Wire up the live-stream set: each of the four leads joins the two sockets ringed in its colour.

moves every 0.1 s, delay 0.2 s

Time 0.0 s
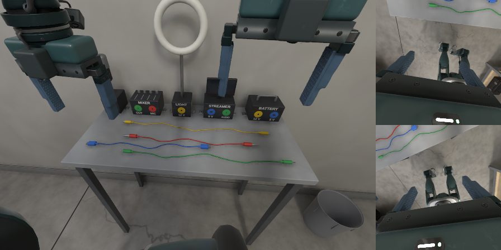C540 R526533304499600500598501479110e593492269 L450547313500600500598500478110e386497273 E512540

hold
B503502501
B512506504
B525512509
B537518513
B546523516
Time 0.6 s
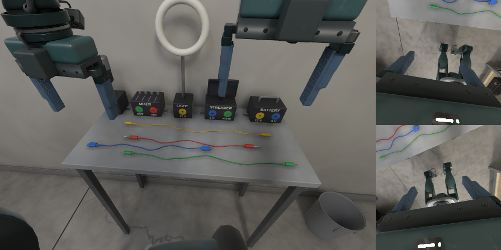C540 R526533304499600501598501479110e593492270 L450547313500600500598500478110e386497274 E512540

B552526519
B555527520
B555527520
B552526519
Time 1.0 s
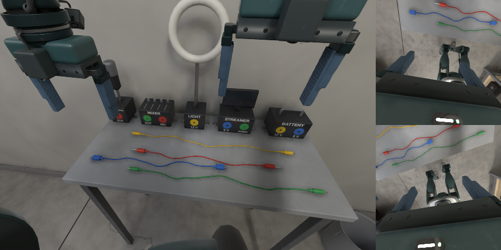C540 R526533304499600501598501479110e593492269 L450547313500600500598500478110e387497273 E512540

B546523517
B538519514
B528514510
B516508506
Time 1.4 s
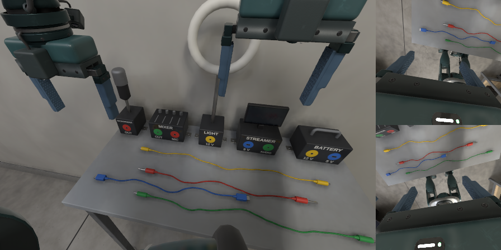C540 R526533304499600500598501479110e593492269 L450547313500600499598500478110e387497273 E512540

hold
hold
hold
hold
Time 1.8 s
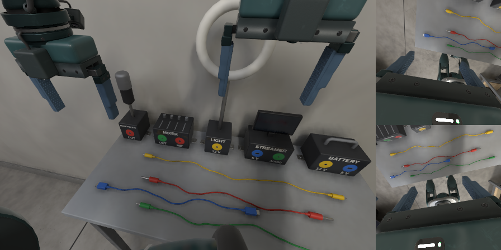C540 R526533304499600500598501479110e593492269 L450547313500600500598500478110e386497273 E512540

hold
hold
hold
E495502
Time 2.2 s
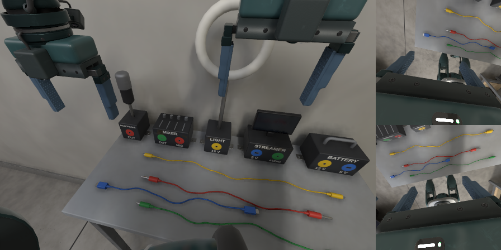C540 R526533304499600500598501479110e593492269 L450547313500600500598500478110e386497273 E512540

E474512
E447524
E425534
E424535
E444526
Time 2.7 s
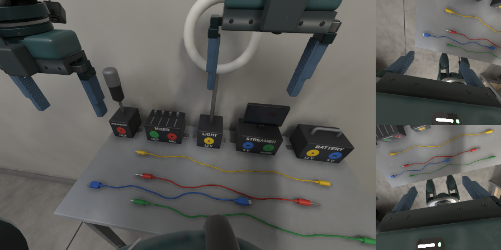C544 R516532308499600500600501492110e587491282 L440546306500600500600500491110e382496259 E505544

hold
hold
hold
hold
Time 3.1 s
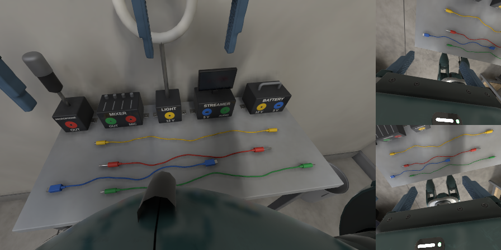C550 R498529311499600500599501515110e572489302 L423543292500600500599500514110e378494232 E491550

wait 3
L499500500
L497500500500498500500
L493501501501495499500
L489501501502492498500e496505491
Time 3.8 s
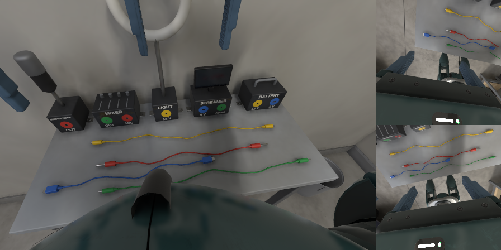C550 R497529311499600500599501516110e571488302 L423543291500600500599500515110e378494231 E491550

L486502501502489497500e496506487
L483503501502486497500e494509486
L479504501502484496500e493513485
L477506501502482495500e492515483
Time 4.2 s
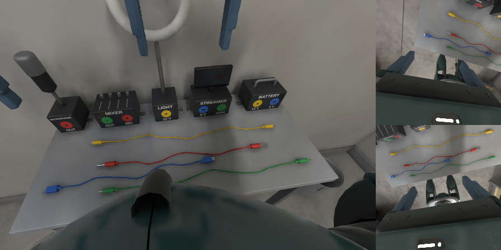C550 R497529311499600500599501516110e572488302 L418544292503600502596496529110e375497226 E491550

L477509500502481494500e491518483
L477511500502480493500e490522483
L477514500501479492500e490525483
L478518501500478491500e491527486
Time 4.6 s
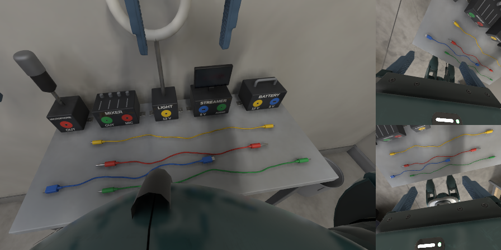C550 R497529311499600500599501516110e572488302 L408547292511599507583487554110e371506219 E491550

L482521502500479491500e491530488
L486524504499480490500e492531493
L491527506498481489500e493531498
L495529507496482489500e493533502
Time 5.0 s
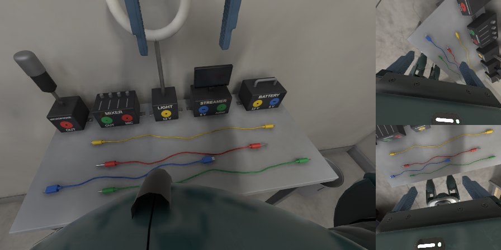C550 R497529311499600500599501516110e572489302 L399555293521597513559476577110e368519214 E491550

L501529509496484490500e494533507
L506530512495486491500e495532511
L511530514494488492500e497531515
Re500500500 L516529514493490492500e498527519
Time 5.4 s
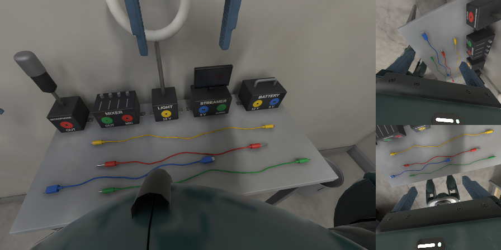C550 R497529311499600500599501516110e572489302 L398567296533593515533473591110e365533217 E491550

L519526515494492494500e499523521
L522524517494492495500e500520525
L523523516493494496500e501516525
L522519514494496498500e502512524
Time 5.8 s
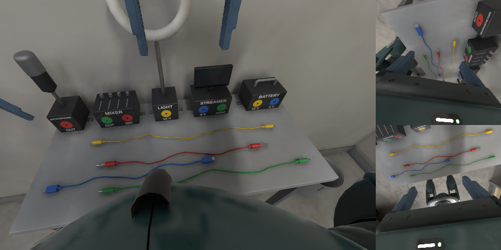C550 R497529311499600500599501516110e572489302 L405579303541590512517480596110e364543226 E491550

L521517512494497500500e503509525
L520514511495497501500e503505523
L518512510496498501500e503503520
L515510509497498502500e503502517
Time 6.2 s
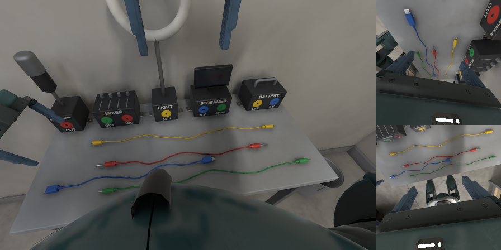C550 R497529311499600500599501516110e571489302 L414588309543590506510489599110e366548237 E491550

L512508507497498502500e503501515
L510506505497499502500e503500514
L507505504e502500509
L505503503499500501500e501498506
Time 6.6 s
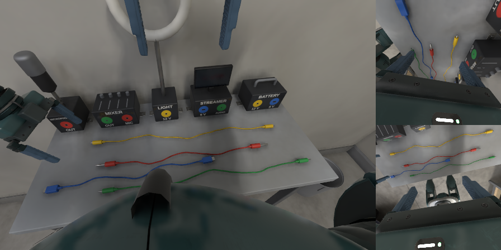C550 R497529311499600500599501516110e571488302 L420592312540591502507494600110e367548244 E491550

Le501499504
hold
hold
hold
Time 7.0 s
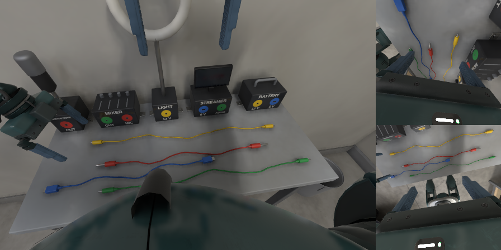C550 R497529311499600500599501516110e571488302 L422593313539592501507496600110e368548246 E491550

R507506503501507499460 L500501501500499502460
R514514506502513499460 L500501503500498505460
R523522511502516499460 L501502505500498506460
R531528514501516499460 L501503506500498505460
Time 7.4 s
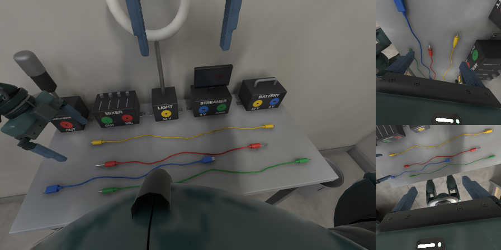C550 R499531312500600501600500509101e574489302 L422593314537593501506496600103e368548247 E491550

R534532516501516499460e530513497 L501504507500499505460
R536534516502516498460 L500503507500499505460
R536534516502515498460 L500503507500498505460
R536534516502515498465 L500504507501498505463
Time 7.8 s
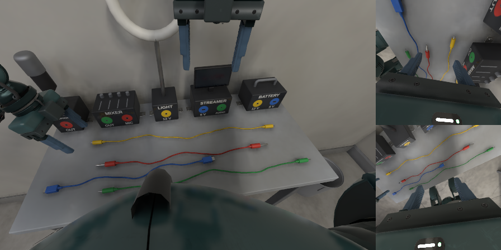C550 R512544318502600503599498485065e587495301 L422594316530595502504497600067e369549251 E491550

R536534516502516498500 L500504507501498505500
R536533516502516499500e525517492 L501503507500499505500
R535533516502516499500e523517492 L500503507500499505500
R536533516502516498500e521518493 L500504507500498505500
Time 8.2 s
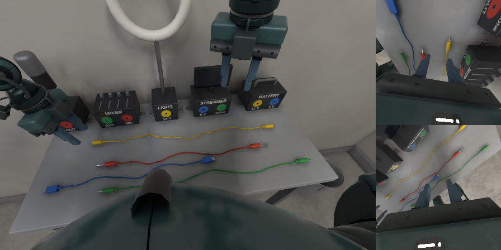C550 R528559325506600505592497462029e598503299 L422596319522597503502496600031e371549255 E491550

R536534516502515498500e518518493 L500504507500498505500
R536534516502515498500 L501503507500498505500
R535533517502516499500 L501503507500498506500
R535533517502516499500 L501504507500499506500
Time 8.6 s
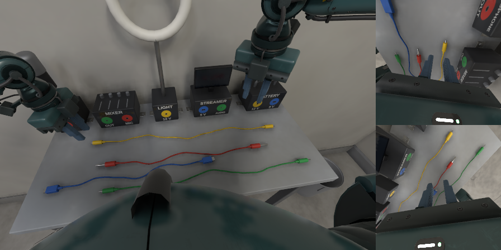C550 R544574333509599506581496441026e607511295 L422598322515599503500497600025e373550259 E491550

R536534517502516498500 L500504507500499505500
R536534516502516498500 L500503507500498505500
R533531515502516498500e510520495 L500503507500498505500
R530528514502515498500 L501503506500498505500
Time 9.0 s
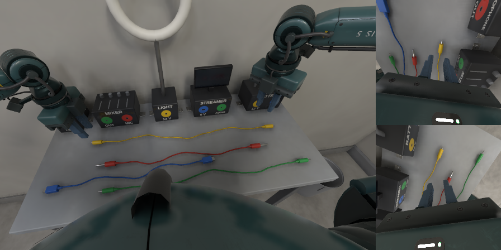C550 R560588340513599506564496423026e613520293 L423599325507600503497497600025e375550264 E491550

R523521511502515498500 L500502504500498505500
R515514507502515499500 L500501503501499505500
R507507503501509499500
hold
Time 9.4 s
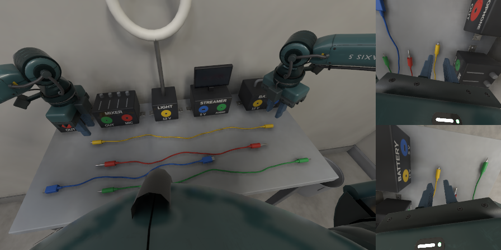C550 R571599345517599505544497410026e615525292 L423600328499600504495496600025e377550267 E491550

hold
hold
hold
R500511500501508500500 L500512500499498505500
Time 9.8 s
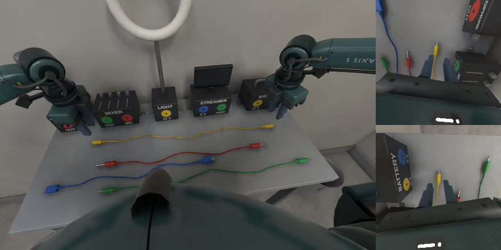C550 R572600346517598504540497408026e615525292 L423600328497600504495496600025e377550267 E491550

R501523501502517499500 L500523499498496510500
R502528501502520498500e495513509 L500528498498495513500
R501526501502518498500e494513509 L500527498499496512500
R500523500502511499500e495511507 L500523498499498507500
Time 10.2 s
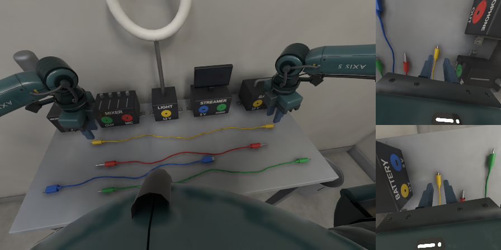C550 R573608346519598503521499402026e613529295 L423608327485599501490497599025e381553271 E491550

R500519500 L500519499
R500514500 L500514500
R500510500 L500511500
R500505500 L500505500
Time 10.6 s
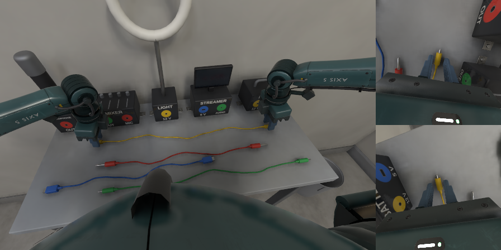C550 R573617346520598502511500401026e612532297 L423617327479598500489498599025e383556273 E491550

hold
hold
R500502500499500500474 L500503500500500500475
hold
hold
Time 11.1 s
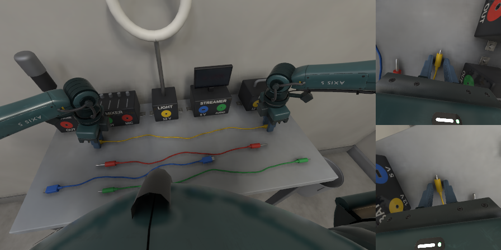C550 R573618346520598503511501401026e611533298 L423617327479598500489498599025e383557273 E491550

hold
hold
hold
R500489499499492500500 L500489502501507500500
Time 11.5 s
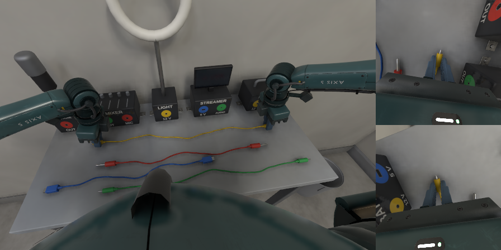C550 R573618347520598503511501401013e611533298 L423617327479598500489498599012e383557273 E491550

R500475499499484500500 L501476502501515500500
R500469502500480500500 L505469502500518500500
R502473502500480500500 L511472502499518500500
R502481505500481500500 L519480505499519500500
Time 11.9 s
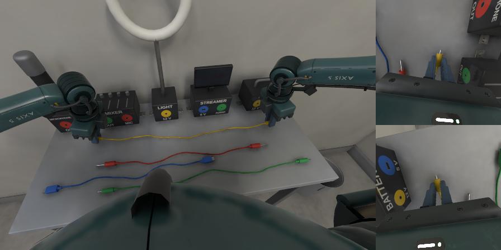C550 R573609347520598506530500405013e614530294 L424609327479598504506497600012e382553273 E491550

R502487506500481500500 L524486507499519501500
R502492506500480500500 L526491507500518501500
R502496506500481500500 L526496507500518500500
R502499506500481500500e502498497 L526499507500518500500
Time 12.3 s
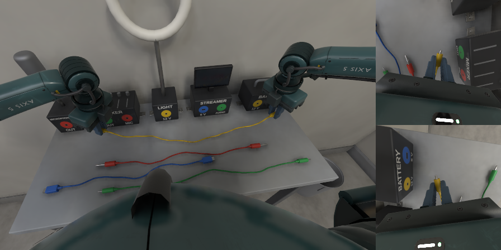C550 R574603349517598512557500418013e616529291 L433602330480598509534498594012e386550278 E491550

R502500506500481500500e502499497 L526500507500518500500
R502500506500481501500e503501496 L526500507500518500500
R503500506500481501500e503502496 L525500507499518500500
R503500506500480500500e503501496 L526500507499518500500
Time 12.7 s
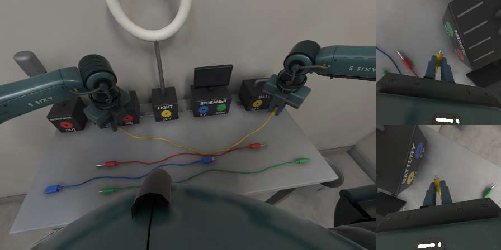C550 R575603351513598516578500437013e618529289 L445602333483598514558498581012e391550284 E491550

R502500506500480500500e502501497 L526500507500518500500
R502500506500481500500e502501497 L526500507500518500500
R503500506500481500500e502501497 L526500507500518500500
R503501506500481500500 L526500507500518500500
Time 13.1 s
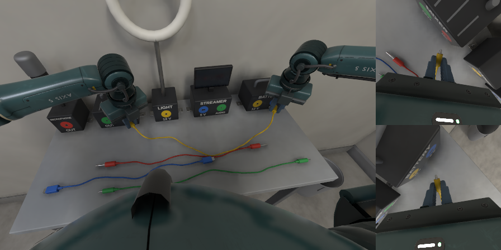C550 R576603354508598519593500463013e619529288 L456602336487598517578499562012e398550289 E491550

R502501505500481500500 L525500507500519500500
R502501504500481500500 L524501505500519500500
R502502502500480500500 L522503504500518500500
R501503503500480501500 L517504504499518500500
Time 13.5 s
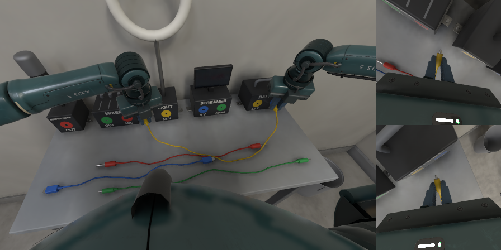C550 R577603356502598521600500491013e620530286 L467602339492598520592499538012e404549293 E491550

R501503505500482501500 L510503504499517500500
R501502504500489500500 L505501502500510500500
hold
L500500500
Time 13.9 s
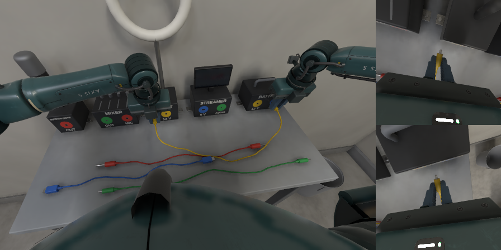C550 R577604358497598520599500515013e620531286 L472604340497598521599500516012e407549294 E491550

hold
R498501500 L501501501
R490505501 L509506504
R482510503 L517510507
R479511506 L520512509500501500500
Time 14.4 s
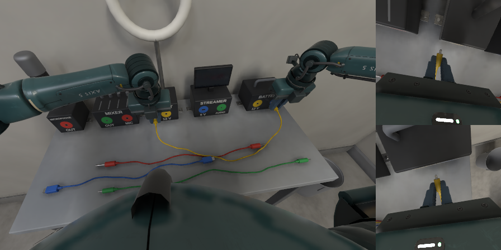C550 R576604358497598521599500516013e619531287 L473604341497598521599500516012e409550295 E491550

R481509508 L517510510
R488505508 L510506509
R495503506e493497508 L504502507
R498502505 L500501506
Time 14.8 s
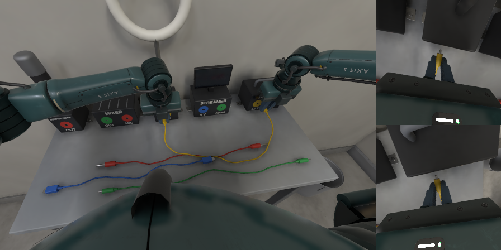C550 R568609360497598520599500516013e615531293 L480609344497598521599500516012e416552298 E491550

R499501506 L499501506
R500501507501500500500 L499501506501500500500
R500502508 L499501507
R500502507 L499501507
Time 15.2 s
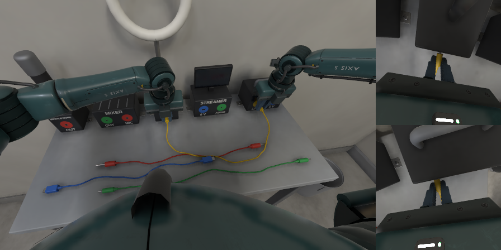C550 R567609363497598520599500516013e613530296 L481609347497598521599499515012e417552298 E491550

hold
hold
R499502510502500500500 L498501511502500500500
R498502514503500500500 L497502515503500500500
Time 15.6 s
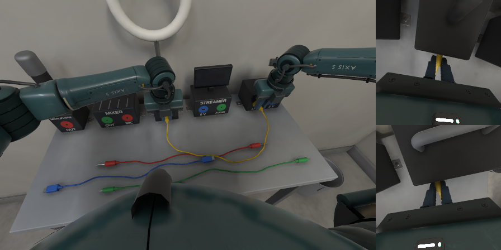C550 R567609364497598520599500516013e612530297 L480609348497598521599500516012e418552299 E491550

R498502512 L498502515
R499502510 L499502510
R500501505501500501500 L499501505501499500500
R500500499499500500500 L500500499500499500500
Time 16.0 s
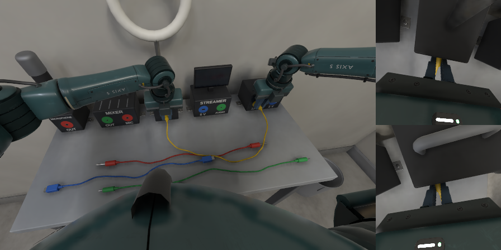C550 R567609366497598521599499516013e612531298 L480609350497598521599500515012e418552300 E491550

R500500498499500500500 L500500498
L500500499499500500500
R500500499 L500500499
L500500499500500500500
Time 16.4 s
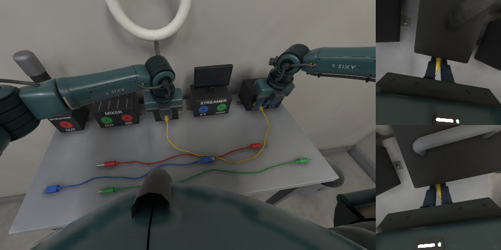C550 R567609364497598520599500516013e612530296 L480609348497598521599500516012e418552298 E491550

hold
hold
R500500499500500500514 L500500499499500500514
hold
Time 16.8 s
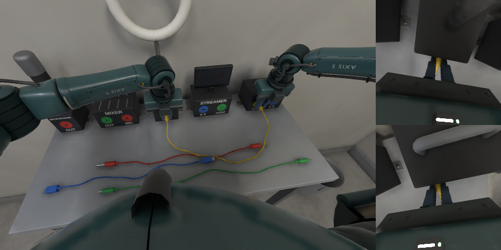C550 R567609364497598520599500516013e612530296 L480609348497598521599500516012e418552298 E491550

L500500499500500500500
hold
R501499499500501500500 L500499499500498500500
R501491494500508500500 L501491494500492500500
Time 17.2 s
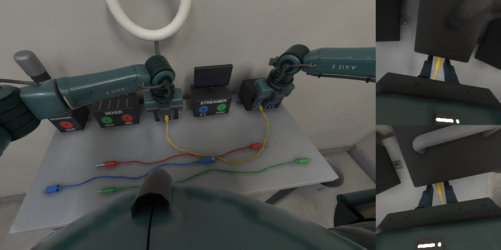C550 R567609364497598520599500516027e613530296 L480609348497598521599500516026e418552298 E491550

R500483489500516500500 L501483489500485500500
R494481486500519500500 L496481486500481500500
R485483484500520500500 L489484485500480500500
R473487483500520499500 L479488486500480500500
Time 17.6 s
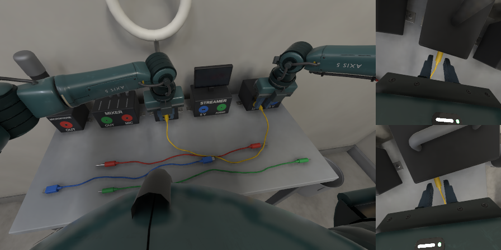C550 R567604360500598521600500500027e614529294 L480604345494598520595500531026e417549299 E491550

R464491481500520499500e483488516 L472491485500480500500
R462495479500519500500 L470495481500480500500
R463497476500520500500 L471498475500481500500
R463499473500520500500 L473499472500481500500
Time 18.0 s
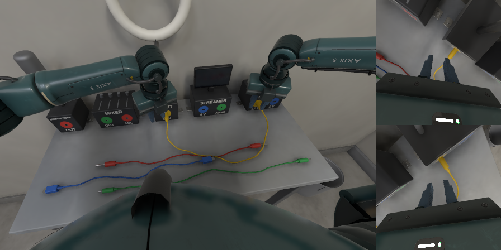C550 R554599352507598520596500471027e609524299 L471599338488598517581500558026e409548295 E491550

R463500472500520500500 L473500472500480500500
R463500471500520500500 L472500472500480500500
R463500471500520500500e469493519 L472500472500481500500e475497482
R463500471500520500500e466493519 L472500472499481500500e475491482
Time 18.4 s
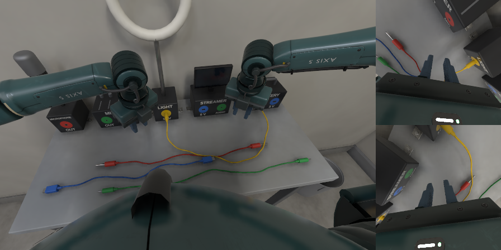C550 R538599340512598517583500444027e598522307 L458599326484598514561499579026e397549288 E491550

R464500471500520500500e465495517 L472501472499480500500e476493480
R466501472500520500500 L474501474500480500500
R469502475500520500500 L477502476500480500500
R476502482500520501500 L483502482500481500500
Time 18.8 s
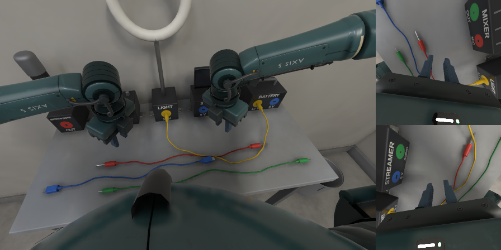C550 R522599327517598513563500422027e582520315 L446599314481598508535499594026e387547280 E491550

R485502489500518501500 L488502488500482500500
R493501494500511500500 L494502494499489500500
R497501498500504500500 L498501498499496500500
hold
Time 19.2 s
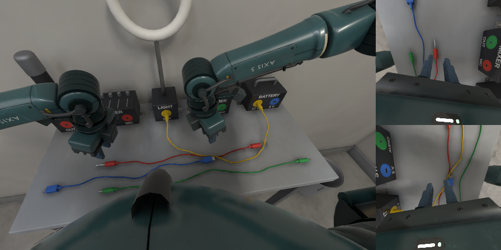C550 R513600320519598508540500408027e574521318 L439600307479598503509499600026e383548275 E491550

hold
L501511501500494500500
L501523500500488500500
L501528499500486500500
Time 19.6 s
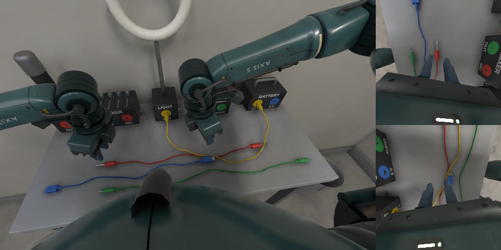C550 R513600320519598508538500408027e574521318 L439600307479598502506500600026e383549275 E491550

L502527500501487500500
L502524500501492500500
L501519500
L500514500
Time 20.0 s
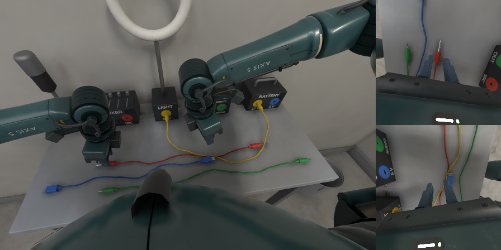C550 R513600320519598508538500408027e574521318 L440612307479598498487500599026e384555275 E491550

L499510500
L500505500500500500500
hold
R500500500
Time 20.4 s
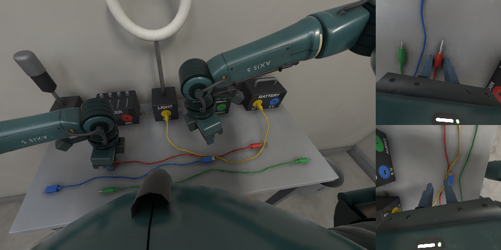C550 R513600320519598508538500408027e574521318 L440617307479598498486499599026e385557275 E491550

L500502500500500500474
hold
hold
hold
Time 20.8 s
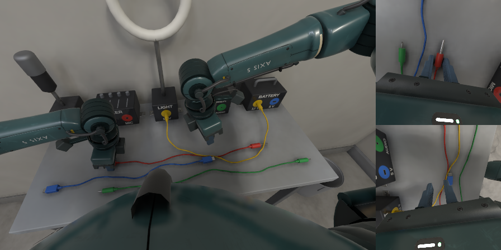C550 R513600320519598508538500408027e574521318 L440617307479598497486500599015e385557275 E491550

hold
hold
R497500500500501500500 L499489501500508500500
R494500500500502500500 L498477501500516500500
R490500498500503500500 L493473502500518500500
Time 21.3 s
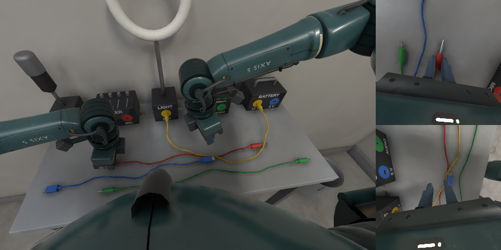C550 R513600320519598508538500408027e573521318 L440617307479598497487500599014e384556275 E491550

R488500497500503500500 L486476503500518500500
R486500498500503500500 L476482504500519500500
R485500499500503500500 L469487505500519500500
R485500498500503500500 L466492506500518500500
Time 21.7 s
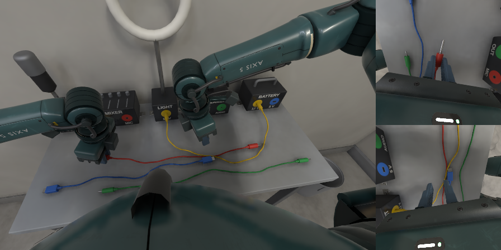C550 R508600319519598507534500406027e568522319 L436606308480598504515499599014e379549270 E491550

R485500498500503500500 L466496507499518500500
R485500498500502500500 L466499507499519501500
R485500498500502500500 L466499506500519501500
R485500497500503500500 L466500506500519500500
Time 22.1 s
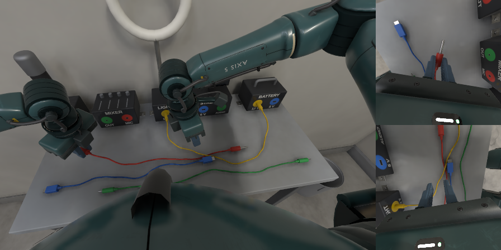C550 R501600318520598506530500405027e562522320 L421603311481598509541500591014e372546258 E491550

R485500497500503500500 L466500506500519500500
R485500498501503500500 L466500506500519500500
R485500498501503500500 L467500506500519500500
R485500498500503500500 L467500506500519500500
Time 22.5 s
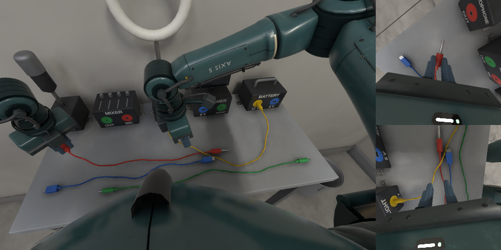C550 R495600317520598505526499403027e555523320 L406603313485598514565499576014e367543246 E491550

R485500498500503500500e484498499 L466500506500519501500
R485500498500503500500 L466500506500518501500
R485500498500502500500 L467501506500518500500
R486501498500502501500 L469501506500519500500
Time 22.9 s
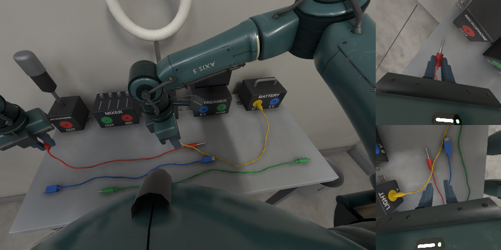C550 R488600316521598504522500402027e548523320 L392603316489598518584500554014e365542238 E491550

R487500498500503500500 L472501505500519500500
R490500498500503500500 L478501503500519501500
R494500499500503500500 L486501502500518501500
R497500500 L493500502500511500500
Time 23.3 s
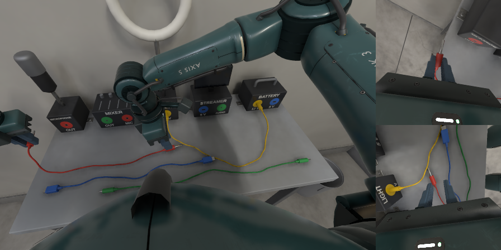C550 R482600315521598503518500402027e543524320 L379604318495598521596499529014e365541234 E491550

L498500501
hold
hold
hold
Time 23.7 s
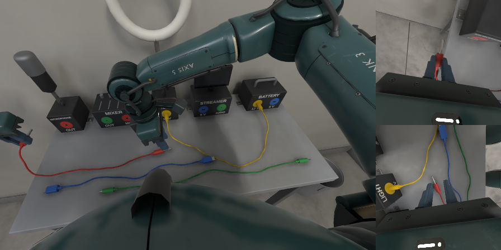C550 R481600315521598503516500401027e542524320 L376604319497598521599499516014e365541234 E491550

hold
R495512502500495500500
R490524504500491500500
R484529505500489500500
R481527506500490500500
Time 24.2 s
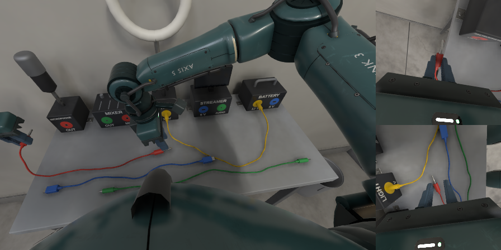C550 R480604315520598504520500402027e539527320 L376604319497598521599499516014e365541234 E491550

R487523505500494500500
R495519502
R499515501
R500511500
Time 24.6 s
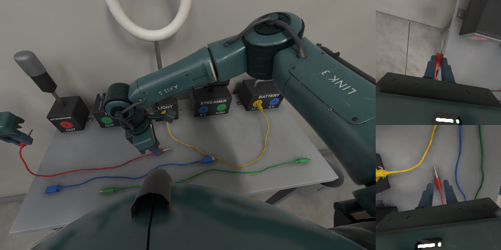C550 R474615318520598506531499405027e533534319 L376604319497598521599499516014e365541234 E491550

R500505500
R500502500500500501503
hold
R500502500500500500474
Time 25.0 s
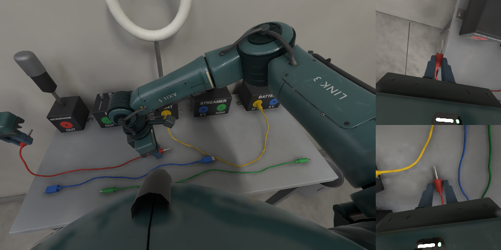C550 R474618318520598506531500405027e533536319 L376604319497598521599499516014e365541234 E491550

hold
hold
hold
hold
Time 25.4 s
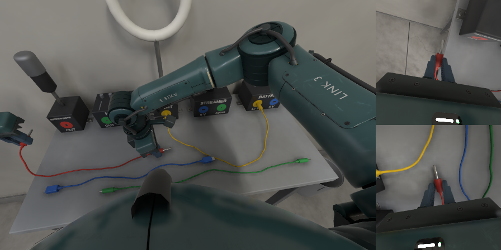C550 R473618318519598507531500405015e533536319 L376604319497598521599499517014e365541234 E491550

hold
R500488498499492500500 L501500500
R500475499499484500500 L502500500
R498470502500482500500 L504499500
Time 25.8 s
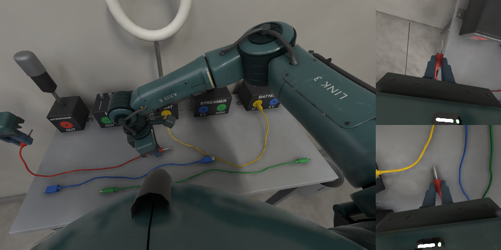C550 R473616317519598507536500407014e533535319 L376604319497598521599499517014e365541234 E491550

R496474504500482499500 L506500501
R493481507500481500500 L506500502
R491487509500481500500 L506500501499501500500
R491492510500482500500 L507500501
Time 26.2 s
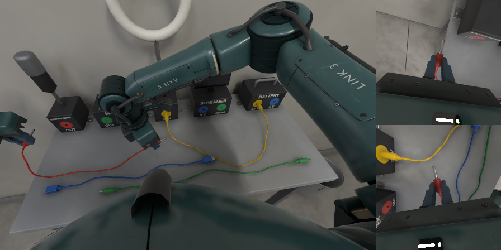C550 R472605319516598512561500420014e535528318 L378604319497598521599499517014e365542235 E491550

R490495509500482500500 L507500501500500500500
R490498509500482500500 L507500501
R490500509500482500500 L507500501
R490501509500481500500 L506500501
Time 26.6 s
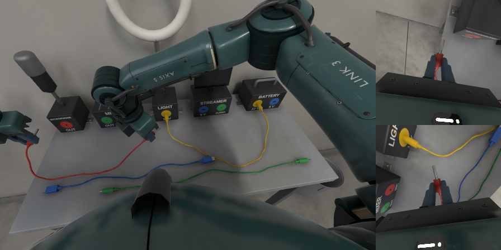C550 R468603323513598517580500440014e533527318 L381604320497598521599500516014e365542236 E491550

R490500509500481500500 L506500501
R490500509500482500500 L507500501
R490500509500482500500 L507500501
R491500509500481500500 L506500501
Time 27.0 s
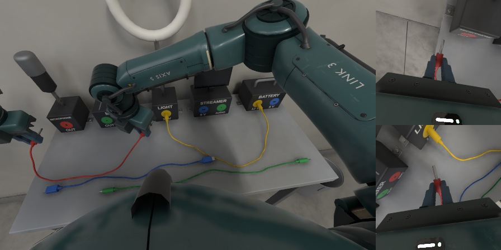C550 R463603327508598520594500465014e532528318 L384604320497598521599500516014e365542237 E491550

R491500509499481501500 L506500501
R491502509499482501500 L506500501
R492503508500482500500 L506500501
R493503506500481500500 L504500501
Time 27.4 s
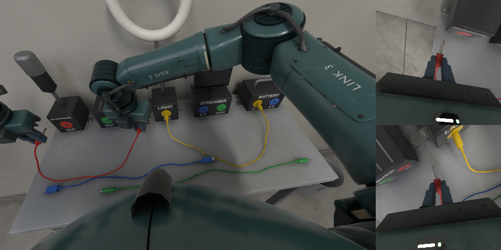C550 R459603331501598520600500492014e532530318 L387604320497598521599500516014e365542238 E491550

R496503503500482500500 L502500500
R498502502500489500500 L501500500
hold
hold
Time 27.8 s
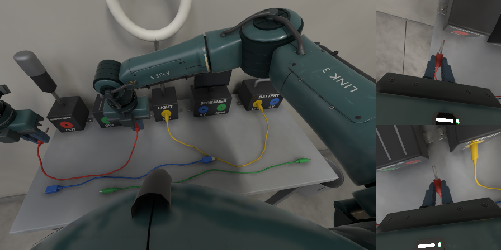C550 R457604333497598520599500516014e532531318 L388604321497598521599500516014e365543239 E491550

hold
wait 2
R489505500 L509505504e501499507
R477510501 L518510509e503502515
R473512502 L520511513e505504521
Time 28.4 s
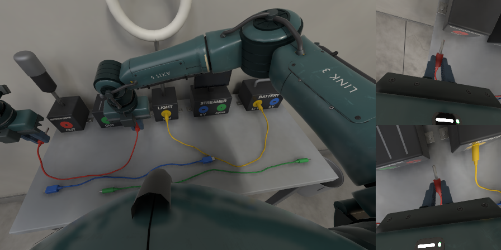C550 R455605333497598520599500516014e530532318 L389605321497598521599499516014e366542240 E491550

R476509504 L517510514
R485506505 L510506511
R493502505 L503503507
R498501505 L500501506501500500500
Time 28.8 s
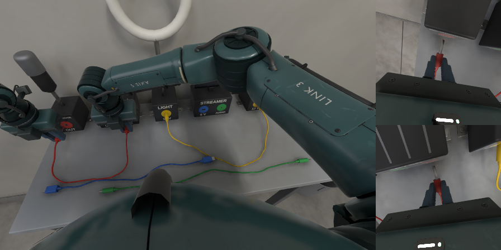C550 R446609334497598520599500516014e520537313 L396609327497598520599500516014e368544248 E491550

R499502505 L499501506
R499502507 L499501506
R499500507 L499501506
L500500504
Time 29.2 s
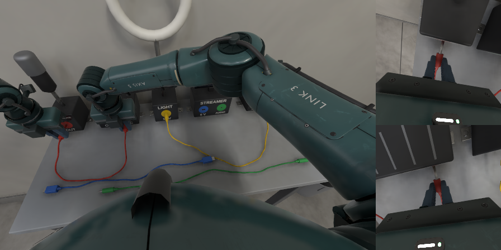C550 R445610337497598520599500516014e519538313 L396609329497598521599499516014e368545250 E491550

L500500502
R500500500
hold
R500500501 L500500501
R499500506499500500500 L500500506499500500500
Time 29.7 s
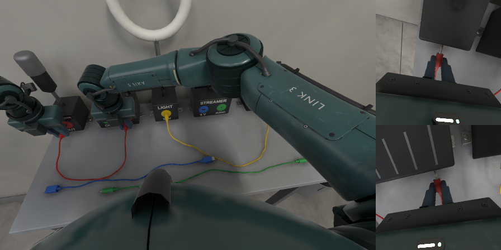C550 R445610338497598520599500516015e519538313 L396609330497598521599500516014e369545251 E491550

R498500512 L499500512498500500500
R498500516499500500500 L498500517
R497501518 L497501519
R497501519502500500500 L497501519503501500500
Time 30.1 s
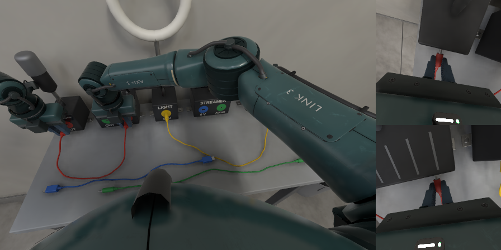C550 R444610341497598518599500516015e517539313 L395609333497598518599500517014e370545255 E491550

R497501520503500501500 L497501521
R497501518 L498501518
L499501510503500500500
R499500505 L500500505
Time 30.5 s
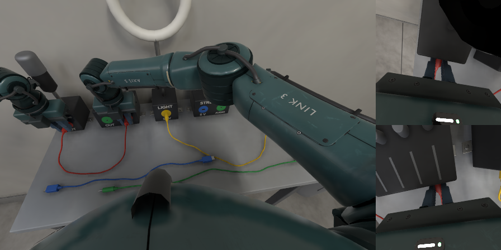C550 R444610344498598518599499516015e515541312 L395609336497598518599500516014e371546258 E491550

R500499499 L501500500502500500500
R501499498 L501499499
L501499499
hold
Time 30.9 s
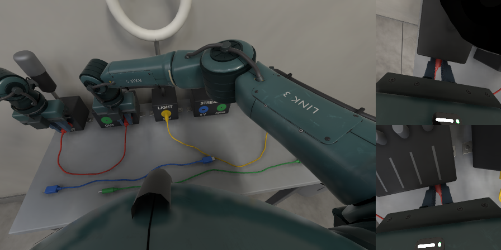C550 R444610343497598519599500516015e517539311 L395609335497598519599500516014e371545255 E491550

hold
R501499499500500500514 L501499499501500500514
hold
R500499499
hold
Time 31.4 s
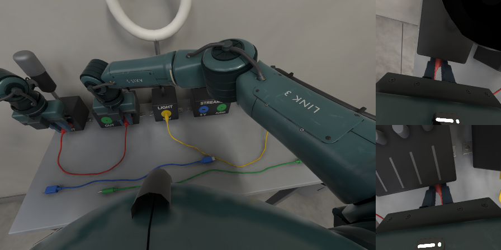C550 R444610343497598519599500516023e517539312 L395609335497598519599500516024e370545255 E491550

R500495497500505499500 L500496497500495500500
R502486492500512500500 L501487492500488500500
R507481488501517500500 L502481488501482500500
R516481488501520500500 L503481487501480500500
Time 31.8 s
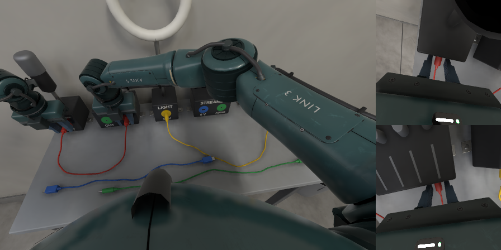C550 R444608342498598519599500511029e517537312 L396608334496598519598500521028e370544254 E491550

R527485489500520500500 L503485485500480500500
R538489492500520500500 L503490482500481500500
R544493489500520500500e536481512 L505493477500481500500
R547496483500520499500e538483510 L506496472500480500500
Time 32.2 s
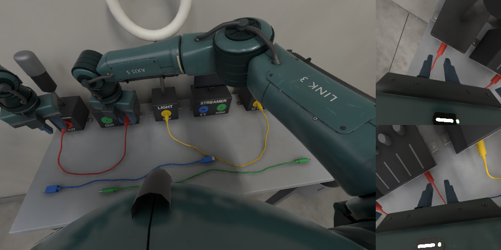C550 R453601337504598520598500482029e527530316 L397601328490598518587500548028e368543250 E491550

R548498479500520499500e538487508 L506498469500480500500
R548500479499520500500 L506500468500481500500
R548501479499519500500 L506500468500481500500
R548501478500519499500 L506500468500480499500
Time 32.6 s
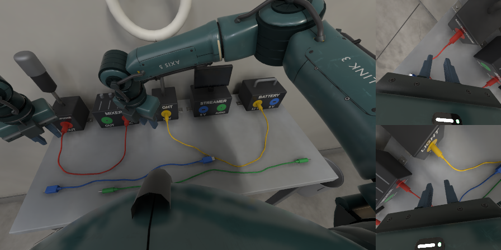C550 R473599330509598518589500454029e543524320 L399599315485598515570500572028e366542243 E491550

R548500478500520499500 L506500469500480499500
R547500479500520500500 L506501468499480500500
R546502479500520500500 L506501469499480500500
R543503480500520499500 L506502471500481500500
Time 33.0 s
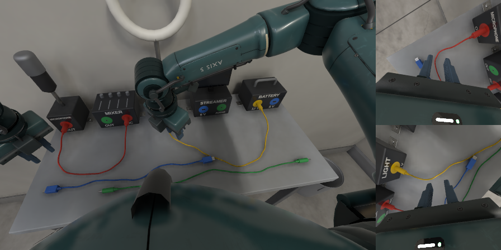C550 R494599321514598515571500430029e560521320 L402599301482598510546499589028e365541236 E491550

R535503484499520499500 L505503476500481500500
R525504489499520499500e519498496 L503504483500480500500
R515503494500515499500 L502503491500485500500
R506501497500507500500 L500502496500493500500
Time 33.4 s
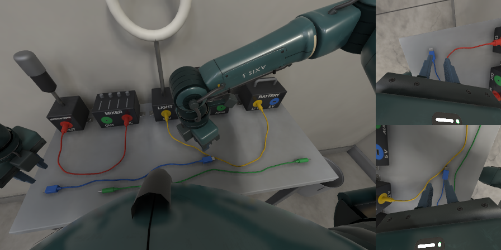C550 R511600313518598510547500412029e572520318 L404600290480598504518499598028e365541232 E491550

R501500499
hold
hold
R499512499500505500494 L501511500500494500500
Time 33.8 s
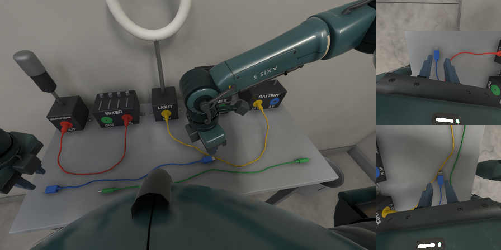C550 R513600312519598508538500408029e574520318 L404601288479598502508499600028e365541232 E491550

R499523498500510500500 L502520499500489500500e501502508
R499528498500512499500 L501515500500492500500
R498526497500512500500 L500505501500497500500
R498522497500507500500 L500501499
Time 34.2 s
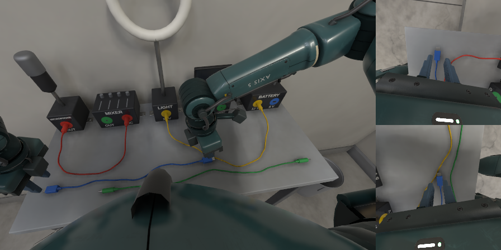C550 R513609311520598505527500404023e571525319 L405606288479598500497499600028e365542234 E491550

R499517499 L500501499500499500500
R500510498 L501510499500494500500
R501504496 L502520499500489500500
L502523499500492500500
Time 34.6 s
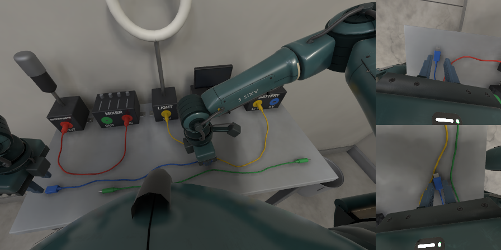C550 R513616310520598504521499402023e569530320 L405608288479598499493500600028e365543235 E491550

R501502499 L501519500
R500504500 L500514500
R500506500 L500510500
R500505500 L500505500
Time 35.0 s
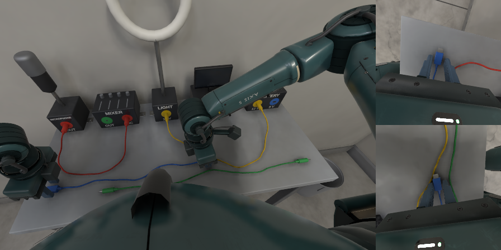C550 R513617310520598504521500402023e569531320 L405617288479598497486500599028e365546237 E491550

hold
R500502500500500500478 L500502500500500500472
hold
hold
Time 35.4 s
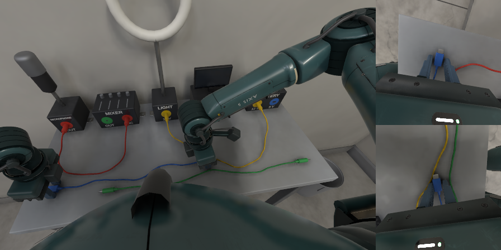C550 R513618310520598504521500402019e568531320 L405618288479598497486500599028e365546238 E491550

hold
hold
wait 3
R500488499499493500500 L500488502501507500500
R502474500499486500500 L501474503501514500500
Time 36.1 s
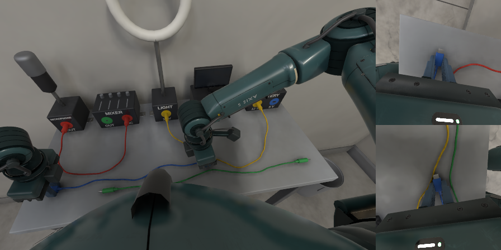C550 R513618310520598505521500402017e568531321 L405618287479598497486500599016e365546238 E491550

R509469505500484500500 L510469505500517500500
R517473510500484500500 L521473511500517500500
R527480517500483500500 L534480520500517500500
R535487522500483500500e541488482 L543487526499517500500e514503552
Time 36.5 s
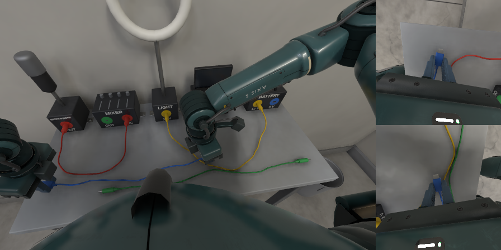C550 R515608311519598508539500408017e576524318 L408608289479598502506499600016e366544239 E491550

R539493524499483500500 L547492528499517500500e521504558
R539496524499483500500 L548495528500517500500e525505555
R538498523500483500500 L548499527501517500500e529505551
R538500524500483500500 L547500527501517500500e532502547
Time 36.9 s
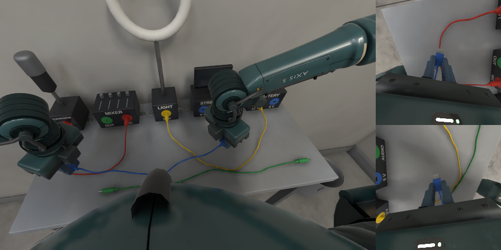C550 R531603321516598512561500421017e594521309 L427602300480598506531500595016e374546263 E491550

R538500524500483500500 L548500527500517500500
R538501524500483500500 L548500527500517500500
R538500524500483500500 L547500527500517499500
R539500524500483500500e525515474 L547500527500517499500
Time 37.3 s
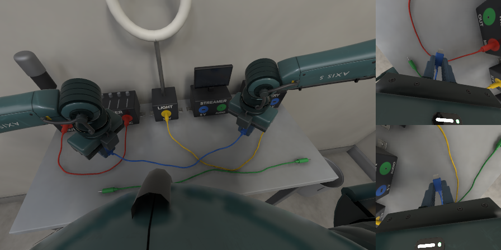C550 R547602331512598516579500439017e610523297 L448602312482598511554500584016e389547282 E491550

R539500524500483499500 L548500527501517500500
R539501524500483500500 L548500527501518500500
R538500524501483500500 L547500528500518500500
R538500524501483500500 L547500528500517500500
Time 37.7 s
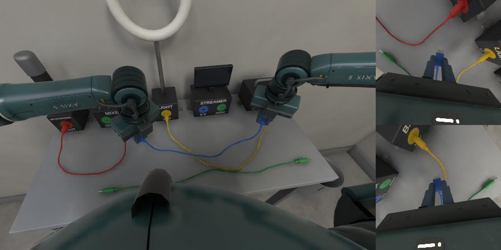C550 R565602342508598518592500461017e619528287 L469602324486598516574500567016e407547295 E491550

R538500524500483500500 L547500527501517499500
R538501524500483500500 L546500527501517499500
R536502522500483500500 L544501526501517500500
R533503518500483500500 L540502523500517500500
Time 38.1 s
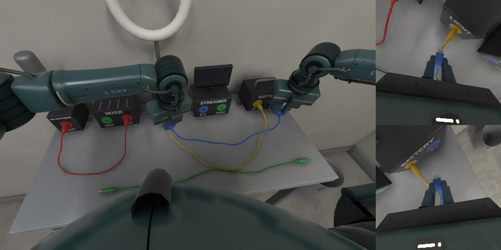C550 R581602353503598520599500485017e623531281 L489602336491598518589500546016e426546301 E491550

R525503515501483500500 L530503518500517500500
R516503512501484499500 L519503512501516499500
R507501507500490499500 L509502506501510499500
R501500502500496500500 L502501502
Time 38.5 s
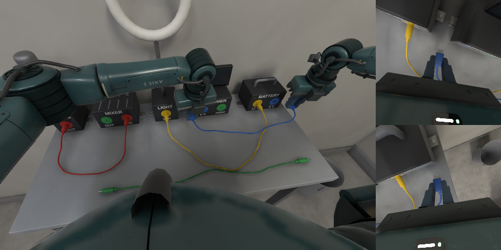C550 R594604360498598521600500510017e623532281 L505603344495598520598500522016e439546303 E491550

hold
hold
R490505500e496497507 L509505503
R480510501e493496512 L518510507
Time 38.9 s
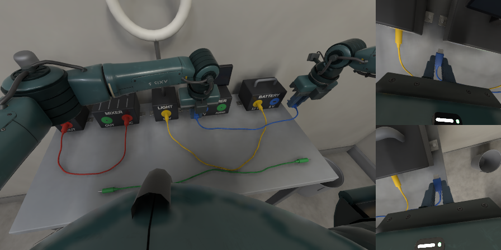C550 R595604361497598521599500516017e623532281 L506603345497598521599499516016e439546303 E491550

R477511504 L522512510
R479510505 L519510511
R486506506 L511505509
R494502505 L503502507
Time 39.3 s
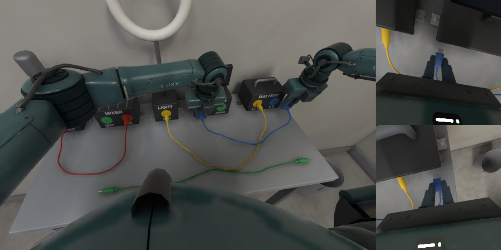C550 R587608362497598521599500516017e620531286 L513608348497598520599500516016e450548302 E491550

R498501505 L500501505
R500501505 L500501504
R499501503 L499501503
R499501502
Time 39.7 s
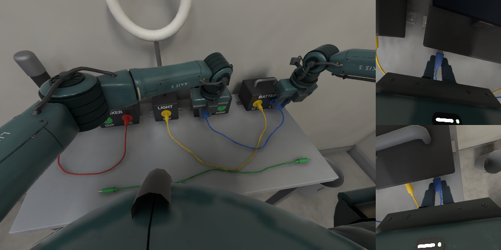C550 R585609365496598521599500516017e618531289 L515609351497598521599499516016e452548302 E491550

R500501502 L500500502
R501501503 L501500503
R501502505501500500500 L500500505501500500500
R499502507 L499500507
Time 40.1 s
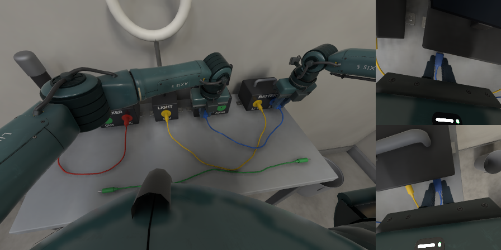C550 R585609365496598520599500516017e618531290 L515609352497598520599499516016e453548302 E491550

R499502507
L498501506
hold
hold
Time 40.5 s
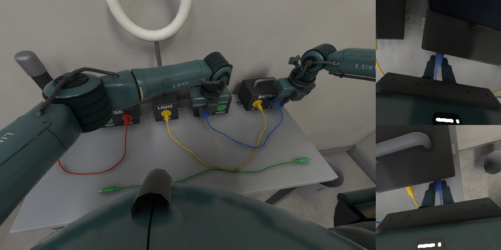C550 R585609366497598521599500516017e617531291 L515609353498598520599499516016e453548303 E491550

R499502510502500500500 L498501511503500501500
R498502514503500500500 L497501515
R498503513 L498502514503500500500
R499503509 L498502512
R500502504500500500500 L499501504501500500500
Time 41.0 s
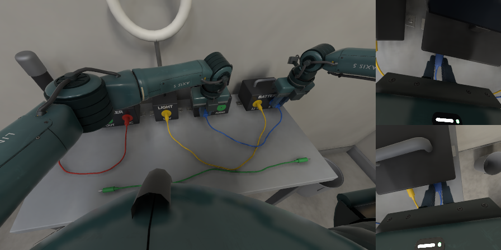C550 R584609368497598522599500516017e617532292 L515609354497598521599500516016e454549303 E491550

R500500498499500500500 L500500498499500500500
R500500497499500500500 L500499497
R500500498 L500499497499500500500
hold
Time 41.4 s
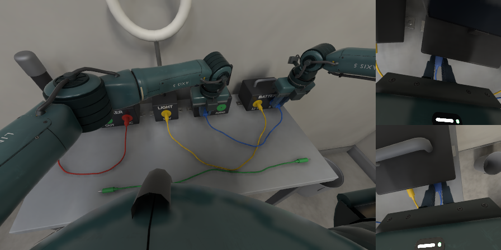C550 R584609366497598521599500516017e617531290 L515609353497598521599499516016e453548302 E491550

hold
R500500498499500500514 L500500497499500500514
hold
R500500499
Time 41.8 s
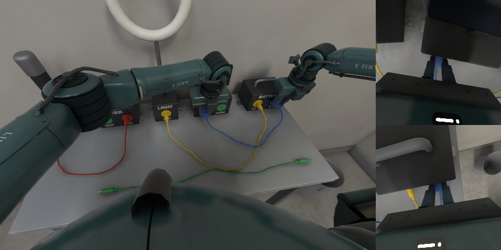C550 R584609366497598520599500516020e617531290 L515609353498598521599499515019e453548302 E491550

hold
R501496497500504500500 L501495497500495500500
R501487491500511500500 L501487492500488500500
R502481487500516500500 L497482486500484500500
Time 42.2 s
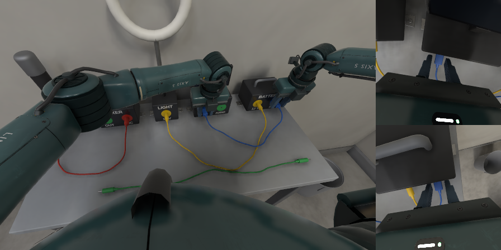C550 R585609365497598520599500514031e618531289 L515608352497598520598499518030e453548302 E491550

R501482487500517500500 L488482483500483500500
R501486485500518500494 L475486481500482500494
R501490482500518500500 L464490477500482500500e459500501
R501493477500517499500 L458494471500482500500
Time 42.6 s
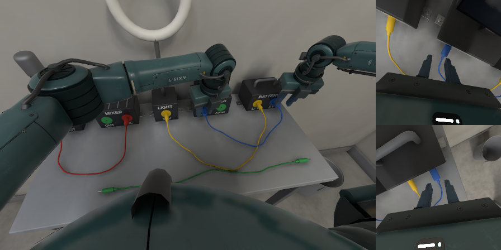C550 R585601360502598520599500488028e621530284 L510601345492598519591499542028e446544303 E491550

R502496472500517499500 L456497465500482500500
R502499469500518500500 L457499462499483500500
R502500468500518500500 L457500460499483500500
R503500468499518500500 L457501460499482500500
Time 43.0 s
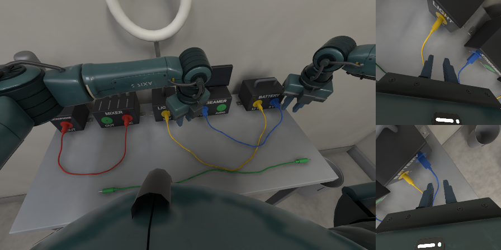C550 R586599348508598519593500463025e625532277 L491599331487598517576499564024e426546302 E491550

R503500468499518500500 L457501461499482500500e460498486
R503500468500517500500 L458501461499482500500e460492484
R503500468500517500500 L457501460499482500500e459494480
R502500469500518500500 L457501460499482500500
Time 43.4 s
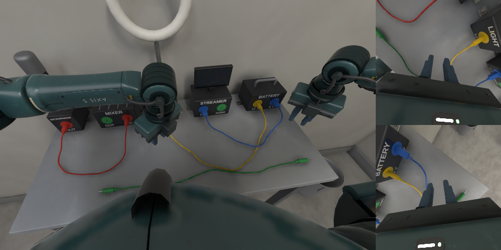C550 R587599334513598517580500439025e629535267 L473599314484598513557499582024e408545295 E491550

R502500469499518500500 L457501460499482501500
R503501469499517500500 L459501462499483501500
R502502471500517500500 L462502464499483500500
R501503476500518500500 L468503470499482500500
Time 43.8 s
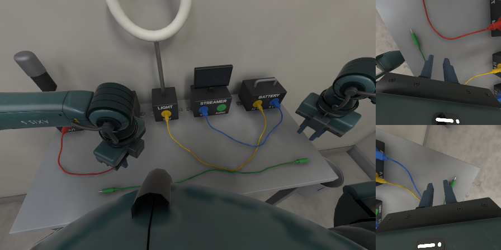C550 R589599320516598512561500421025e631539258 L454599297481598508533499594024e391545284 E491550

R501503483500518499500 L477504479500482500500
R502503490499513499500 L487503488500486500500
R501502496499506500500 L495502495
hold
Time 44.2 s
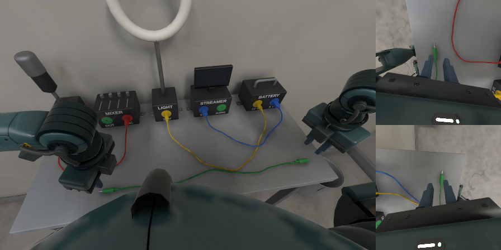C550 R589601312519598508540500408025e632541254 L444601288480598503509499600024e381546274 E491550

hold
hold
R500511500500507500500 L500511500500493500500
R500523499500513500500 L501522499500487500500
R500528499500516500500 L502527499500485500500
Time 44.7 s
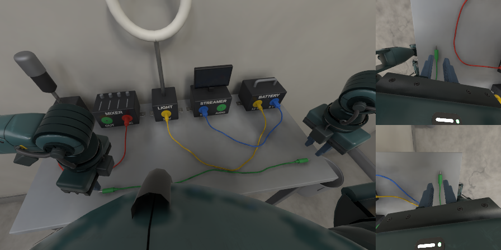C550 R589601312519598507537500407025e632540255 L444601287480598502507499600024e381547274 E491550

R500526499501515500500 L502526499500486500500
R500522499500509500500 L501523499500491500500
R499519499500503500500 L501519500
R500514500 L500514500
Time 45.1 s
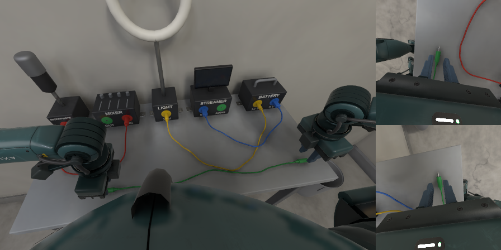C550 R589613312520598503516500401025e631539260 L444613287479598497485500599024e383554273 E491550

R500510500 L500510500
R500505500 L500505500
hold
hold
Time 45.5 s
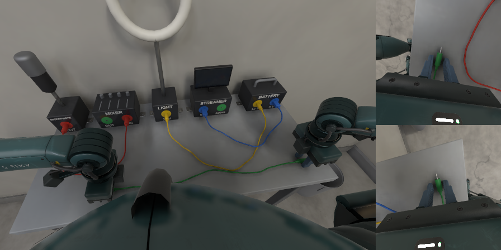C550 R589618312521598503515500401025e631539262 L445618287479598497484499599024e383556273 E491550

R500502500500500500475 L500502500500500500475
hold
hold
hold
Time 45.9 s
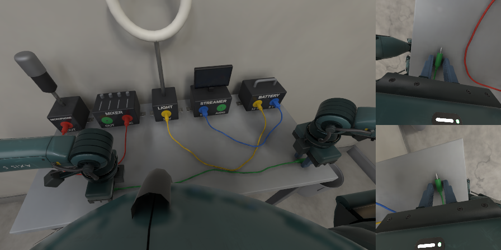C550 R589618312521598504515501401021e631539262 L445618287480598497484500599015e383556273 E491550

hold
hold
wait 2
R500488499499492500500 L499488501500508500500
R499475500499484500500 L499474502500516500500
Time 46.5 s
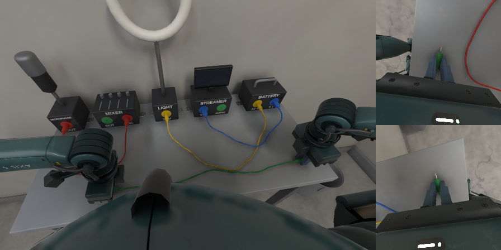C550 R589618312521598504515501401012e631539262 L445618287480598497484500599011e383556273 E491550

R495470504500481500500 L497470505500519500500
R489474508500481500500 L495474510500519501500
R483480515499481500500 L491480517500519501500
R478486519499481500500 L488486521500519500500
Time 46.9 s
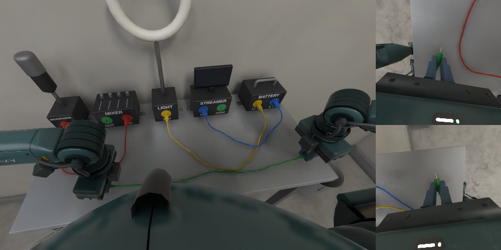C550 R588608313519598508537500407012e631539259 L444608288480598502507499600011e381549273 E491550

R476492521500481500500 L487492522500518500500
R475496521501481500500 L487496523500518500500
R475499521500481501500 L488499523500519500500e494492492
R475500521500481501500 L487499523500519500500
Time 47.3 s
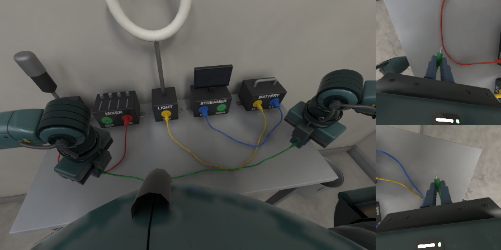C550 R578603321517598512562499421012e628536271 L439603297481598508534499594011e378545269 E491550

R476500521500481500500 L487500523500519500500
R476500521500481500500 L487500523500519500500
R475500521500481500500 L488500522500519501500
R475500521500482500500 L488500522500519501500
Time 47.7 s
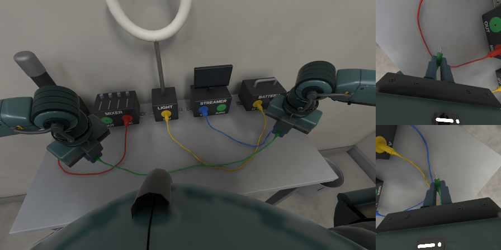C550 R567603330512598516582499442012e622533283 L433602307484598513559499581011e375542266 E491550

R475500521500482501500 L488500523500519500500
R475500521500481501500 L487500523500519500500
R476500521501481500500 L487500522500519500500
R476500520501481500500 L488501522500519500500
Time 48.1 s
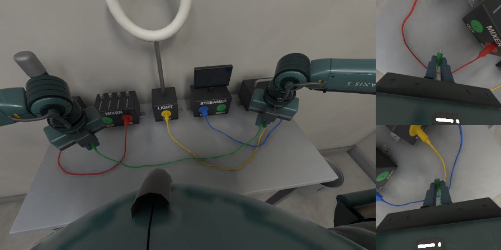C550 R556603339507598519595500467012e615531293 L428602317488598517580500561011e374542264 E491550

R477501519500481500500 L489502521500519500500
R479503518500481500500 L490503519500519500500
R484503514500482501500 L492503514500519500500
R490503508500483501500 L495503509500518500500
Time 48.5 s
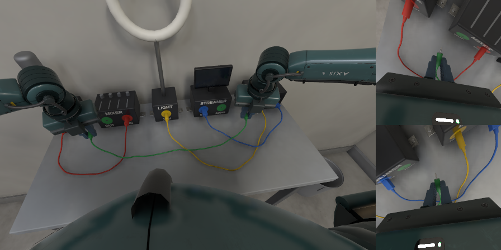C550 R545603348501598520600499496012e608531301 L423603327493598519593499536011e374542263 E491550

R495502504500489500500 L497502505501511500500
hold
L500500500
hold
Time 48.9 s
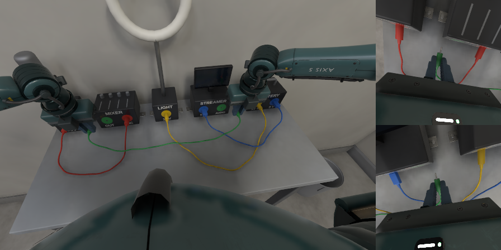C550 R541604351497598520599500516012e606532302 L421604330497598521599499516011e373542262 E491550

hold
hold
hold
R501500499
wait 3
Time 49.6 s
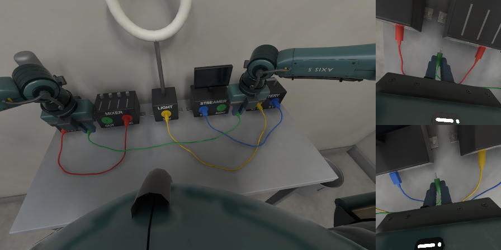C550 R541604351497598520599500516012e606532302 L421604330497598521599499516011e373542262 E491550

R490505502 L509505504
R481510503 L517510508
R478511506 L519512511
R480508507 L517510512
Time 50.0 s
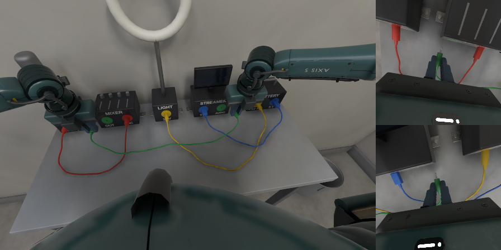C550 R537606351497598520599500516012e603532305 L425606332497598521599499516011e375543266 E491550

R487505507 L510506509e509500513
R494503506 L503503507
R498502505 L500501506500500500500
R500501505 L500501505
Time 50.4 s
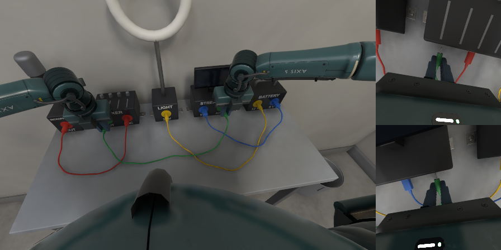C550 R531609354497598520599500516012e597534309 L429609336497598521599499516011e379544271 E491550

R500501506501500500500 L499501506
R499500507 L498500507
R500500506501500500500 L499500505
hold
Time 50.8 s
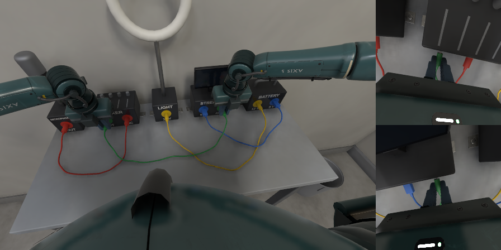C550 R531610356497598520599500516012e596534310 L429609338497598520599499516011e380544273 E491550

hold
R499500508e498496501 L499500508
R499500511 L498501511
R499501513502500500500 L498501512502500500500
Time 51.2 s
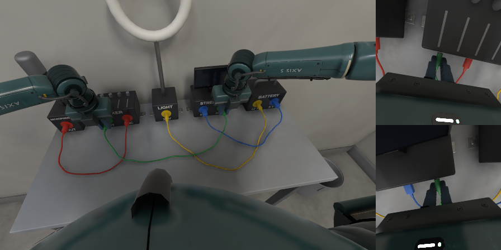C550 R531609357497598520599500516012e596534311 L429609339497598520599499516011e380544274 E491550

R498501515 L497501515
R498502515 L497502514
R499502513 L498502510
R500501504501500501500 L499501504502500500500
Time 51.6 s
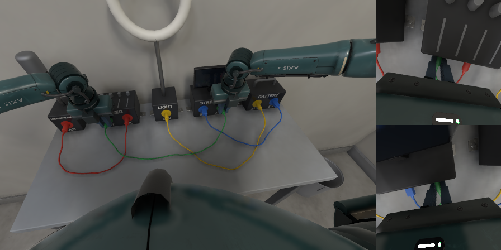C550 R530609359497598520599499516012e594533312 L428609342497598520599499516011e381544275 E491550

R501500499500500501500 L500500499500500500500
R501499498500500500500 L500500497
R501499498
hold
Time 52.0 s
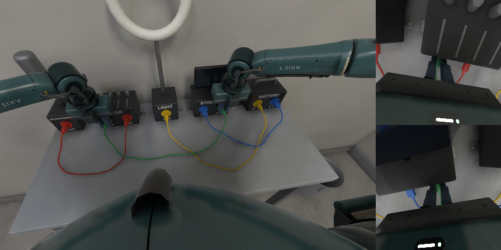C550 R531609358496598520599500516012e596533310 L429609340497598520599499516011e381544273 E491550

hold
R501499498500500500514 L500500498499500500514
hold
hold
hold
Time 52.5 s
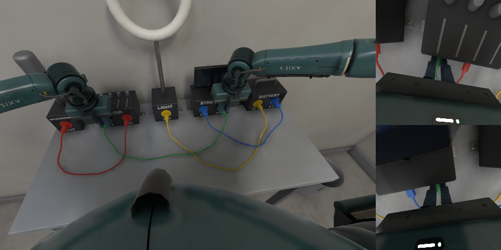C550 R531609357496598520599500516019e596533310 L428609340498598520599499516022e381544273 E491550

R500491497 L501490497
R501473492 L502472492
R505461488 L499461487
R510462487 L494462484
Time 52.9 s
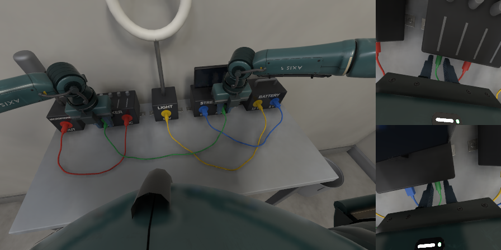C550 R531606356497598520599500516026e597531309 L429606338498598520599499516025e380542272 E491550

R517470481 L489470477
R525479470 L485478464
R529486462e533496468 L483485455
R529491460 L484492453
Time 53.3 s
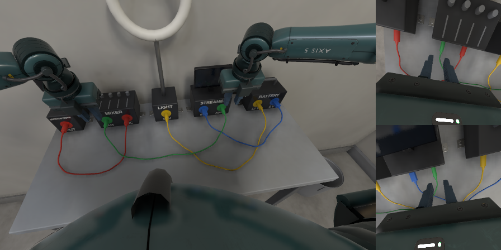C550 R537591349496598520599500516026e607526300 L426591330498598520599499516025e374537262 E491550

R524496467 L487497461
R518500477 L491499472
R510501486 L495500484
R504501494 L498501494
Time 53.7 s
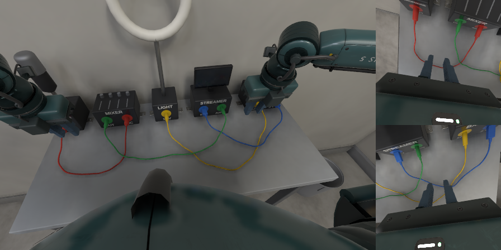C550 R548588334496598521599500516026e619528288 L419588312497598520599499516025e367536247 E491550

hold
hold
hold
hold
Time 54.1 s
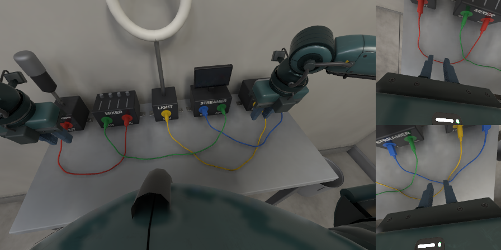C550 R550588331497598520599500516026e620528286 L418588309497598520599500516025e367536245 E491550

hold
hold
hold
hold
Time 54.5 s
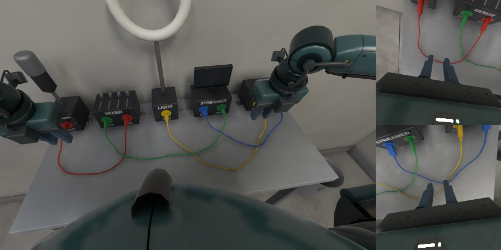C550 R550588331497598520599500516026e619528286 L418588309497598520599500516025e367536245 E491550

hold
hold
hold
hold
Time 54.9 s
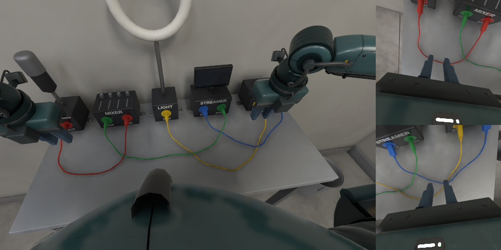C550 R550588331497598520599500516026e619528286 L418588309497598520599500516025e367536245 E491550

done
